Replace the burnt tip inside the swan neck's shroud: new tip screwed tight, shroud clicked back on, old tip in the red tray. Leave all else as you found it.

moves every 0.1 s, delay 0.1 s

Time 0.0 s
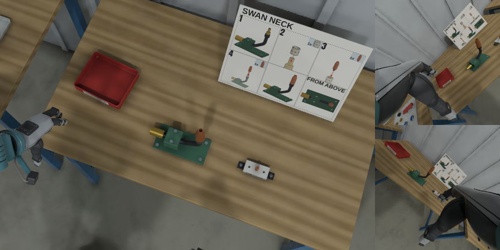C571 R497788252500600500541500591096t515488623i521606624m504606625e519748163 L415762329500600500459500409096t515512623i521394624m504394625e338744309

hold
B502498500
B506492500
B512485500
B517477500
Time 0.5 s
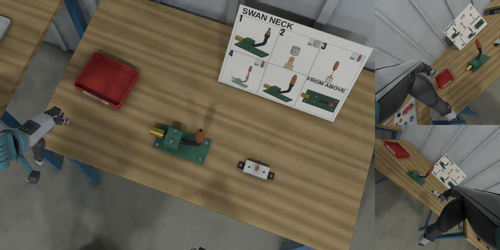C571 R499787252501600500541500591096t515488623i521606624m504606625e521748164 L417762330500600500459500409096t515512623i521394624m504394625e340744310

B523470500
B528464500
B532459500
B535454500
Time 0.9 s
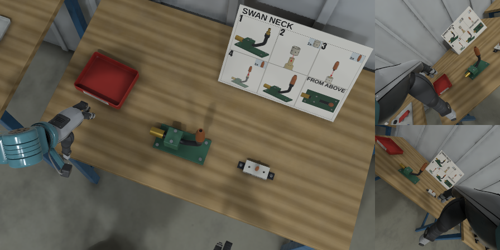C571 R517788256501600500541500591096t515488623i521606624m504606625e536748168 L435762334500600500459500409096t515512623i521394624m504394625e355744313

B537451501
B539449501
B540448500
B540448500
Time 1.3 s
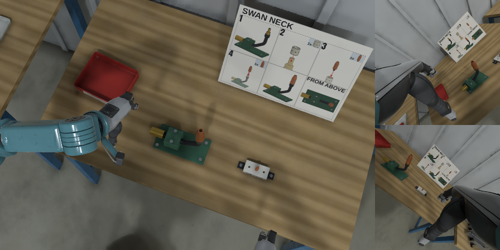C571 R545788263500600500541500591096t515488623i521606624m504606625e563748174 L463762340500600500459500409096t515512623i521394624m504394625e382744319

B540449500
B538450500
B536453500
B532458500
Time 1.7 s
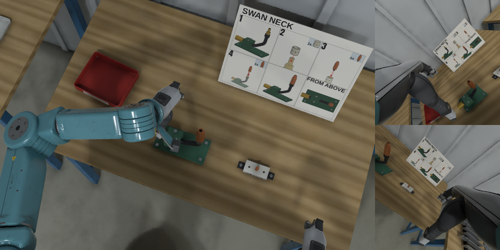C571 R573788270500600500541500591096t515488623i521606624m504606625e591748181 L491762347500600500459500409096t515512623i521394624m504394625e410744326

B528463500
B524469500
B519475500
B514482500
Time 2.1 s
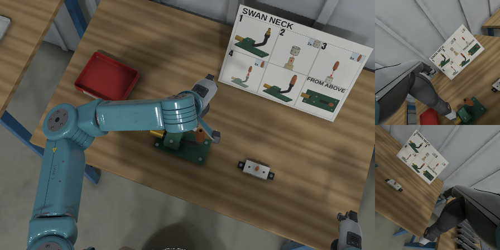C571 R593788274500600500541500591096t515488623i521606624m504606625e612748186 L510762352500600500459500409096t515512623i521394624m504394625e431744331

B508490501
hold
hold
hold
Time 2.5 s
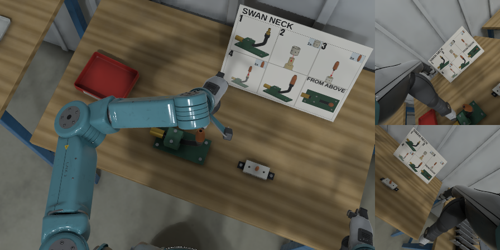C571 R597788276500600500541500591096t515488623i521606624m504606625e619748187 L515762353500600500459500409096t515512623i521394624m504394625e438744332

hold
hold
hold
hold
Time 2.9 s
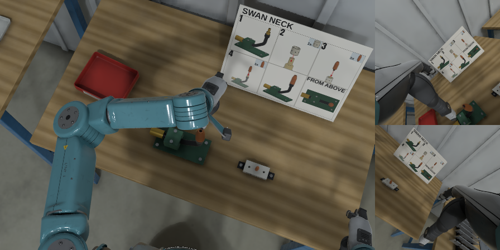C571 R597788275500600500541500591096t515488623i521606624m504606625e619748187 L515762353500600500459500409096t515512623i521394624m504394625e437744332

R500501500 L500501500
R500505500e502498500 L501505500e503510500
R500512500e504498501 L500512500e505521500
R501518501e505500502 L500519500e506529500
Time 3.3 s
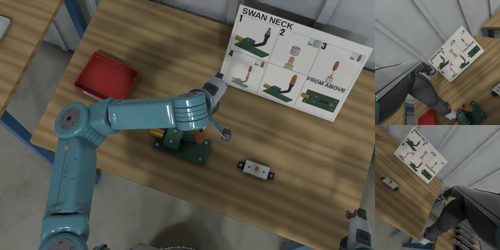C571 R597790275500600500541500591096t515488623i521606624m504606625e619748187 L515764353500600500459500409096t515512623i521394624m504394625e438746332

R501525502499500501500e503510503 L500523501e506533500
R501532502498500501500e502521504 L500528501e505535499
R501528502e501522504 L500524500e504530501
R501525502499500500500e501522503 L501522500e505528502
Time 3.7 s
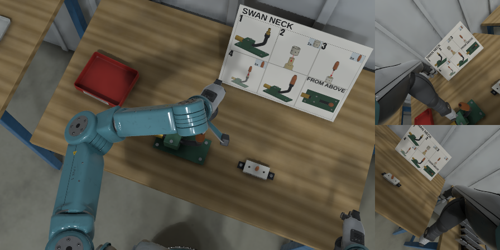C571 R597802276500600498541502591096t515488623i521606624m504606625e620752188 L514775353500600500459500409096t515512623i521394624m504394625e440760332

R500524502499500501500e501522503 L501521500e505527502
R500523501499500501500e501521503 L500520500e505526502
R501523501499500500500e502520503 L500519500e505525503
R501526501498500500500e502522504 L500521500e505527503
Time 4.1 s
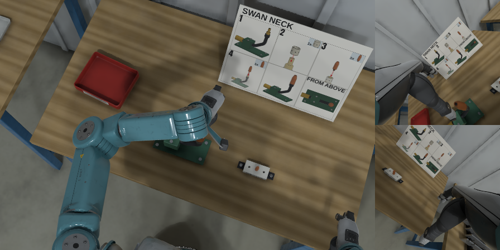C571 R598813277499600496541504591096t515488623i521606624m504606625e621764190 L515785353500600500459500409096t515512623i521394624m504394625e442774333

R501527502498500501500e502523505 L500521500e505528503
R501527502498500501500e502523505 L500521500e506528503
R501528502498500501500e502523505 L500522500e506530502
R501525502e502521504 L500520500e507529502
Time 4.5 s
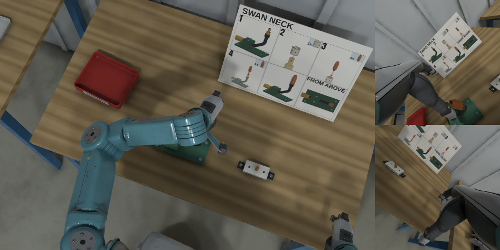C571 R598823277498600493541507591096t515488623i521606624m504606625e622771192 L515793353500600500459500409096t515512623i521394624m504394625e444784334

R500519502499500501500e503517504 L499514500e507522505
R500510501e502509503 L500507499e504511505
R500503500 L500501499
hold
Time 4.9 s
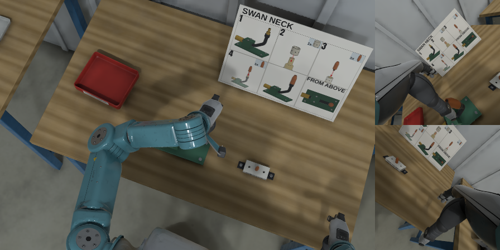C571 R598830278497600492541509591096t515488623i521606624m504606625e623778193 L515798353500600500459500409096t515512623i521394624m504394625e446793336

hold
hold
hold
R496499505501500502500t500505501i500495501m500494500 L498501501499501498500t500495501i500505501m500506500
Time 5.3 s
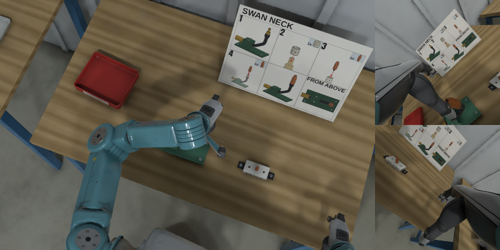C571 R598830278497600492540509591096t515488623i521606624m504606625e623778193 L515798353500600500459500409096t515512623i521394624m504394625e446793336

R491497510503500506500t500511501i500489501m500489500 L495501503498501496500t500489501i500511501m500511500e485500501
R483496519505500511500t500511501i500488501m500488500 L491502506497502493500t500489501i500512501m500512500e474498501
R475494527508500515500t500513500i500489500m500488500 L488502508495504490500t500487500i500511500m500512500e465499498
R469492535510499520500t500512500i500489500m500488500 L486503510493505486500t500488500i500511500m500512500e459503494
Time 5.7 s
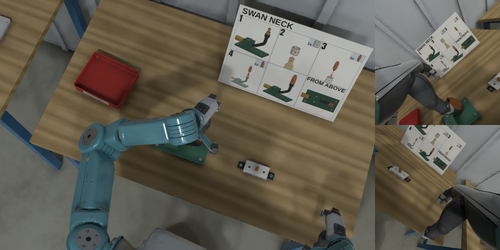C571 R592829284485599498539508592080t515499624i521593626m504595625e622785196 L512798354508600497456500410080t515501624i521407626m504405625e440793336

R465491539510499523500t500512500i500489500m500488500 L483503512492506484500t500488500i500511500m500512500
R463491541511499524500t500512500i500489500m500488500 L481504513491506484500t500488500i500511500m500512500
R463491542511499524500t500505500i500498500m500499500 L481503513490506483500t500489500i500511500m500512500
R463491541511499524500t501521497i500488498m500494499 L482503513490506483500t500490500i500512500m500512500
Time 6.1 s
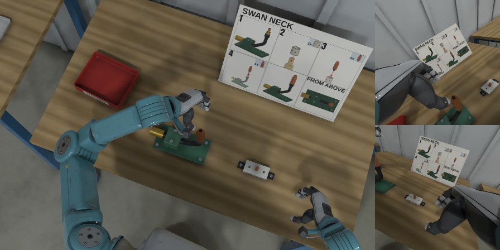C571 R576824302453587512535506593051t515514624i521580626m504580625e618802206 L506799359529594482449500414050t515486625i521421626m504421625e423796332

R462492541510499524500t500501500i500496500m500496500 L482504514490505484500t500491500i500512500m500512500
R462493542510499524500t499500500i500497500m500495500 L482505514489505484500t500491500i500506500m500505500
R462493542510499524500t499494501e468532530 L482505513489506484500t500497500i500505500m500504500
R462493542510498524500e464530529 L482506513489506484500t500496500
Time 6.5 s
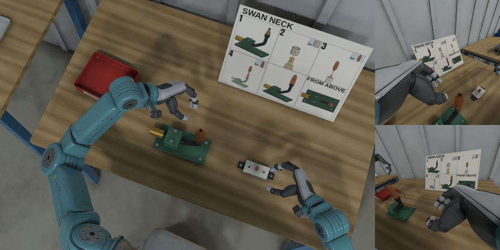C571 R558820320425563522531504595041t515519624i521575625m504576625e608816220 L499800364548580465441500419027t515475625i521433626m504433625e413801326

R462494542510498525500 L484508512489506485500t500497499i500504499
R461499541509499525500 L489512507488506486500t501490498i500507498m500504499
R460505538508499524500 L494515502488505486500t500499500i500499500m500501500
R462514530507499522500 L500513497490505488500
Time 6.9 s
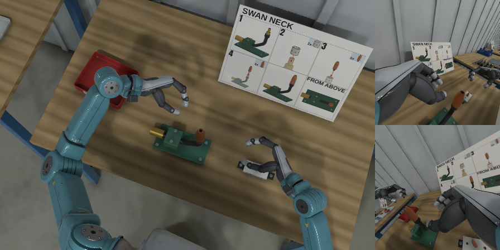C571 R541817339407528525527502596042t515518624i521575625m504576625e593827234 L493803368560560447434500425017t516469623i521439624m504436625e411806322

R467521521506499519500 L505510495491504491500i500496501
R477521512505500513500 L506507495493503494500m500499500
R487516506503500508500e483506502 L504504496496502496500
R494509501501500504500e496502500
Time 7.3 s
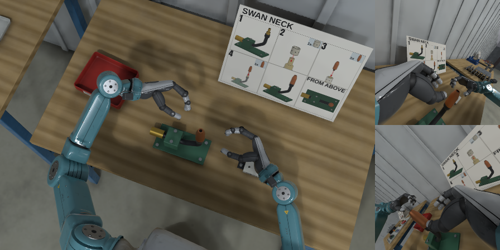C571 R528823347403502525525500597042t515518624i521575625m504576625e577833240 L495807366564545438430500428022t515472624i521435625m504435625e415811319

R499503500 L501501499499500499500
hold
L500500500500500500500
hold
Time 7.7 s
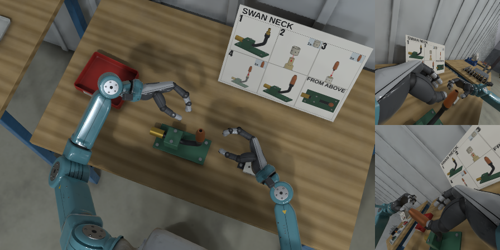C571 R527824347403500525525500597042t515518624i521575625m504576625e575833240 L495807365564543437430500429022t515472624i521435625m504435625e415812319

hold
hold
R493500502t501503500i500499500
R486500503t501509498i500495499m500497499
R477499505t500503500i500498500m500499500e498497508
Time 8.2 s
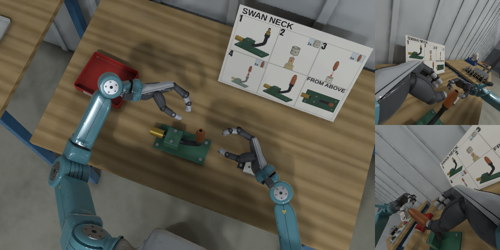C571 R526824347403500525525500597042t515519624i521575625m504576625e575833241 L495807365564544437430500429022t515472624i521435625m504435625e415812319

R472498507t500509498i500494499m500497499e499495512
R472498507t500497501i500501501m500500501e499495513
R475498506t500496501e500495512
R482499504e500496509
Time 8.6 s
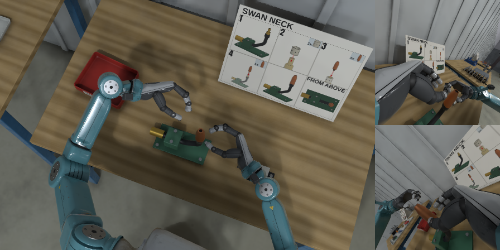C571 R515823350403500524524500597031t515526623i521570625m504573625e574832245 L495807365564544437430500429022t515472624i521435625m504435625e415812319

R489500502
R495500501
hold
hold
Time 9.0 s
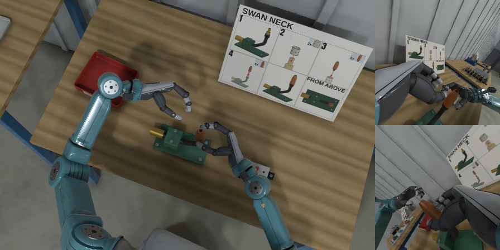C571 R510823351403500525525500597038t515521625i521573626m504574626e573831248 L495807365564544437430500429022t515472624i521435625m504435625e415812319

Rt500504500i500496500m500496500
Rt500506500i500493500m500494500
Rt500506500m500494500
Rt500505500i500493500m500494500
Rt500505500i500498500m500494500
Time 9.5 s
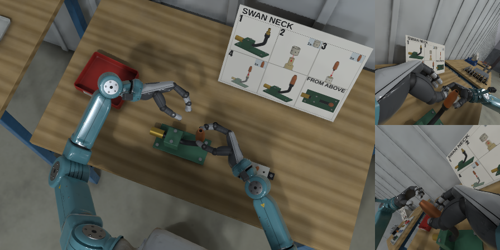C571 R510823351403500525525500597028t515526625i521568626m504569626e573831248 L495807365564544437430500429022t515472624i521435625m504435625e415812319

Rt500501499i500496499m500499499
Rt502520494i499485495m500493497
Rt504537484i499473489m500487494
R500499499t506547474i498465483m501482492
R500496500
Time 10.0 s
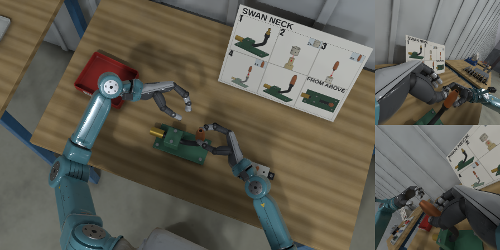C571 R510823352403500525525500597022t515529624i522565626m504566625e573831248 L495807365564544437430500429022t515472624i521435625m504435625e415812319

R500492500t506546474i496465483m501481492e510494504
R500488500e514492505
R500485500e512492506
R501491499e509495503
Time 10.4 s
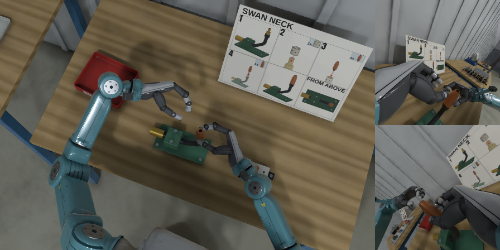C571 R510820352403500524524500597021t514530624i522565626m505566625e577829250 L495807365564544437430500429022t515472624i521435625m504435625e415812319

R501492500e505497502
Rt509547473e502498501
R499498500
hold
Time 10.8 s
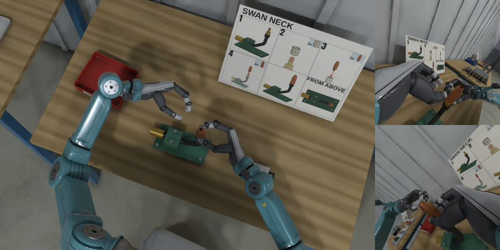C571 R510817351403500525525500597021t514529624i522564626m505566625e579827251 L495807365564544437430500429022t515472624i521435625m504435625e415812319

hold
Rt508545475i498468484m499483492
R500498500t507539481i498472488m499485494
R500493500t507533486i498477491m500488495
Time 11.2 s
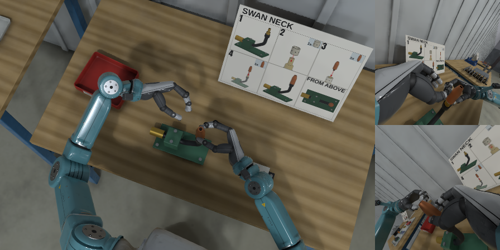C571 R510817351403500525525500597021t514529624i522564626m505566625e579827251 L495807365564544437430500429022t515472624i521435625m504435625e415812319

R500487500t506529488i498479492m501489496
R500481500t505527490i499481493m501491497
R500475499t503525491i501482494m500492497
R503466499t501524492m500494498
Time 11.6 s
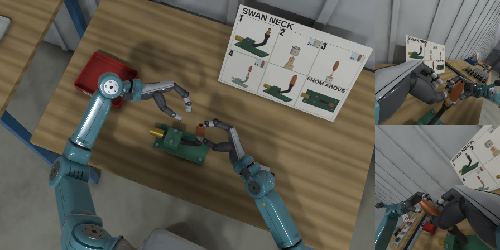C571 R510812352403500525525500597021t517528624i520565626m504565625e579827251 L495807365564544437430500429022t515472624i521435625m504435625e415812319

R509461497t501523493i499483495
R524468491t501522493i499484495
R539481485i499485495
R548491481t502522493m501495498
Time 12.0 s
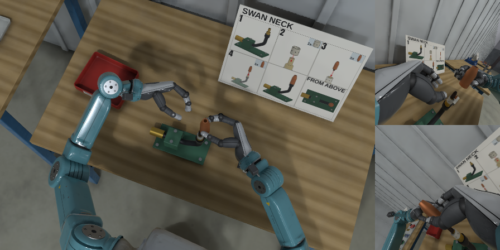C571 R515798350403501525525500597022t516527625i521564626m504565625e581826252 L495807365564544437430500429022t515472624i521435625m504435625e415812319

R550497480e538491473 L501500499500501500500
R550502480t502521493i500486495e532492470 L505503498499504499500
R550505481 L510506496498508498500
R550508481 L515508494496514497500
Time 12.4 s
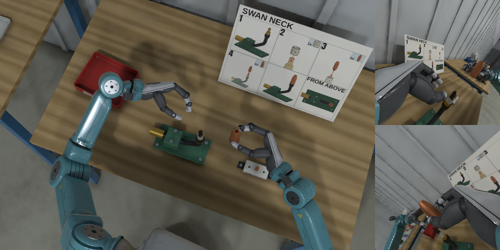C571 R536796341403501525525500597022t516528625i521564626m504565625e596822240 L496807365563543435428500430022t515472624i521435625m504435625e416812320

R550511481m500494498 L519512491495518496500
R549513482 L521512488494519496500
R548516482 L519511486494519496500
R548518481 L515509486496514498500
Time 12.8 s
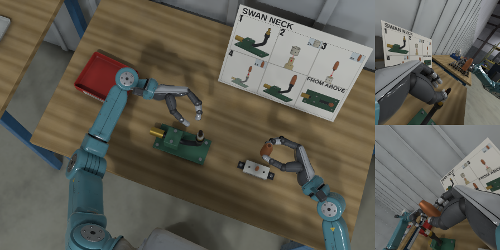C571 R557800332403500525525500597022t515528624i521564626m504565625e602821227 L503811360547534419414500450022t515472624i521435625m504435625e429811325

R547519482 L511507487497509499500
R544518483 L507505489
R539517485 L504503493
R529514489 L502502496
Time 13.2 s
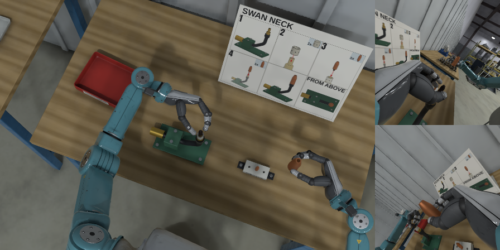C571 R577808324403500525525500597022t515528624i521564625m504565625e603821219 L508814354535529411407500463022t515472624i521435625m504435625e436811326

R519509493
R509504497
hold
hold
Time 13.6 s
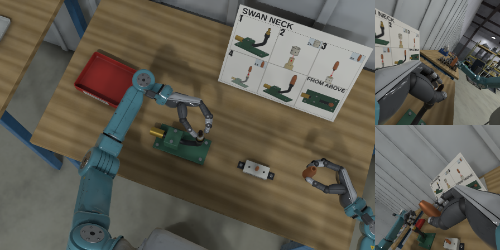C571 R586812321403500525525500597022t515528624i521564625m504565625e603821218 L508815353535529411407500463022t515472624i521435625m504435625e436812325

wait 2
R500500500 Lt500495500i500505500m500505500
hold
Lt500495500i500506500m500505500
Lt500495500i500506500m500505500
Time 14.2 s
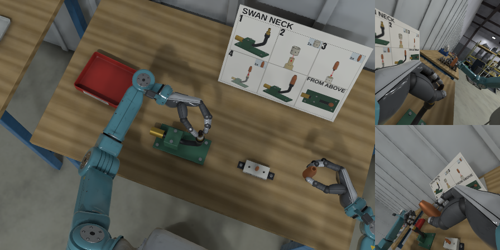C571 R586812321403500525525500597022t515528624i521564625m504565625e603821218 L508815353535529411407500463014t515468624i521439626m504439625e436812325

Lt500496500i500506500m500505500
Lt500498500i500506500m500503500
Lt501482494i499512495m500506497
Lt504465482i498523488m501512493
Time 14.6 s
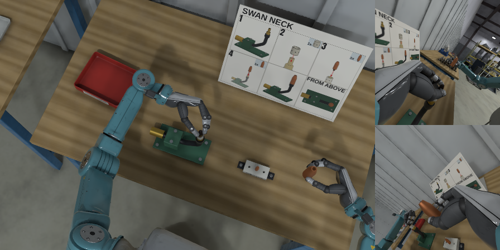C571 R586812321403500525525500597022t515528624i521564625m504565625e603821218 L508815353535529411407500463008t515466625i521443627m504442626e436812325

Lt507453469i498531480m501517490
Lt507455470
Lt507455471i497532481m500518491
hold
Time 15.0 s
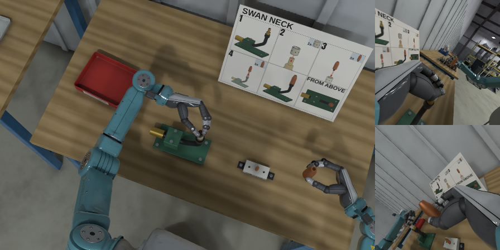C571 R586812321403500525525500597022t515528624i521564625m504565625e603821218 L508815353535529411407500463004t515463624i521444625m506443625e436812325

hold
hold
L498500502500496500500
L497500502500492500500
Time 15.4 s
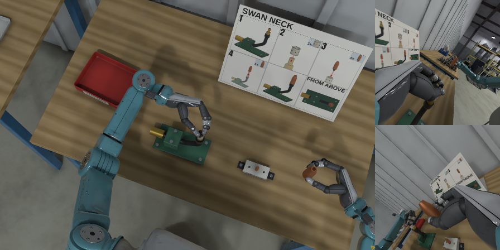C571 R586812321403500525525500597022t515528624i521564625m504565625e603821218 L508815353536529411407500463004t515463624i521445625m503443625e436812325

L497500502500487500500
L496501502499483500500
L495501501499480500500
L495501501500480500500
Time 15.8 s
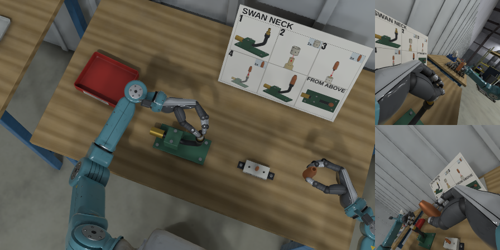C571 R586812321403500525525500597022t515528624i521564625m504565625e603821218 L508815352553529420416500445004t514462623i522445625m503442625e429817319

L496501502500480500500
L496501501499480500500t509457472m502520489
L496501501499480500500
L496501501499481500500
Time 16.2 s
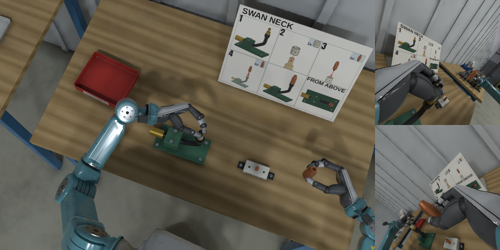C571 R587812321403500525525500597022t515528624i521564625m504565625e603821218 L508815352573529438435500424004t514462623i522445625m503442626e418823309

L496501500500481500500
L496501500500481500500
L496501500499484500500
L496501501499489500500e491501488
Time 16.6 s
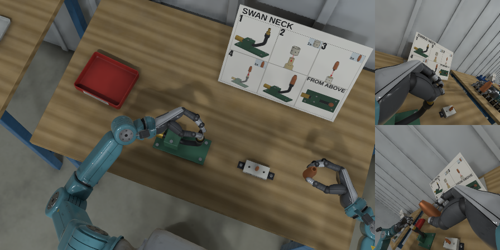C571 R587812321403500525525500597022t515528624i521564625m504565625e603821218 L508815352587529460458501409003t514462623i522445625m503442626e411826299

L496501502500494500500e494499494
hold
L497501502
hold
hold
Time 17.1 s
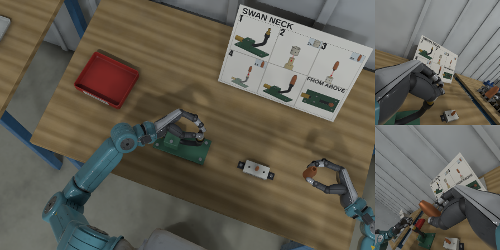C571 R587812321403500525525500597022t515528624i521564625m504565625e603821218 L508815352590529466465501406003t514462623i522445625m503442626e409827296

L499500500500500500500
hold
hold
hold
L500500500500500500500
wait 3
Lt506468483i498523488m502515492
Lt502490496i499507497m501505498
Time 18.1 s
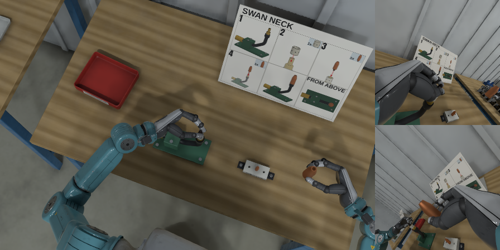C571 R586812321403500525525500597022t515528624i521564625m504565625e603821218 L508815352589530467465502407003t514462623i521445625m503442625e409827296

Lt500501500i500499500m500499500
Lt500501500m500499500
Lt500501500i500499500m500498500
Lt500501500i500498500m500498500
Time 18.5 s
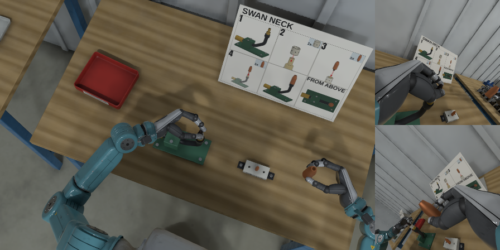C571 R586812321403500525525500597022t515528624i521564625m504565625e603821218 L508815352589529466464501407009t514465624i521442626m503440626e409827296

Lt501506500i500494500m500494500
Lt501513500i500487499m500490499
Lt501510501i500490500m501493500
hold
Li500499500
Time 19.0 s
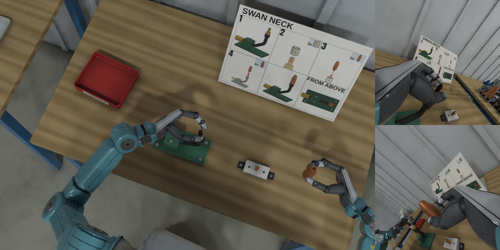C571 R586812321403500525525500597022t515528624i521564625m504565625e603821218 L508815352589529466464501407028t515474624i521432625m503431625e409827296

hold
L500500502499500498500
L503502510496499492500
Rt504522493i499487496m500495499 L506504517493499485500
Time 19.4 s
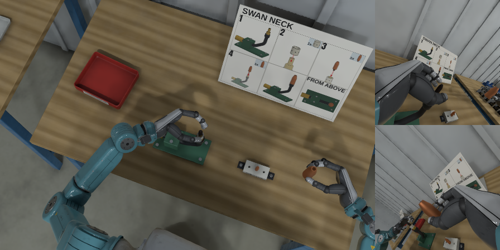C571 R586812321403500525525500597022t515528624i521564625m504565625e603821218 L508815353590527466465501406031t515476624i521431625m504431626e410827295

L505504515493500482500
L503503509494500483500
L504502505497499490500t500492499
L506501502499499497500t500489498
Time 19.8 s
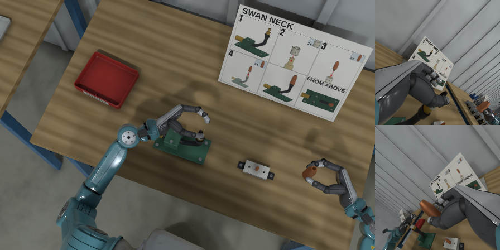C571 R586812321403500525525500597022t516528624i521565626m504565626e603821218 L510815357593501464464500407039t515485625i521431625m504431626e418832293

L507501502t500487498
L508501502t501485498
L508500502t500484498
L507500502t500483498
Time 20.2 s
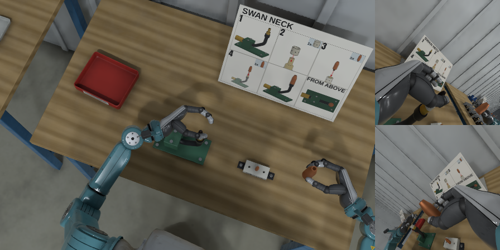C571 R586812320403500525525500597022t516528624i521565626m504565626e603821218 L513815357594500465465500406037t515483625i521431625m504431626e421833292

L507500502t500483498
L508500502500500500500t500483497
L509500503t500482497
Rt502522493m500495498 L509500504t500482497
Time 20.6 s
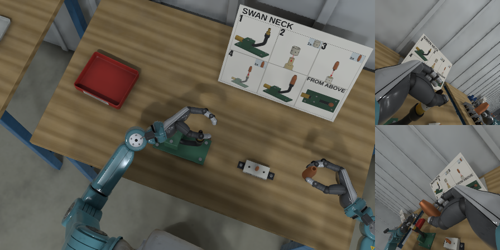C571 R586811320403500525525500597022t516528624i521565626m504565626e603821218 L516815356594500465465500406034t515479624i521431625m504431626e422833292

L508500504
L508501504t500483498
L508501504t501483498
L506501502
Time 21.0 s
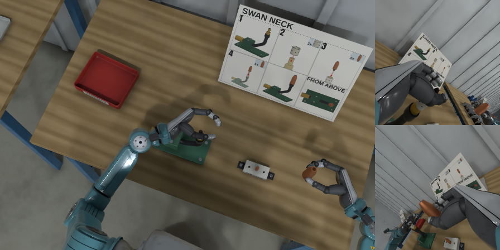C571 R586811320403500525525500597022t516528624i521565626m504565626e603821218 L519815355594500466466500406031t515476624i521431625m504431626e424834292

L498500491
L489500479t500487498
L485500472t499494499
L486499471t499509501
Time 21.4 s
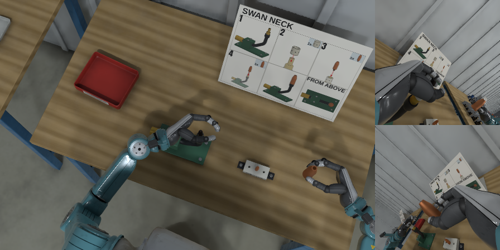C571 R587812321403500525525500597022t516528624i521565626m504565626e603821218 L517815349594500466466500406016t516462622i521431625m504431626e421835288

L491500480t499513502
L494500490t500512502
L495500495t500507501
L493500498i499506500
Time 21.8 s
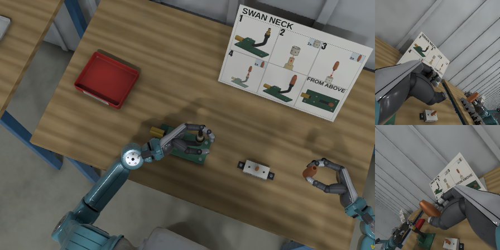C571 R587812321403500525525500597022t516528624i521565626m504565626e603821218 L513815342594500465465500406031t515473624i522425625m504431626e415834282

L492500500i499508500
L491500501i499511499
L490501502i499513499
L490501502i499515498
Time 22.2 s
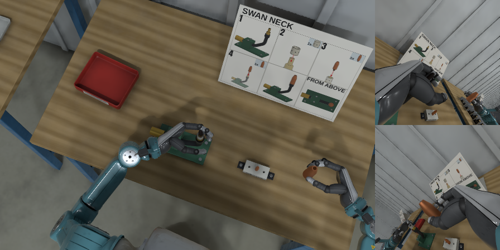C571 R587812321403500525525500597022t516528624i521565626m504565626e603821218 L511815343593500464464500407034t515475624i522423626m504431626e414834283

L490501503i498516498
L490501504i498517497
L490501504i498517497m501500499
L490502504i499517497
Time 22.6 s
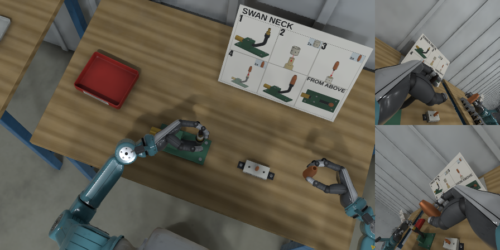C571 R587812321403500525525500597022t516528624i521565626m504565626e603821218 L509815345593500464464500407032t515475624i521426626m504430626e413833283

L490502504i499517497
L491502508m500502499
Rt501522493 L499502521i499518496
L506502532m500503499
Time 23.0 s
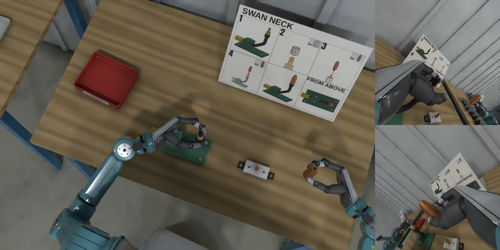C571 R587812321403500525525500597022t515528624i521565626m504565626e603821218 L507815348593500464464500407030t515476624i521431626m504429625e413833284

L508501526
L507500514i500495501m500500501
L506500506i501488502
L507500504t501491499i501488502
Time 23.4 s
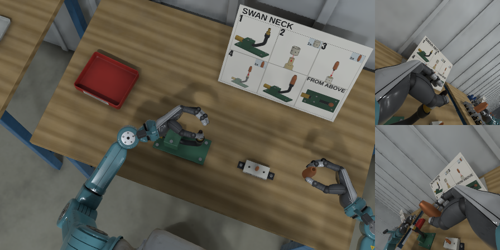C571 R586812321403500524524500597022t514528624i521565626m504566626e603821218 L510815357593500464464500407032t514483625i520441623m504431625e418833292

L508501503t501489499
L508500502t501487499i500497501
L508500502t501485498
Rt504521493m500494498 L508500502t501484498
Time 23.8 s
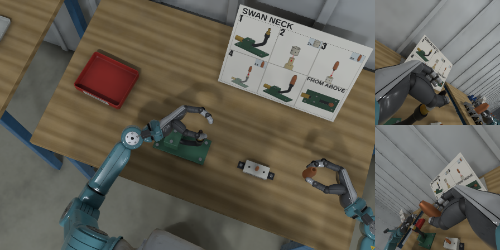C571 R586812321403500525525500597022t514528624i521565626m504566626e603821218 L513815357593500465465500407037t515483625i521431625m504431626e420833293

L508500502t501483498
L508500502t500483498
L509500503t500483497
L509500504t500483497
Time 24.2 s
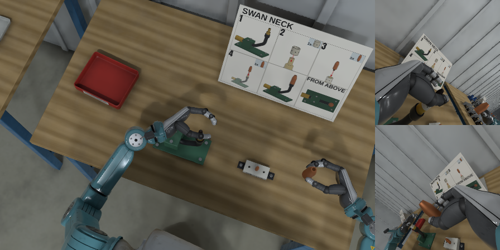C571 R586811320403500525525500597022t515528624i521565626m504566626e603821218 L516815356594500465465500406034t516480625i521431625m504431626e421833293

L509500504t500482497
L509500504
L509500504
L507500502t500484498
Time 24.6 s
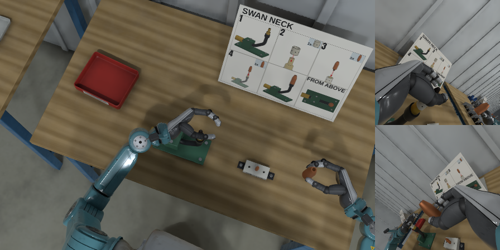C571 R586811320403500525525500597022t515528624i521565626m504566626e603821218 L519815355594500465465500406030t515476624i521431625m504431626e423834293

L498500491t500485498
L489500479
L485500472t500495499
L486499471t500509502
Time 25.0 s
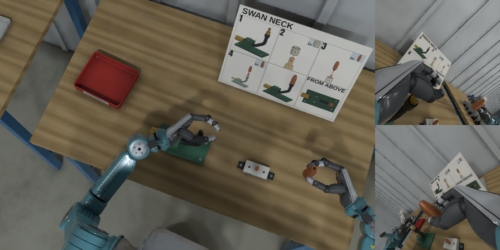C571 R587812321403500525525500597022t515528624i521565626m504566626e603821218 L517815349594500466466500406016t515462622i521431625m504431626e420834289

L491500480t500513502
L495500490t500512502
L495500495
L493500497i500507499
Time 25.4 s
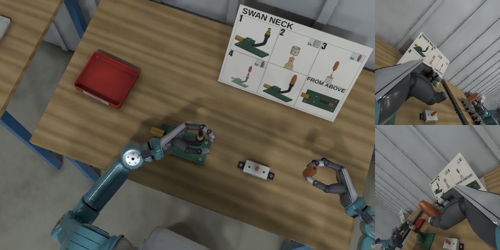C571 R587812321403500525525500597022t515528624i521565626m504566626e603821218 L513815343594500465465500406031t515474624i521425626m504431626e415834283

L492501499i500509499
L491501501i499512499
L490500501i499513499
L490500502i499515499
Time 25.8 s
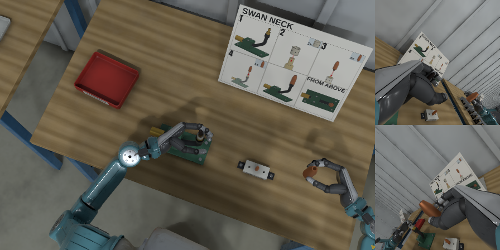C571 R587812321403500525525500597022t515528624i521565626m504566626e603821218 L511815343593500464464500407034t515476625i522423626m504431626e414834283

L490501503i499516498
L490501503i498517497m500500499
L491501503i498518497
L491502504i498518497
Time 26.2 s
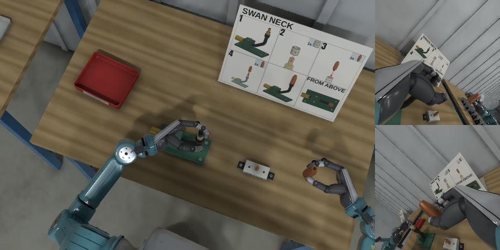C571 R587812321403500525525500597022t515528624i521565626m504566626e603821218 L508815345593500464464500407033t515476625i522425626m504430625e413833283

L490502505i499518496
L490502505i499518496
L492502506i499518495m499502499
L494502508i498519495
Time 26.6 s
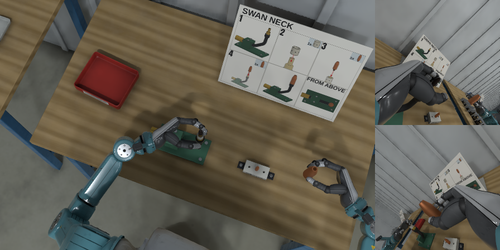C571 R587812321403500525525500597022t515528624i521565626m504566626e603821218 L507815347593500464464500407033t515476625i522428626m504428626e413833284

L495501512m500504499
L496501514i499516495
L497502510
Li500507497m500499500
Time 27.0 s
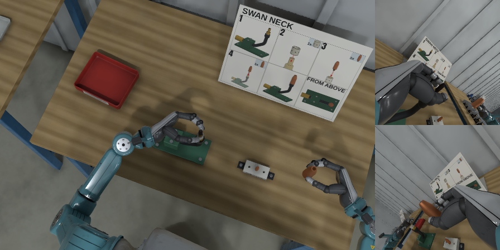C571 R586812321403500525525500597022t515528624i521565626m504566626e603821218 L506815352594500465465500406024t515476625i520441623m504432625e414832287

Li500501500
Li500498501
Li501487504
Lt500505501i501482505m500505498
Lt500516502i499473504m501517485
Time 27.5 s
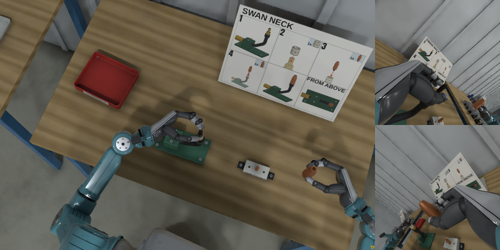C571 R586812321403500525525500597022t515528624i521565626m504566626e603821218 L506815353594500465465500406026t515476625i520439624m504431625e414832288

Lt500528500i496469499m501524467
Rt504521494m501493498 Lt500530497i495472496m502519457
Lt500521496i496482496m501507468
Lm501501486
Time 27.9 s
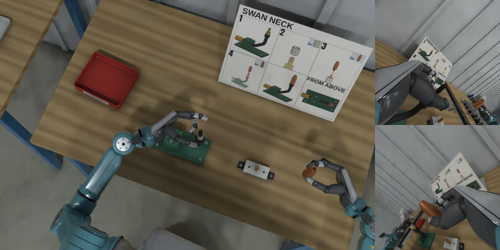C571 R586812321403500525525500597022t515528624i521565626m504566626e603821218 L506815353594500465465500406057t515501625i517403626m505456591e414832288

Lm500500495
Lt500502500m500500497
hold
hold
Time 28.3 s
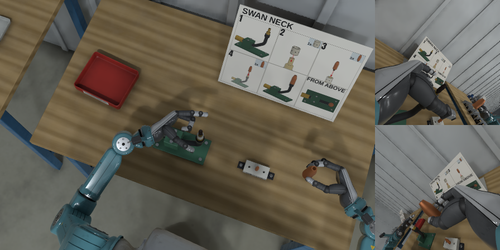C571 R586812321403500525525500597022t516528625i521565626m504565626e603821218 L506815353594500465465500406072t515512623i515394624m506457575e414832288

L500498500503504508500t500492502i500509502
L501496501507508516500t500488502i500514502
L502494502512514523500t500489501i500516501
L503493502516520528500t500489500i500512500
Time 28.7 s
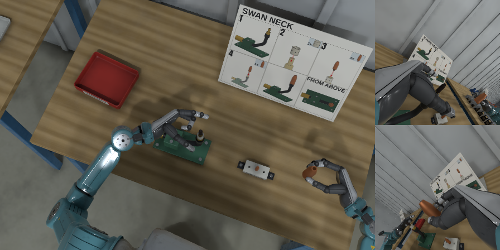C571 R586812321403500525525500597022t516528625i521565626m504565626e603821218 L506815353591512460460500409061t515506625i515403625m506456574e411829293

L503493503519525530500t500491500i500511500
L504494502522529528500t500490500i500512500
L505494501524534523500t500490500i500512500
L505494500524537518500t500490500i500512500
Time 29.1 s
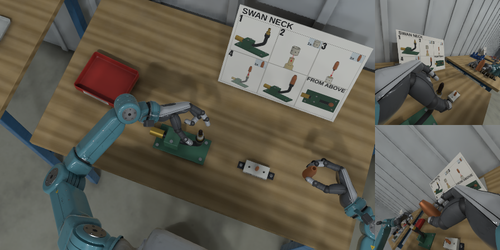C571 R586812321403500525525500597022t516528625i521565626m504565626e603821218 L507814353558559443429501429041t515493625i515419626m506456574e413813316

L505494499524539513500t500491500i500505500
R500500500 L505494498523541509500t500491500i500505500
L505495497521543504500t500490500i499504500
L504496497519544500500t500496499i500507499
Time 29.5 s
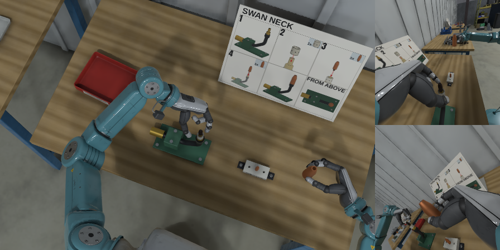C571 R586812321403500525525500597022t516528625i521565626m504565626e603821218 L507813353510586450402500480024t515482625i516429626m506456574e429801331

L503498497517545497500t502481495i503522494m500500498
L503498497515546495500t500498500i500502500m501500500e524472512
L503498497513546494500t501488497i501509497m500500499e517465512
L500499498510546493500t499506502i498491502m500500501e516464510
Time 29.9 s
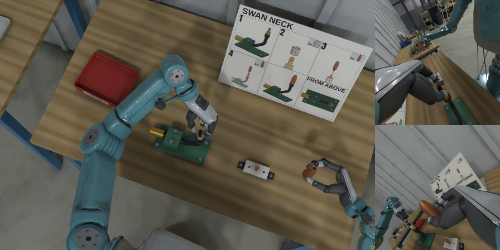C571 R586812321403500525525500597022t516528625i521565626m504565626e603821218 L508812352488596476411501546005t516468623i517440624m506456573e442791337

L500501497507547492500e519466507
L501501498505547492500i499490502e521467504
L501501499503547492500i500497500e524466502
L500502499501547493500i500501500e526468499
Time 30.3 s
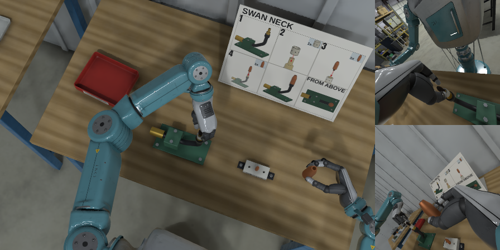C571 R586812321403500525525500597022t516528625i521565626m504565626e603821218 L508813352490599496462500592014t515473624i515432626m506456574e450776340

L499502499500545494500e526471497
L500501499500542495500i500501500e523475495
L500501500500534497500e519480495
L500501500499525498500e515485496
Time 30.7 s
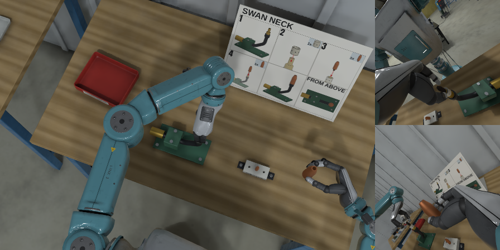C571 R586812321403500525525500597022t516528625i521565626m504565626e603821218 L508813352498600501528500596014t515474625i515433626m506456574e461763339

L500501500499513499500
hold
hold
L500500500
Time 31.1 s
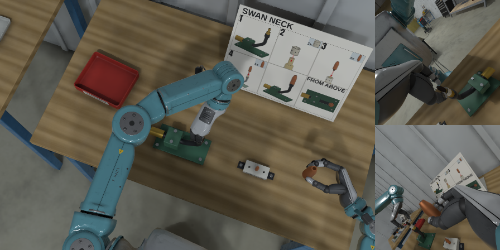C571 R586812321403500525525500597022t516528625i521565626m504565626e603821218 L508813352500600500549500587014t515474625i515433626m506456574e464760337

Lt500497500i500504500
Lt500494500i500506500
Li500506500
Rt502522493 L500500500500499500500t500495500i500506500
L500500500500498500500t500495500i501506500
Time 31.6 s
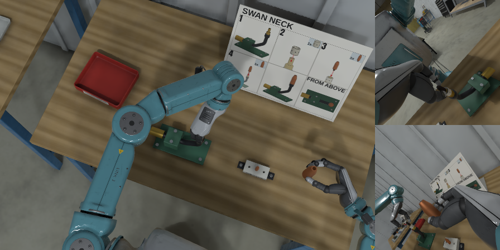C571 R586812321403500525525500597022t516528625i521565626m504565626e603821218 L508813352500600500549500587007t515469625i515438626m506456574e464760337

L500500500500497500500t500495500i501506500
L500500500500497500500t500500499i501507500
L500500500500497500500t500496498i500505498
L500500500500494500500t501491497i501509496m500500498
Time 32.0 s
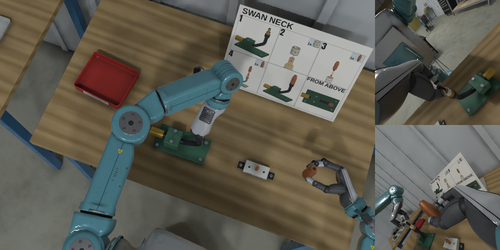C571 R586812321403500525525500597022t515528624i521565626m504565626e603821218 L508813352500600500545500589002t515467625i516443627m506456574e464760338

L500501500500482500500t501485496i502513494m500500497
L500500500500468500500t502486496m500500497e477499505
L500500500501457500500m500500497
L500500500501450500500m500500497
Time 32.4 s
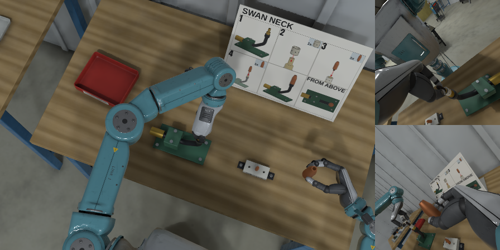C571 R586812321403500525525500597022t515528624i521565626m504565626e603821218 L508814352500600500520500598000t514465624i516444625m506456571e459760339

L499500500500446499500m500500497e446498504
L499500500499445499500m500500497
L499500500499445499500e446492495
L499500500500446499500m500500497
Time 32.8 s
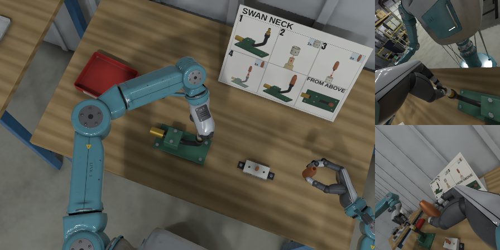C571 R586812321403500525525500597022t515528624i521565626m504565626e603821218 L509814352499600501446499584000t514465624i516444625m506456568e437759341

L499500500500447499500
L499500500500449499500t504487496m500500497e468473487
L499500500500456500500
L499500499500464500500
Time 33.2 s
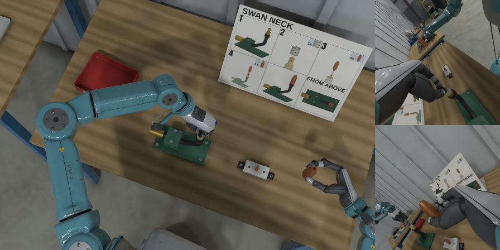C571 R586812321403500525525500597022t515528624i521565626m504565626e603821218 L509814352499600500402499521000t514465624i516444626m507456565e420752336

L499501499500468500500m500499499e501467490
L499500499500469500500e506469491
L499500499500470500500e503487496
L499501499501470500500e502504502
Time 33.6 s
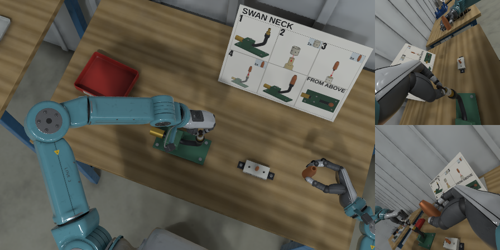C571 R586812321403500525525500597022t515528624i521565626m504565626e603821218 L509813352500600499405499470000t514465624i516443626m507455563e420739332

L499501499501469501500e502513506
L499500499500462501500e511513508
L500500499500452500500
L500500499501447500500
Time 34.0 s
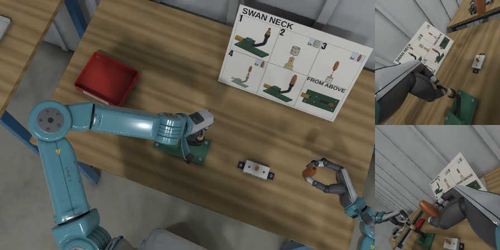C571 R586812321403500525525500597022t515528624i521565626m504565626e603821218 L508813352500600499430499428000t514464624i516442626m507455563e421742334

L500500499501446501500e550493506
L500500499501446501500
L500500499501446501500e554497500
L500500499501445502500e552496496
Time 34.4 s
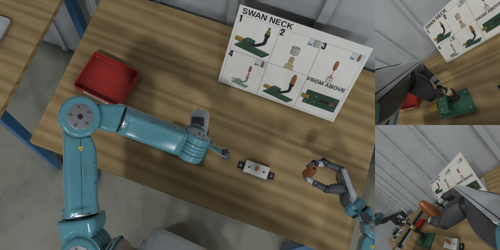C571 R586812321403500525525500597022t515528624i521565626m504565626e603821218 L508813352501600499502499400000t515464624i516442626m507455563e440741337

L500500499500445502500
L501499500500446501500e540509496
L500498500500447501500
L500498499500453501500
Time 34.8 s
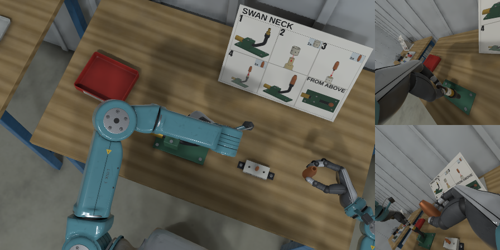C571 R586812321403500525525500597022t515528624i521565626m504565626e603821218 L508813352501600499575499433000t516464624i516442626m507455563e459742335

Re500500500 L500499499500463501500t502489497i503515495e520503495
L500499500500478501500
L500498500501492500500
hold
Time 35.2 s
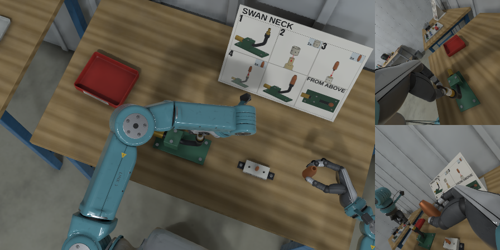C571 R586812321403500525525500597022t515528624i521565626m504565626e603821218 L508813352500600500598500482001t516465624i517443626m507455563e467744333

L500500500500500500500
hold
L500500500
L500495500
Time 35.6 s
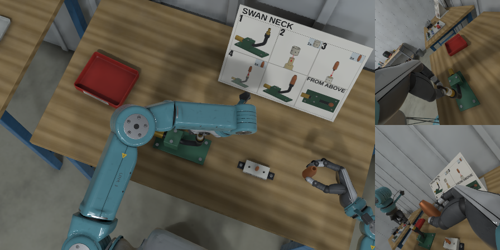C571 R586812321403500525525500597022t515528624i521565626m504565626e603821218 L508813352500600500599500484001t516465625i517444626m507455563e467744333

L499490500e500493498
L498482502500501500500e497486496
L495475504499504500500e495477493
L480479514496513501500e481479498
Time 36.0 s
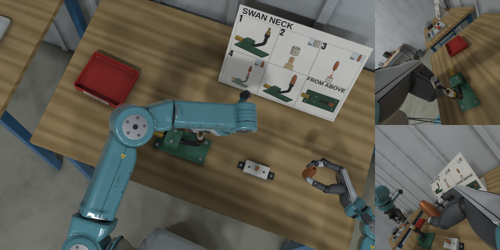C571 R586812321403500525525500597022t515528624i521565626m504565626e603821218 L508809352500600500599500483001t516465625i517444626m507455563e467741333

L463491526494523502500e463486504
L452503535492530503500
L449510538492533504500
L449512538493535506500
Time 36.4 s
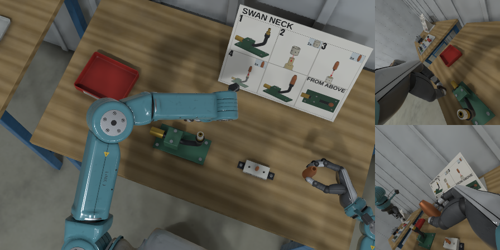C571 R586812321403500525525500597022t515528624i521565626m504565626e603821218 L494804362496600492589500455001t516465625i517444626m507455563e453735334

L449513537493536507500
L449513536494536507500e448514500
L449514536495536508500e445523498
L450515536497536509500e446529495
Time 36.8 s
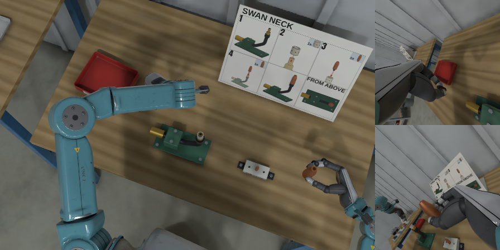C571 R586812321403500525525500597022t515528624i521565626m504565626e603821218 L472809378481597487554499416001t516465625i517444626m507455563e431739335

L450517536498535509500e448532491
L452523535499535509500e454528488
L454529535500536509500e461528485
L459536533502536509500e468528486
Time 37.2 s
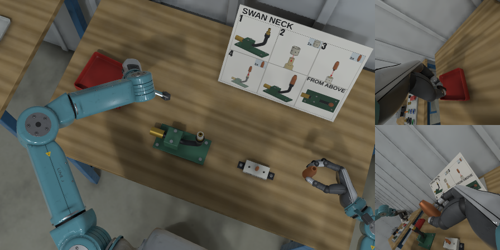C571 R586812321403500525525500597022t515528624i521565626m504565626e603821218 L450817394464593498504499400001t516465625i517444626m507455563e409751332

L464543531504535509500e476527488
L471546526503527507500e487526493
L479544521502517504500t503487496i501513495
L488534515502508501500
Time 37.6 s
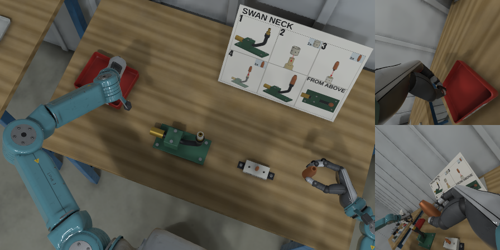C571 R586812321403500525525500597022t515528624i521565626m504565626e603821218 L434834408456587520457499410001t516465625i517444626m507455563e399763328

L494523510
L498512505
Rt503522493i500488497m500493497
hold
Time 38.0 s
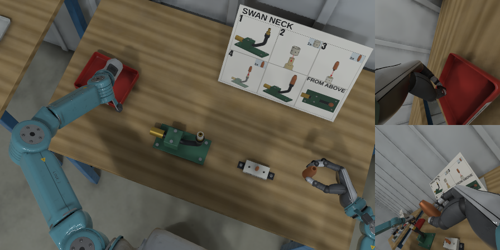C571 R586812321403500525525500597022t515528624i521565626m504565626e603821218 L430845413456587524451500413001t517466625i516444626m507455563e401768329

L500500500
hold
Lt501487495
hold
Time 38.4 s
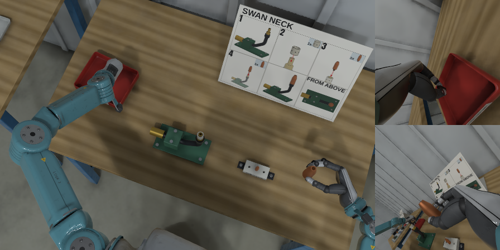C571 R586812321403500525525500597022t515528624i522565626m504566625e603821218 L430845413456587524451500413001t517466625i516444626m507455563e401768329

L500504500
L500510500
L501516500
L501520500
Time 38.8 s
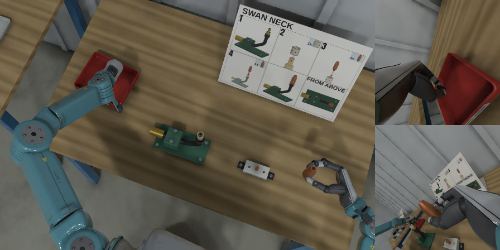C571 R586812321403500525525500597022t515528624i522565626m504566625e603821218 L430847413456587524451500413001t517465624i516444626m507455563e402769329

L500519500
L500516500t500487496
L500512500
L500509500
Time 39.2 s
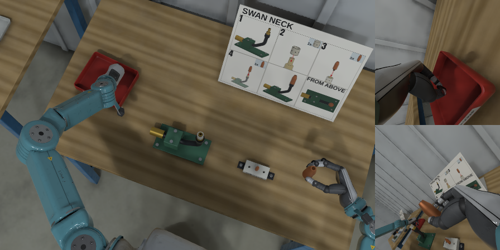C571 R586812321403500525525500597022t515528624i522565626m504566625e603821218 L431855413456587524451500413001t516465624i516444626m507455563e405773331

L500505500
hold
hold
Lt501492498i501508497
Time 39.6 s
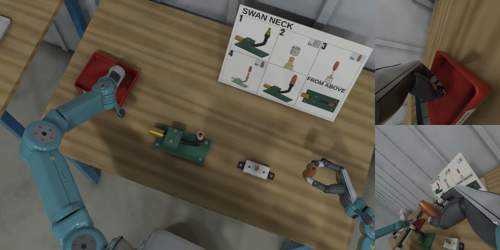C571 R586812321403500525525500597022t515528624i522565626m504566625e603821218 L431857413456587524451500413001t515465624i516444626m507455563e405774331

Lt500499500i500501500
L499501500t500501500i500499500
Lt500501500i500499500
Lt500502500i500498500
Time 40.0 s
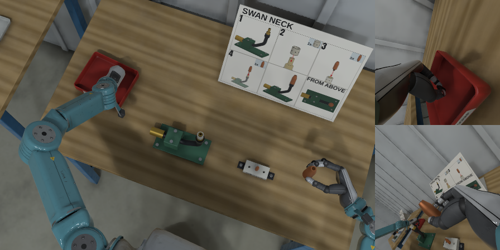C571 R586812321403500525525500597022t515528624i522565626m504566625e603821218 L431857413456587524451500413003t515467624i516442626m507455563e405774331

Lt501502500i500498500
Lt500505500i499493500m500501503
Lt500504500m500502504
Lt500502500m500503505
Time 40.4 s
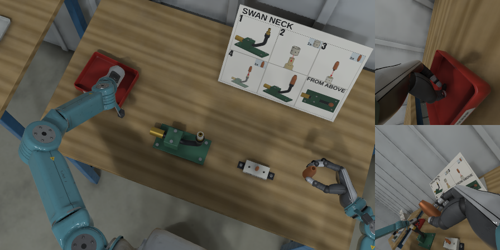C571 R586812321403500525525500597022t515528624i522565626m504566625e603821218 L430857413456587524451500413007t515470624i516440626m507455564e405774331

Lm500500506
L501497500m500500505
L502491499m500499504
L504480497
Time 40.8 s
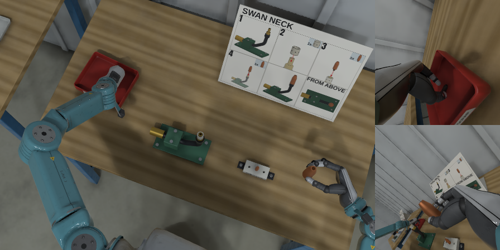C571 R586812321403500525525500597022t515528624i522565626m504566625e603821218 L431857413456587524451500413011t515472624i515435626m507457571e405774331

Rt504522493i499487496 L506466495m499500502e490481496
L510455492
L515445489499500499500m500500501
L520441486498501497500
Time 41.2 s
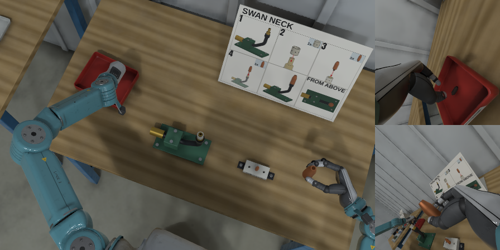C571 R586812321403500525525500597022t516528625i522565626m504565625e603821218 L433843411457587525451500413011t515472624i515435626m506457574e401767329

L526442482497501496500
L534448478496501495500e498479497
L542456474496501495500e505480502
L548465471497501495500e511484506
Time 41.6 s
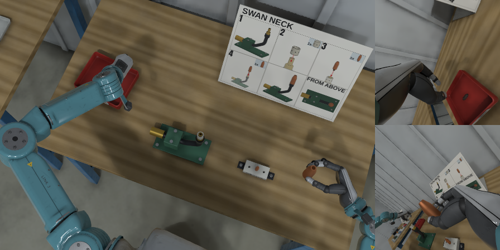C571 R586812321403500525525500597022t516528625i522565626m504565625e603821218 L445819403462590523450500414011t515472624i515435626m507457574e396759325

L552476468497500495500e517486509
L555485467496500495500
L557493466496501495500
L557498466496501495500
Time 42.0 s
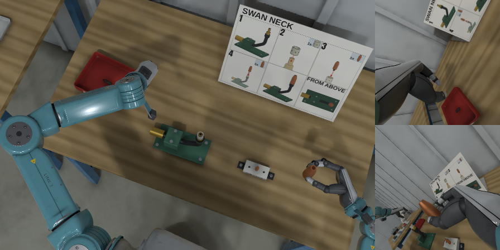C571 R586812321403500525525500597022t516528625i522565626m504565625e603821218 L467808389469593519449500414011t515472624i515435626m507457574e403752329

Rt502522493m500494498 L557499466496501494500e536492515
L557500466497501494500e539491514
L557500465497501495500e541491512
L557500465496502495500e544495511
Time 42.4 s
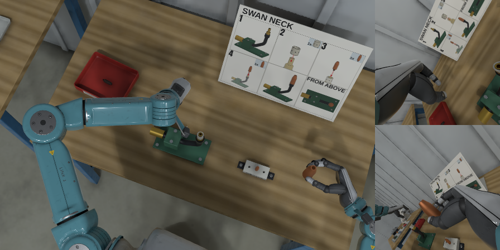C571 R586812321403500525525500597022t516528625i522565626m504565625e603821218 L492807374477596514448500415011t515472624i515435626m507457574e418749335

L557499467497502494500e546497508
L557500466497501494500e547497505
L557500466497501495500
L556501466496501495500
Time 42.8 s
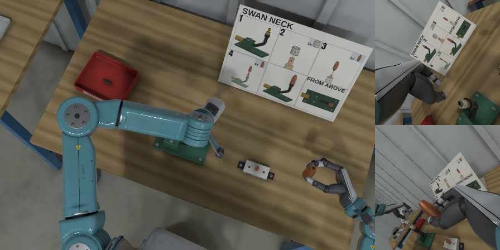C571 R586812321403500525525500597022t516528625i522565626m504565625e603821218 L517807359484598510446500416011t515472624i515435626m507457574e438747339

L556506466496501494500
L553514468497501494500e548510494
L548527470497501494500e543516493
L539541475497501495500e537525493
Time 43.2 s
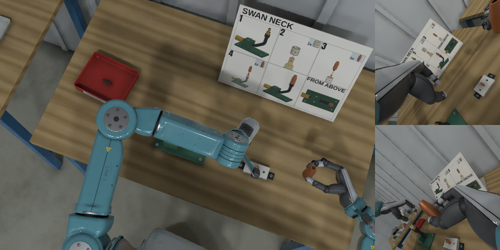C571 R586812321403500525525500597022t516528625i522565626m504565625e603821218 L541810344492600505445499416011t515472624i515435626m507457574e460750337

L526554483497501495500e525535496
L515559490498501495500e513538498
Rt501521493 L505556495499501497500e507535498
L499546498e503528498
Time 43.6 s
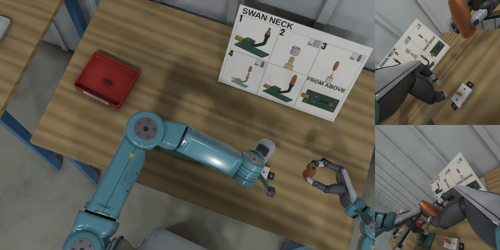C571 R586812321403500525525500597022t516528625i522565626m504565625e603821218 L554831335498600500444499417011t515472624i515435626m507457574e472763335

L498532500e500520499
L498519501500500499500e500512499
L499509500
hold
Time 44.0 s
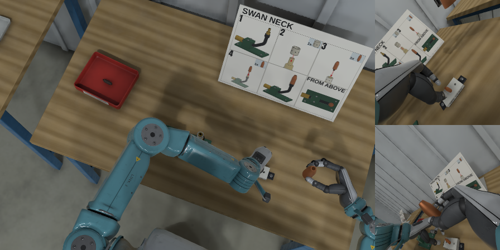C571 R586812321403500525525500597022t515528624i522565626m504566626e603821218 L554846334500600500444500417011t515472624i515435626m507457574e474772334

hold
hold
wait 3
L502503501t500498500i500502499
L504507502
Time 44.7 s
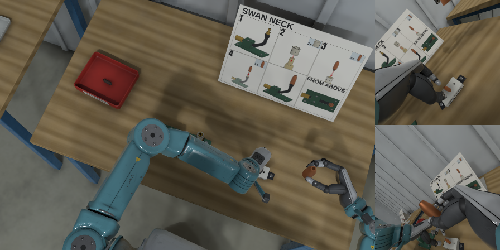C571 R586812321403500525525500597022t515528624i522565626m504566626e603821218 L554847334500600500444500417011t515472624i515435626m507457574e473773334

L504512501
L502514500
L501513500
L500511500
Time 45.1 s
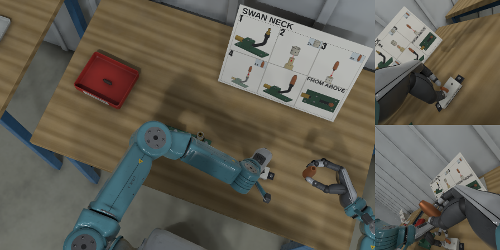C571 R586812321403500525525500597022t515528624i522565626m504566626e603821218 L555851335500600500444500417008t515470624i515437625m507457574e475776333

L500506500
L500502500
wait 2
Lt500496500i501504500
hold
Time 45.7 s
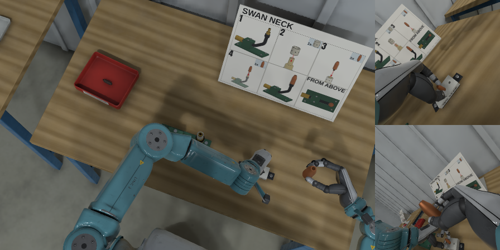C571 R586812321403500525525500597022t515528624i522565626m504566626e603821218 L555854335500600500444500417008t515470624i515437625m507457574e475778332

Lt499496500i500504500
Rt503521493i499486496 Lt500496500i500504500
Lt500496500i500504500
Lt500498499i500501499
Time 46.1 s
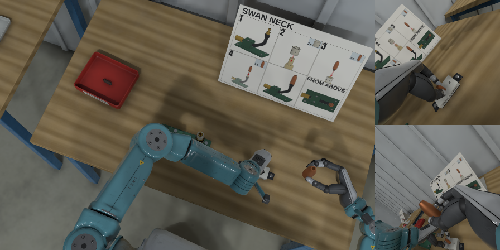C571 R586812321403500525525500597022t515528624i521565626m504566626e603821218 L555854335500600500444500417002t515466625i516440625m507457574e475778332

Lt501493498i501506498m500500499
Lt501489496i502511496m500500497
Lt501488496i502512496
Lt501487496i502512496m500500497
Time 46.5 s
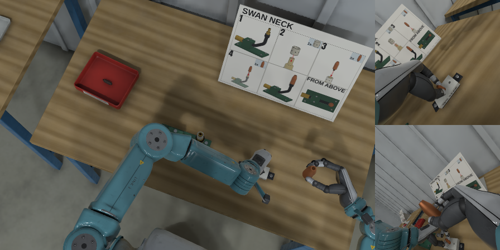C571 R586812321403500525525500597022t515528624i521565626m504566626e603821218 L555854335500600500444500417000t515464624i516442625m507457573e475778332

L500498500t501488496m500500497
L500493500m500500497
L499485500500499500500m500500497
L499476501500498500500e497483504
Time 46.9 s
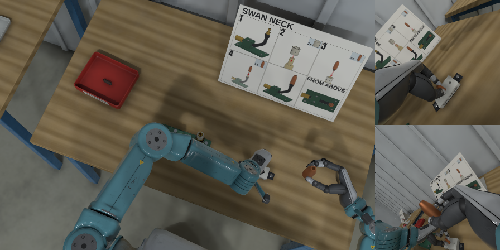C571 R586812321403500525525500597022t515528624i521565626m504566626e603821218 L555853335500600500444500417000t515464624i516442625m507457569e475777332

L496468502500491500500m500500497e500479503
L492463503500480500500e504479500
L487461504500472500500m500500497e506481498
L484462505500469501500e505482498
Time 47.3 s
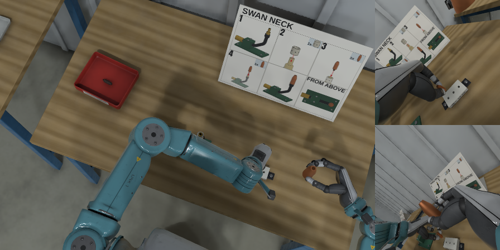C571 R586812321403500525525500597022t515528624i521565626m504566626e603821218 L553840336500600500457500410000t515464624i516442625m507456566e475769333

L481463506500468501500e504484498
L480464507500468501500m500499499e505483497
L480464507500468500500
L479465507500468500500e502480497
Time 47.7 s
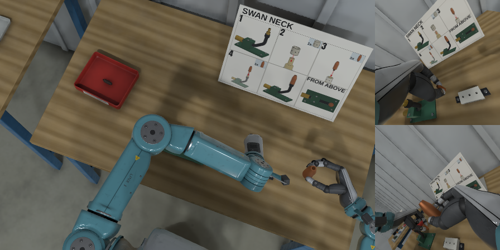C571 R586812321403500525525500597022t515528624i521565626m504566626e603821218 L545824338500600500502500400000t515464624i516442625m507456564e476762333

L476467509500468501500e502470495
L473470509500468501500e501463493
L470474510500467501500e497462493
L466479512500467501500e491467494
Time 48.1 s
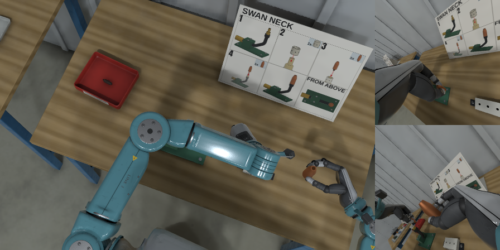C571 R586812321403500525525500597022t515528624i521565626m504566626e603821218 L535810342501600500547500412000t515464624i516442625m507455563e476750331

L464486513499468500500e490471495
L462492514499468500500e485478498
L462500514500470501500e484493504
L463509513500475501500
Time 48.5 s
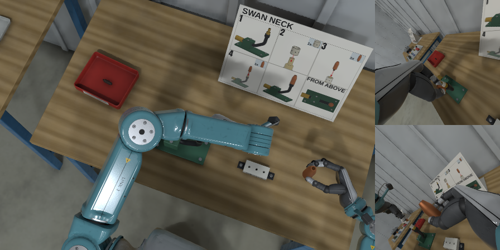C571 R586812321403500525525500597022t515528624i521565626m504566626e603821218 L520803347501600500583499444000t515464624i516442625m507455563e471738329

L472515510500484500500
L486518505500493500500
L496514501
L500506500500500501500
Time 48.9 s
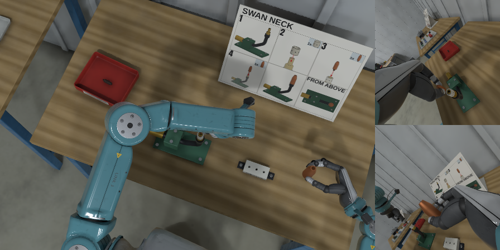C571 R586812321403500525525500597022t515528624i521565626m504566626e603821218 L508809352501600500594499467000t515464624i516442625m507455563e465740333

hold
hold
hold
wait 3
L500502500
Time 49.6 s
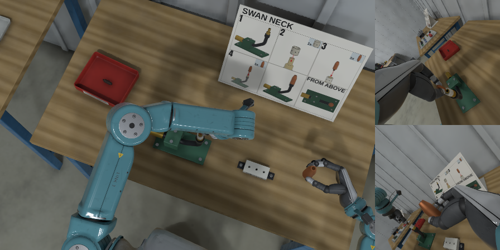C571 R586812321403500525525500597022t515528624i521565626m504566626e603821218 L508810352500600500594500467000t515464624i516442625m507455563e465741333

L500504500
L500505500
L500505500
L500505500
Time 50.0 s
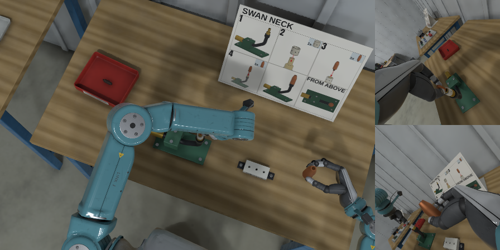C571 R586812321403500525525500597022t515528624i521565626m504566626e603821218 L508812352500600500594500467000t515464624i516442625m507455563e465742333

L500505500
hold
L500502499
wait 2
L500501499499512500500t503488496m500499499
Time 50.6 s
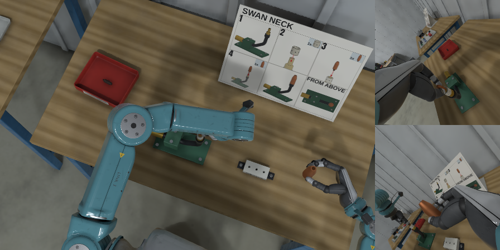C571 R586812321403500525525500597022t515528624i521565626m504566626e603821218 L509813352500600500594500467000t515463624i516442625m507455563e466743334

L500501499499525500500
L499502499500539499500e480487501
L499502500500549499500
L500501500500554500500t500489496
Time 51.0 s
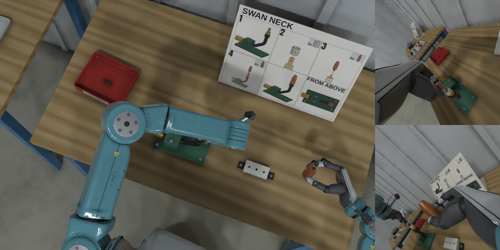C571 R586812321403500525525500597022t515528624i521565626m504566626e603821218 L508814352500600500578500437000t517463624i516442625m507454562e461740334

L500502500500555500500e459491502
L500502499499556500500
L500501499499556500500
L500502499500556500500e448505498
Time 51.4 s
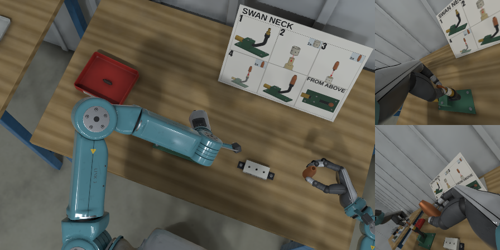C571 R586812321403500525525500597022t515528624i521565626m504566626e603821218 L508814352500600500509500400000t516463624i516442625m507454562e444736335

L499502499500555500500
L500501499499550500500
L499501499499545500500e469505494
L499501499499542499500
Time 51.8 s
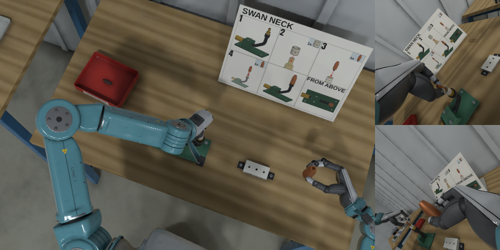C571 R586812321403500525525500597022t515528624i521565626m504566626e603821218 L508814352499600500436499423000t516463624i516442625m507454562e424739334

L500500499499538499500
L500500499500534499500e490516502
Rt504521493i499485495 L500500499500534500500e492532507
L500499500500537500500e496543509
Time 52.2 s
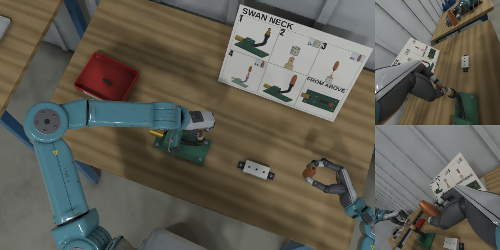C571 R586812321403500525525500597022t515528624i521565626m504566626e603821218 L508813352499600500405499470000t516463624i516441625m507454562e418743333

L500499500500540499500e504544510
L500498499500539499500
L500498499500536500500
L500497499500528500500
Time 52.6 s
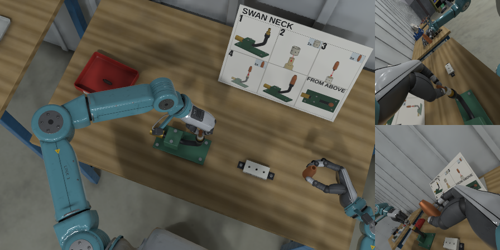C571 R586812321403500525525500597022t516528624i521565626m504565625e603821218 L508813352500600500403500525000t516463624i516441625m507454562e419759337

L500497499500514500500
L500498499500504500500
hold
hold
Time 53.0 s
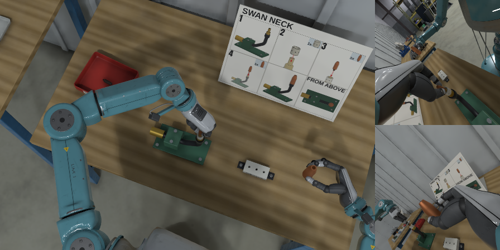C571 R586812321403500525525500597022t516528624i521565626m504565625e603821218 L508813352500600499413500549000t516464624i516442625m507454562e424762339

Rt502521493 Lt500490497i502511496
Lt500501501i501498501m499504508
Lt499518503i501477503m498497537
Lt499533502i502465502m497466558
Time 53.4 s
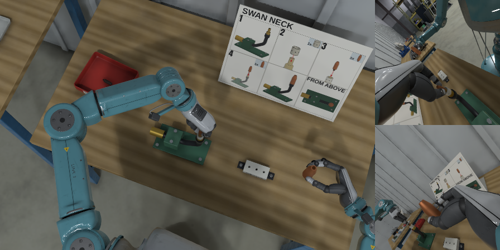C571 R586812321403500525525500597022t516528624i521565626m504565626e603821218 L508813352500600499413500549001t515465624i516442625m507456564e424762339

Lt501539499i502466499m499440550
Lt501529497i502481498m500444525
Lt501518496i502487497m499468504
Lt500509498i503490498m500487500
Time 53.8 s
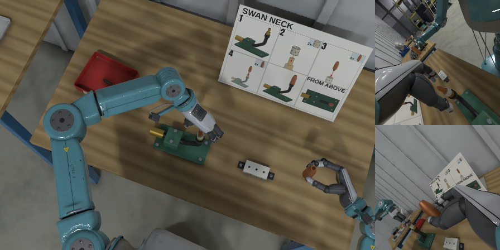C571 R586812321403500525525500597022t516528624i521565626m504566626e603821218 L508813352500600500413500549083t515503625i519404627m504406626e424761339

Lt500505499i502493498m500495499
hold
R498499500 L500500500499496500500t500490501i500508501m500506500
R495499501 L500500501498488501500t500485501i500512501m500512500
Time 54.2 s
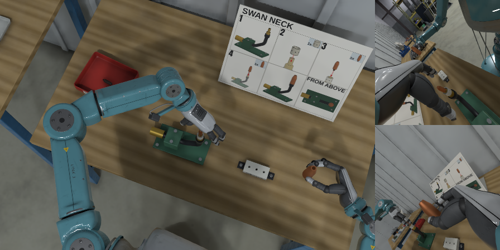C571 R586812321403500525525500597022t516528624i521565626m504566626e603821218 L508813352500600500413500549096t515512623i521395624m504394625e424761339

R490498503 L499500501496480502500t500485501i500511500m500512500
R484496506 L499500502493472502500t500488500i500506499m500512500
R478495508 L498500502489466502500t500487500i500507499m500512500e486492495
R473494510t501521493m501494498 L498501503485463500500t500487500i500511500m500512500
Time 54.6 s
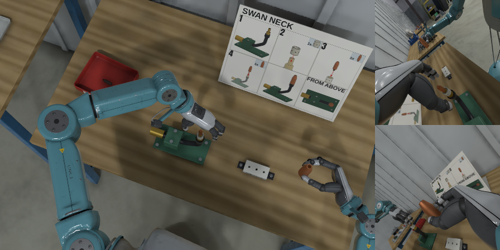C571 R582811322403500524524500597022t516528624i521565626m504566626e603822218 L508813352498600493403500523072t515495625i521408626m504407625e420760338

R469493511 L498502503481462498500t500488500i500511500m500512500
R467492511 L497502503478463495500t500490500i500512500m500512500e483500493
R466492511 L497503503476465491500t500492500i500512500m500511500
R466493511 L496503502475467486500t500501500i500502500m500501500
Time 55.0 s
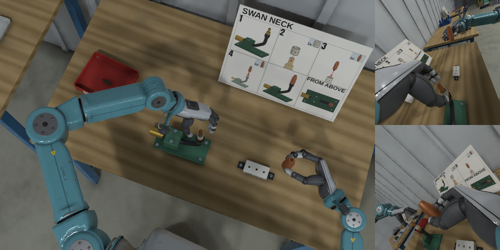C571 R569808327403500524524500597022t514528624i521565626m505566626e601823221 L508813352511594468405500468043t515480625i521421626m505423625e413759335

R466493512 L495505501475470482500t500495499i500504499m500502499
R467492512 L496505501475472478500t500498500i500504500m500503500
R470493510 L496505500478476477500t500496499i500505499m500503499
R476495508 L497504500483482480500t499500500i500501500m500501500e482526486
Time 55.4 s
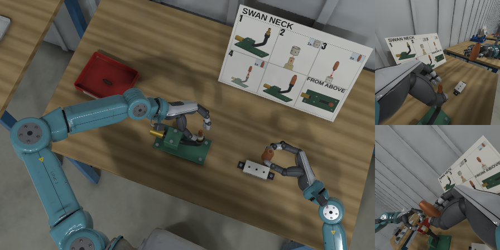C571 R555805332403500524524500597022t514528624i521564626m505566626e599823227 L508814352551570450430501429032t515476624i521429625m505428625e402767329

R481496507 L498504499487487482500t500498500i500501500e486528486
R483496506 L499504499489488482500t500494499i500504500m500502500e488535484
R485496505t504521493 L498504499490489482500t501500500i500499500m500499500e491540482
R487497504 L499504499491491483500t500503500i500499500m500501500e494543480
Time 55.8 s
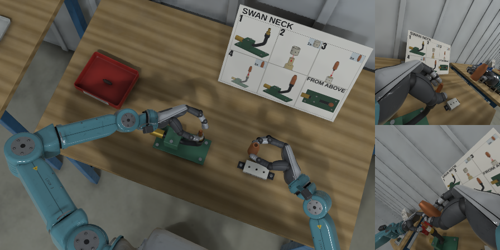C571 R546803336403500525525500597022t514528624i521564626m505566626e598823231 L508814352579540453448500414027t515473624i521432625m505430625e395779323

R490497504 L500504499492492484500t500504501
R490498503 L500504498492492484500
R491498503 L499504498493493483500
R493499502 L498503499495494486500
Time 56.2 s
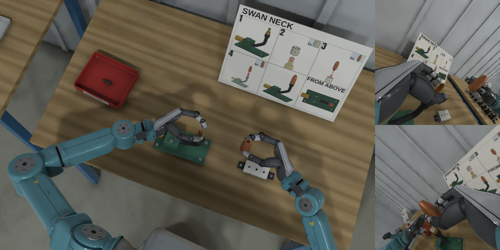C571 R540802337403500525525500597022t515528624i521565626m505566626e598823234 L508815352591514460460500408030t515476624i521431625m505431625e393798314

L499502500497496493500
hold
L501500500
hold
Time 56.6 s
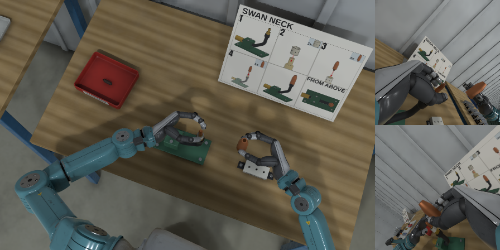C571 R539802338403500525525500597022t515528624i521565626m505566626e597823235 L507815352594500465465500406030t515476625i521431625m505431625e395808307

L499500496
L496500489e496505489
R500499500 L495500486
L496500489
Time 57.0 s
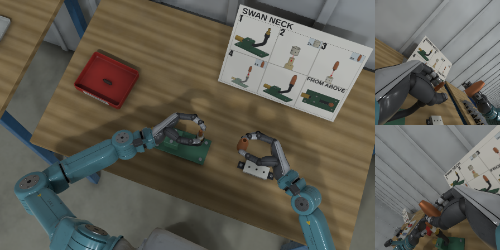C571 R539802338403500525525500597022t515528624i521565626m505566626e597823235 L507815350594500465465500406030t515476625i521431625m505431625e394809305

L499500492i500503500
L503500491i500506500m499506500
L505500490i500508499m499508499
L506500489i500509499m500509499e502506496
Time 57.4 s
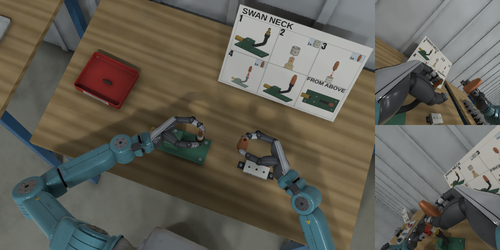C571 R539802338403500525525500597022t515528624i521565626m505566626e597823235 L506815348594500466466500406036t515476625i521425626m504424626e393810302

L505499491i500511498m500509497
L504499491i500512498m500508498
L505499491i499513498m500506498
L506499491i499513498
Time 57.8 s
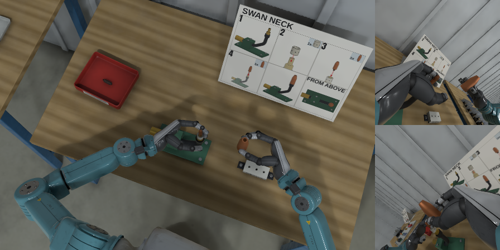C571 R539802338403500525525500597022t515528624i521565626m505566626e597823235 L509815346594500466466500406033t515476625i522426626m504431625e394811302

L506499490i499514498
L506500489i500514497
L507500489i500515497m501501500
L507499490i500515497m501499500e504506497
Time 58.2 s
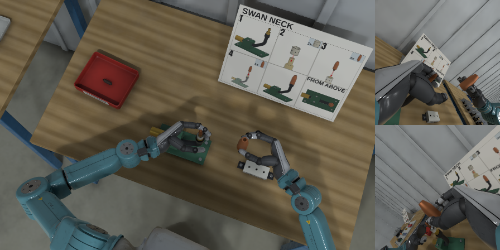C571 R539802338403500525525500597022t515528624i521565626m505566626e597823235 L511815344594500466466500406030t515476625i521427626m504435624e395812302

L507499490i499515498m500497501e505506497
L507499491i499514498m500496501e504504500
L509499498e507503505
L512499511e513502512
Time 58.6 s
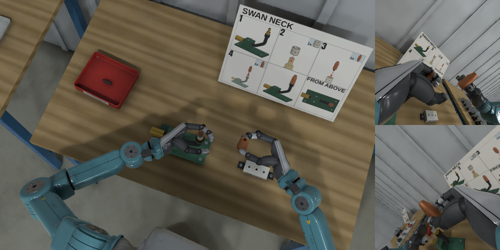C571 R539802338403500525525500597022t515528624i521565626m505566626e597823235 L514815343594500465465499406029t515476625i521432625m504432625e397814303

L515500522e518501518
L515501530i500497501e520501519
L511501526i500490502e517500515
L507499516i501490502e511499509
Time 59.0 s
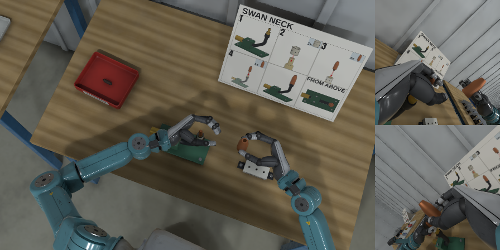C571 R539802338403500525525500597022t515528624i521565626m505566626e597823235 L519815351594500465465500406024t515476625i521442623m504431625e404815309

L502499509i500493501e505499504
L497500508e500499502
L494500508t500494499e497499500
L491499508t500492499e496498499
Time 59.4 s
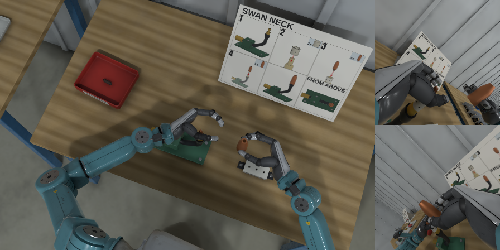C571 R539801338403500525525500597022t515528624i521565626m505566626e597823235 L521815355594500465465500406036t515482625i521431625m504431625e407815311

Rt504521493m499494498 L489499508t500490499e496498499
L489500508t500489499e496498499
L489500508t501489499e496498498
L489499508t501488499
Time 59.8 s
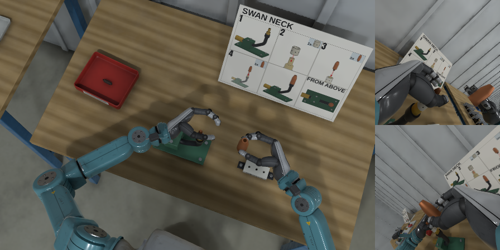C571 R539802338403500525525500597022t516528624i521565626m504565626e597823235 L518815355594500466466500406035t515481624i521431625m504431625e405815310

L489499508t501487499
L489500508t501486499
L489500508t502485498
L488499508t502485498
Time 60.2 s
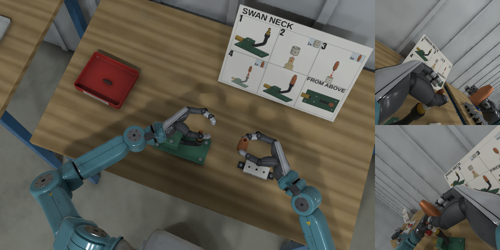C571 R539801338403500525525500597022t516528624i521565626m504565626e597823235 L514815356594500465465500406034t514480625i521431625m504431625e403814308

L488499508t502484498
L489500508
L487500500t502483497
L485499483t502481496
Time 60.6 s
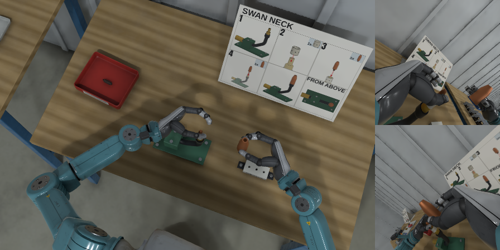C571 R539801338403500525525500597022t516528624i521565626m504565626e597823235 L511815356594500465465500406034t514480626i521431625m504431625e401814307

L486499475
L491499479
L497500487t499508501
L502500490t499512502
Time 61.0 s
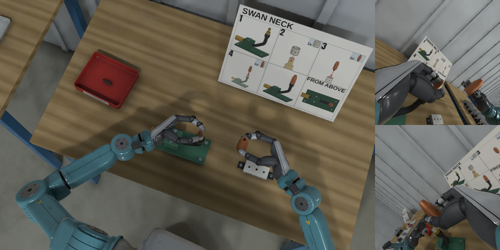C571 R539802338403500525525500597022t516528624i521565626m504565626e597823235 L506815349594500466466500406020t517462622i521428626m504428626e395813300

L505500489t499512502i501506499m500506498
Rt502521493 L506499489i501508499m499508498
L505499490i500509499m499509498
L504499491i500510498
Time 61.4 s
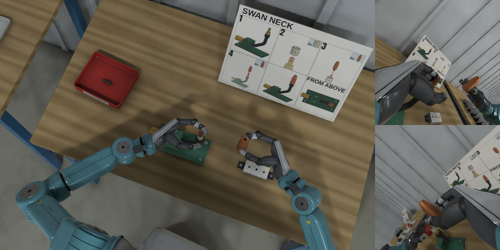C571 R539802338403500525525500597022t516528624i521565626m504565626e597823235 L508815346594500466466500406034t515475624i522425626m504427626e395813300

L505500491i499511498m500506498
L506500491i499512498
L506500490i499512498m501503499
L506500490i499513498
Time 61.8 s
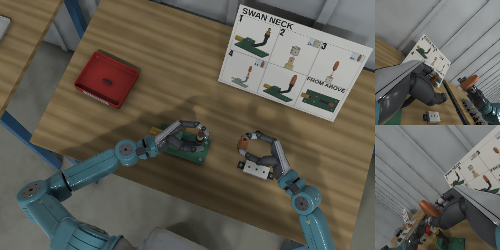C571 R539802338403500525525500597022t515528624i521565626m504565626e597823235 L510815345594500466466500406031t515475624i522426625m503433624e395813301

L507500490i499514498m501501500
L507500490i499514498m500499500
L507500491i499514498m500497501
L508501491m500497501
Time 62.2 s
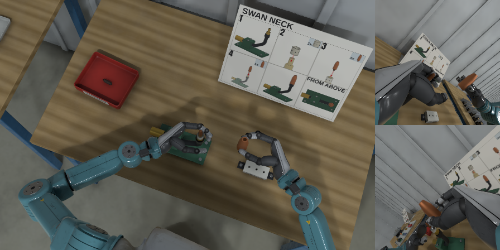C571 R539802338403500525525500597022t515528624i521565626m504565626e597823235 L512815344594500466466500406029t515476624i521429625m504434624e396814302

L509501498i499512498
L512501512i500510499
L515501523i500506499m500499500
L515500530i500497501
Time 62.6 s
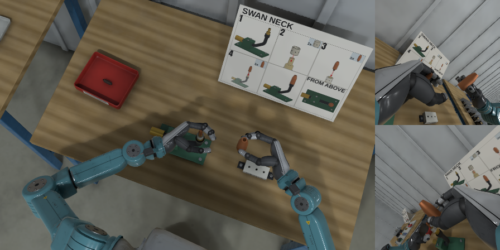C571 R538802338403500525525500597022t515528624i521565626m504565626e597823235 L516815345594500465465500406025t515476624i521440624m504432625e400814305

L512500526i500491501
R500500500 L507500516i500490501
L501500508i500494501
L497500508t500496500i500497501
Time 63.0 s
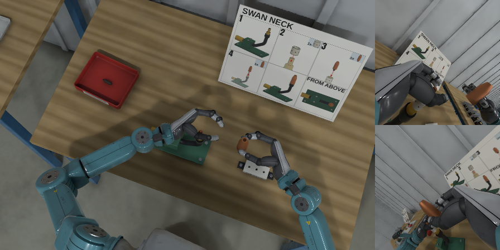C571 R539802338403500525525500597022t515528624i521565626m504565626e597823235 L521815354594500465465500406032t515479624i521434625m504431625e407815310

Rt501521493m501494498 L494500508t500494500
L491500508t500492500
L489500508t500490500
L489500508t500489499
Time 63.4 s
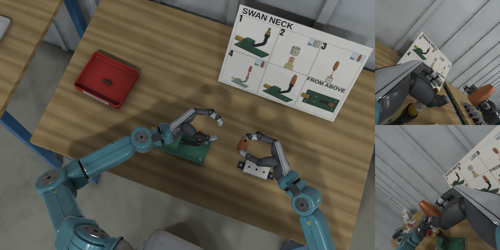C571 R539802338403500525525500597022t514528624i521565626m504566626e597823235 L520815355594500466466500406037t515482625i521431626m504431625e406815310

L489500508t500487499
L489500508t500486499
L489499508t500486498
L489500508t501485498
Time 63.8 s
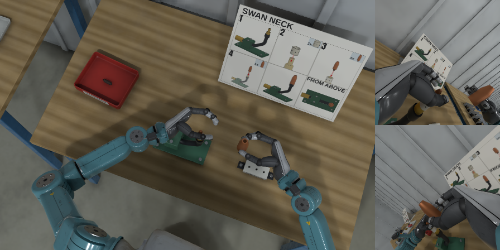C571 R539802338403500525525500597022t514528624i521565626m504566626e597823235 L516815356594500466466500406036t515481625i521431626m504431625e404815308

L488500509t501484498
Rt504521494 L487500509t501484498
L487500508t501484497
L488500508t501484497
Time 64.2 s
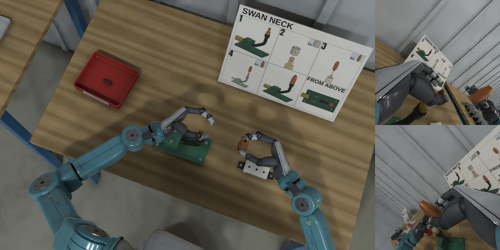C571 R539802338403500525525500597022t514528624i521565626m504566626e597823235 L513815356594500465465500406034t515479625i521431626m504431625e402815307

L487499508502500503500t501484496
L489497504504500511500t501483496
L491496500505500515500
L491497498505500514500t501484496
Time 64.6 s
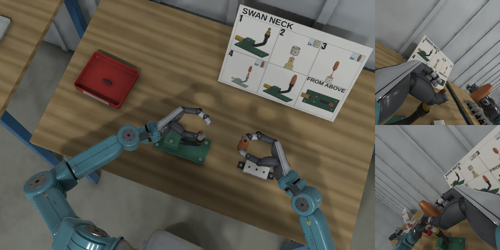C571 R539802338403500525525500597022t515528624i521565626m504566626e597823235 L511815355593507465465500406031t515477625i521431626m504431625e398809309

L492497496504500511500
L494497494504501510500t500489496
L494498496503500508500t500492497
Lt499496499
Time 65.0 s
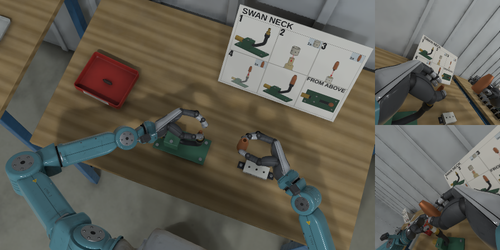C571 R539802338403500525525500597022t515528624i521565626m504566626e597823235 L508815353590526466465500406022t516467623i521431626m504431625e392790317

Lt499500500
Lt499502500
Lt499502501i500501500
Lt500505502i500506500m500504500
L500500499t500506502
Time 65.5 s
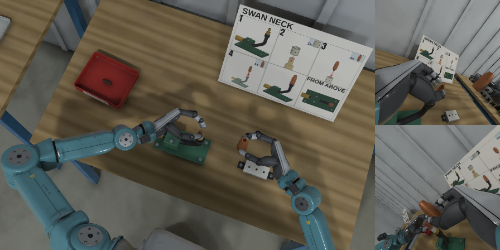C571 R539802338403500525525500597022t515528624i521565626m504566626e597823235 L507815353590529467465500406021t515467622i521431626m504431625e392785318

Li500506500m500504500
Li500506499m500504500
Li500506500m500504500
Lt500501500i500505500m500504500
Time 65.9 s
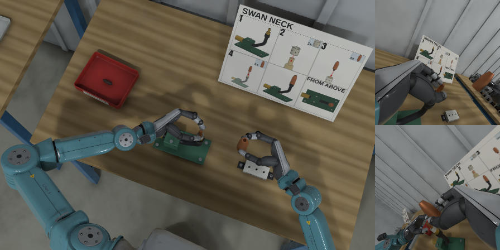C571 R539802338403500525525500597022t515528624i521565626m504566626e597823235 L507815353590529467465500406021t515473624i521438625m504436625e392785318

Li500505500m500504500
Li500500499m500504500
Lm500504500
Lm500505500
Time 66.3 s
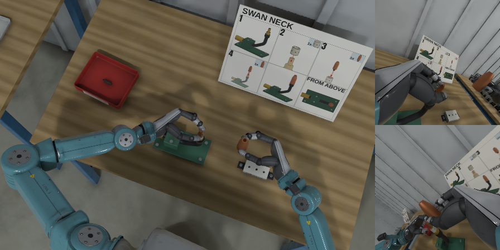C571 R539802338403500525525500597022t515528624i521565626m504566626e597823235 L507815353590529467465500406017t515473624i521442626m504441625e392785318

Lt501493499i500505499m500501499
Lt502477493i499515495m500506496
Lt505462483i499525488m500512493
Lt506459476i498531483m501515492
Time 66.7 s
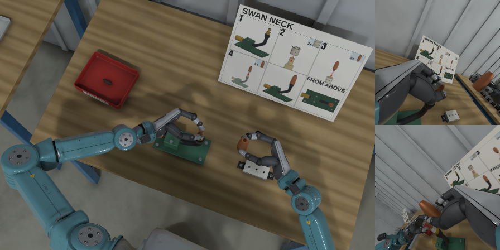C571 R539802338403500525525500597022t515528624i521565626m504566626e597823235 L507815353590529467465500406008t516466623i521443625m504443625e392785318

Li499531482
Li499532481m500516492
hold
Lt506461476
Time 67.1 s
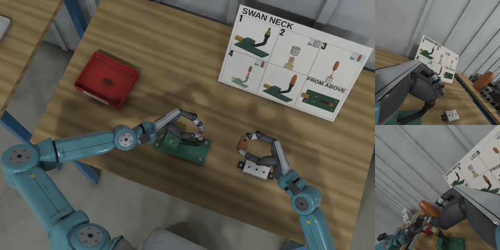C571 R539802338403500525525500597022t515528624i521565626m504566626e597823235 L507815353590529467465500406005t516463622i521444625m506444624e392785318

hold
hold
L502500499500505500500
L504500499500509500500
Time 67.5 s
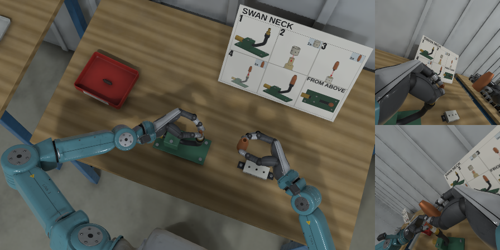C571 R539802338403500525525500597022t515528624i521565626m504566626e597823235 L507815353589530466464500407004t515463622i521444625m502444624e392785318

L503501500499513500500
L503501501499517500500
L504501501500519500500
L504501500500519500500e521512511
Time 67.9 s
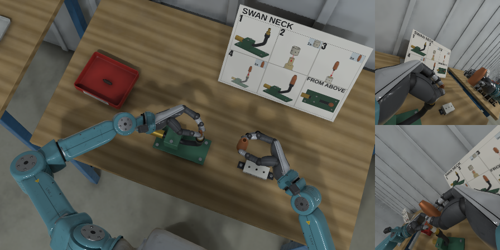C571 R539802338403500525525500597022t515528624i521565626m504566626e597823235 L507815353580530448446500416004t515464622i521445625m502445624e395795317

L504500500500519500500e523507514
L504500500500519500500e526506515
L504500499499519500500e529505516
L504500499499519500500e531503517
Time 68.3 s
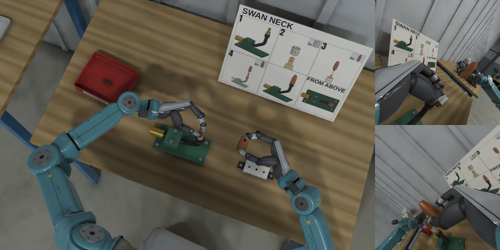C571 R539802338403500525525500597022t515528624i521565626m504566626e597823235 L508815353563530429425500434004t515464623i521445625m502445624e405799322

L504500499500520500500e534501517
L504500498500519500500e535498516
L503500497500516500500m503513493
L502500497499512500500
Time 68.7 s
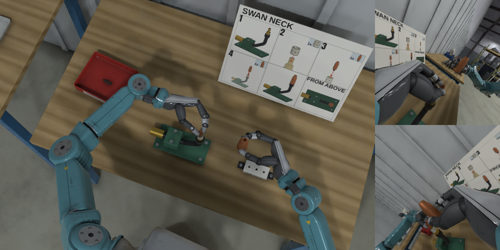C571 R539802338403500525525500597022t515528624i521565626m504566626e597823235 L508815354543530415410500455005t516465623i521445624m503446623e419799329

L501499496499507500500
Rt504521493 Lt504459475m498511495
hold
L500499496
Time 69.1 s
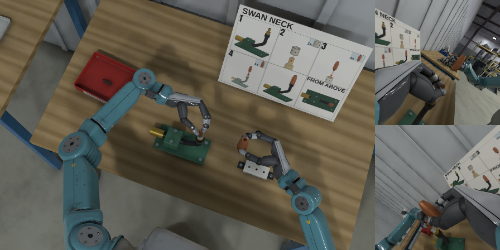C571 R539802338403500525525500597022t515528624i521565626m504566626e597823235 L508815354536529411407500462004t517465623i521445624m507446623e425799331

hold
hold
L500499499500500500500
hold
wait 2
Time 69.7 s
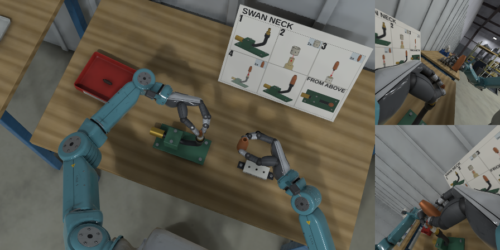C571 R539802338403500525525500597022t516528624i521565626m504565626e597823235 L508815354537529412408500462004t516465623i521446624m506446623e425799331

L500500500500500500500
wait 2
Lt505458474i498530482m499510496
Lt502468484i499522489m499507497
Lt500490497i500507497m500502499
Lt500501500i500499500m501499500
Li500499500m501498500
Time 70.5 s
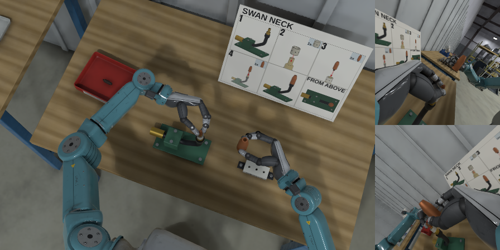C571 R539802338403500525525500597022t516528624i521565626m504565626e597823235 L508815354537529412408500461005t516466623i521445624m505446623e425799331

Lt500501499i500498500m501498500
Lt500501499i500498500m500497500
Lt500503499i500497499m500496500
Li500497500
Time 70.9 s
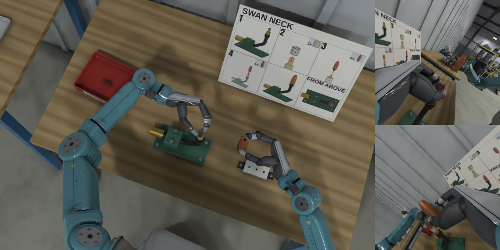C571 R539802338403500525525500597022t516528624i521565626m504565626e597823235 L508815354537529412408500462011t516469623i521443624m506444623e425799331

Lt500502501m500498501
Lt499500501i500497501m499497501
Lt499499502m498497502
Li500498501
Lm499498501
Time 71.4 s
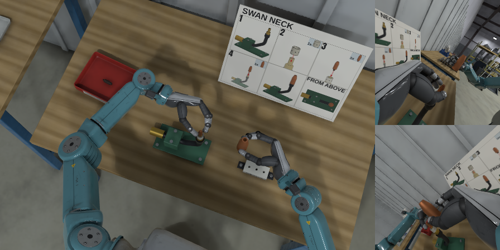C571 R539802338403500525525500597022t516528624i521565626m504565626e597823235 L508815354537529412408500462017t516471624i521438625m505439624e425799331

R499500500t502521494 L499499500i500499500
R496500502 L497497503500501500500
R491500504 L493495508500500500500
R484500507 L486492515500494500500
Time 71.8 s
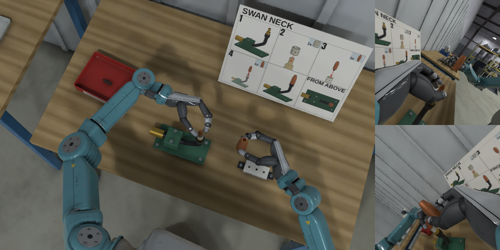C571 R538802338403500525525500597022t515528624i521565626m504565626e597823236 L508815354536529411407500462018t515470625i521437625m504437625e425798331

R477500510 L478489519500486500500
R471500513 L472488517500478500500
R466501514 L469487512500474500500
R465501515 L469487508500474500500
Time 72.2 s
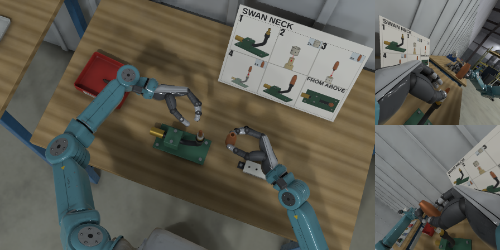C571 R529802343403500524524500597022t515528625i521565626m504565626e592824242 L500810362552529420416500445018t515470625i521437625m504437625e414797328

R466501515 L472488505500476499500e451483473
R470501513 L480492503500482499500
R476501511 L487495502500489500500
R484501508 L495498501500495500500
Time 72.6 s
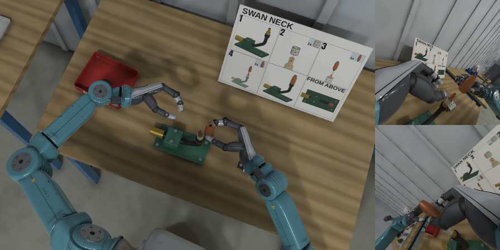C571 R514802349403500524524500597022t515528625i521565626m504565626e581826250 L489806365576529442440500420018t515470625i521437625m504437625e393791317

R490500504 L499499500
L500500500
R499500500
hold
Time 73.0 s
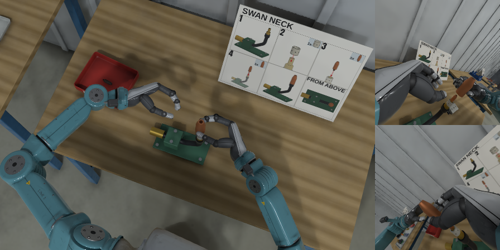C571 R509803351403500525525500597022t515528625i521565626m504565626e577827252 L488805366579529446443500418018t515470625i521437625m504437625e391790316

hold
hold
R500500500
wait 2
R500501500
R502506501
R503513501
R502518501
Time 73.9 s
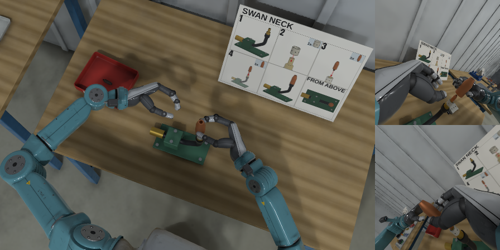C571 R510804352403500525525500597022t515528625i521565626m504565626e577827252 L488805366579529446443500418018t515470625i521437625m504437625e391790316

R500520501
R500519500
R500516500
R501513500
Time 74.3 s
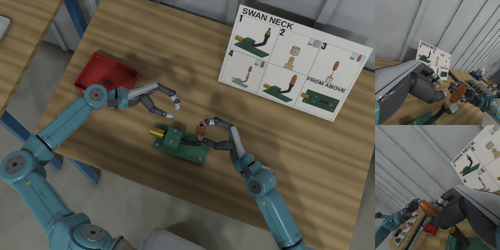C571 R510812352403500525525500597022t515528625i521565626m504565626e579826251 L488805366579529446443500418018t515470625i521437625m504437625e391790316

R500510500
R500506500
hold
hold
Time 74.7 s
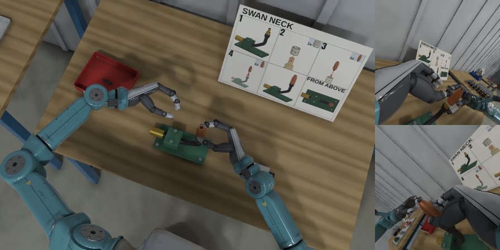C571 R510816352403500525525500597022t515528625i521565626m504565626e580826251 L488805366579529446443500418018t515470625i521437625m504437625e391790316

R500505500t503526490i499483494m500493497
R500510500t505540480i499473488m500487494
R500514500t507548473i499467484m500484493
R500514500t507548472i500466483
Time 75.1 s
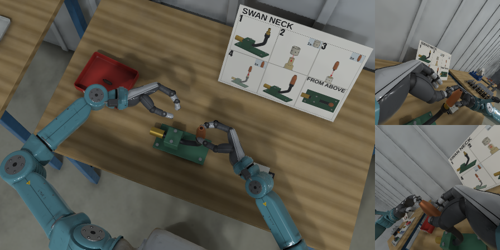C571 R510819352403500525525500597021t515529624i519565626m504565625e580826251 L488805366579529446443500418018t515470625i521437625m504437625e391790316

R500513500i502465482m501483493
R501510500
R501508500
R501511500
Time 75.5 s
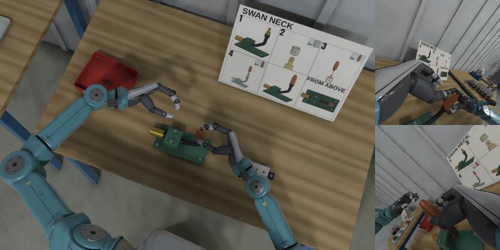C571 R510823352403500525525500597021t516529624i521564626m503565625e576829249 L488805365579529446443500418018t515470625i521437625m504437625e391790316

R501514500
R501516500
R501517500i497465483m502482492
R501519500
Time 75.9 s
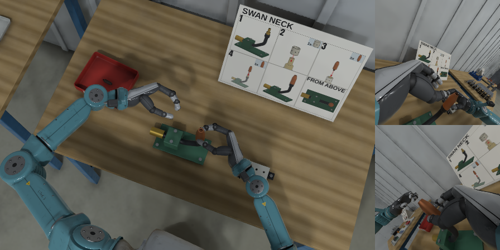C571 R510824352403499524524498597021t519529624i522564626m503565625e573830249 L488805365579529446443501418018t515470625i521437625m504437625e391790316

hold
hold
hold
R502509500
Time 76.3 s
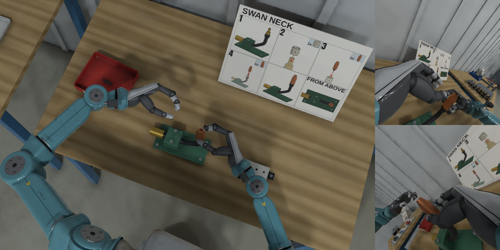C571 R510825352403498524525498597021t523529624i523564626m506565625e571831248 L488805365579529446443501418018t515470625i521437625m504437625e391790316

R502504500
R502499500
R501495500
hold
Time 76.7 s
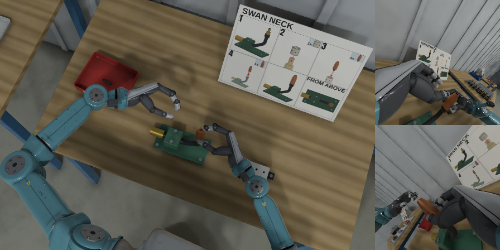C571 R510825352403500524524499597021t521529624i522564626m506565625e574830249 L488805366579529446443500418018t515470625i521437625m504437625e391790316

R501497500
hold
Rt504548472
hold
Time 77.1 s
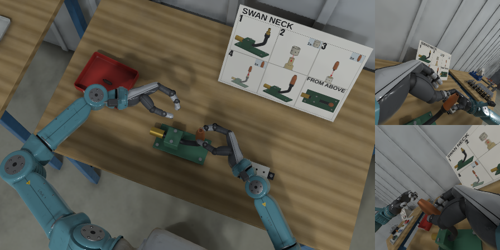C571 R510824352403500524524500597021t520529624i522564626m505565626e576829249 L488805366579529446443500418018t515470625i521437625m504437625e391790316

hold
R501499500t502527490i499481493m499490496
R501500500t499500500i500499500m500499500
Rt500499500i500501500m500501500
R501500500t500499500i500502500m501502500
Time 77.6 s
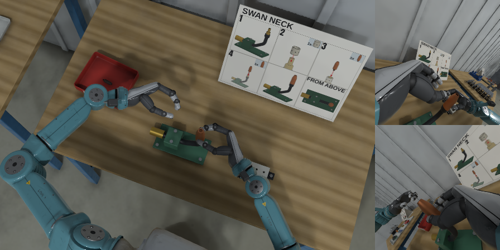C571 R510824352403500525525500597024t520527625i522565626m505566626e576829249 L488805366579529446443500418018t515470625i521437625m504437625e391790316

Ri500502500m501502500
Rt500499500i500502500m501503500
Rt498493499i500507499m500508499
R501501499t497487499i499511499m499512499
R506501498t497489499i499511499m499511499
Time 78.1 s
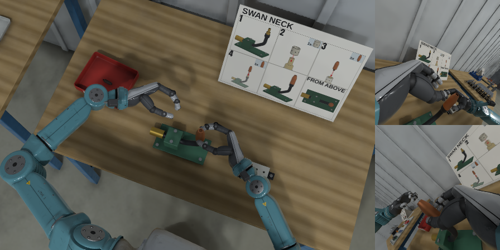C571 R510824352403500525525500597031t519524625i522569626m506570626e576829249 L488805366579529446443500418018t515470625i521437625m504437625e391790316

R513500497t498494500m499505500
R524497494t498499500i500502500
R534493492
R537487491
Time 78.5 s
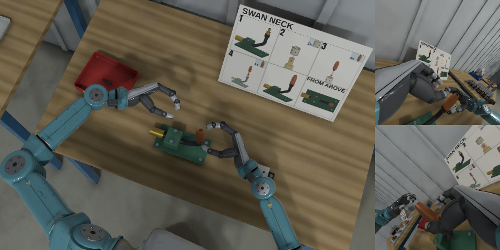C571 R516824350403500525525500597052t516513624i521580625m505580625e579829247 L488805366579529446443500418018t515470625i521437625m504437625e391790316

R534485491
R525486494
R516491496
R508495499
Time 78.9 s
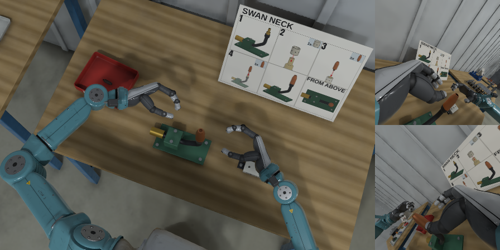C571 R530818347403500525525500597051t515514624i521579625m505580625e588827242 L488805366579529446443500418018t515470625i521437625m504437625e391790316

hold
R500500500
hold
hold
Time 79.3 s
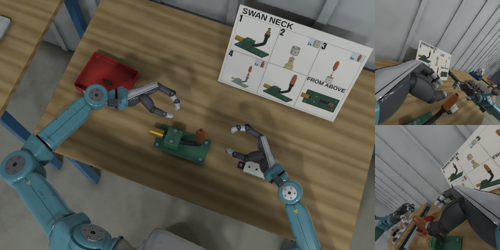C571 R532817346403500525525500597051t515514624i521579625m505580625e589826241 L488805366579529446443500418018t515470625i521437625m504437625e391790316

hold
hold
hold
hold
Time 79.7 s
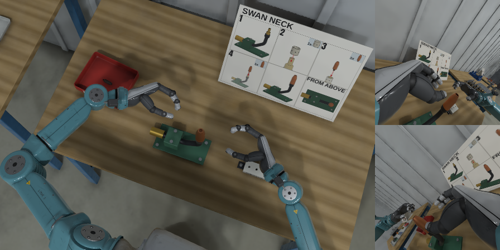C571 R532817346403500525525500597051t515514624i521579625m505580625e589826241 L488805366579529446443500418018t515470625i521437625m504437625e391790316

hold
hold
hold
hold
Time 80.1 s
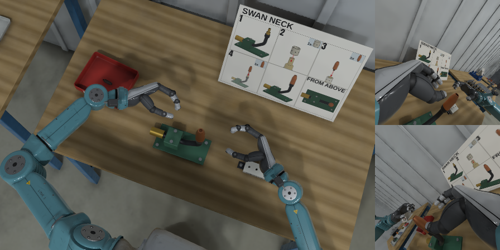C571 R532817346403500525525500597051t515514624i521579625m505580625e589826241 L488805366579529446443500418018t515470625i521437625m504437625e391790316

done
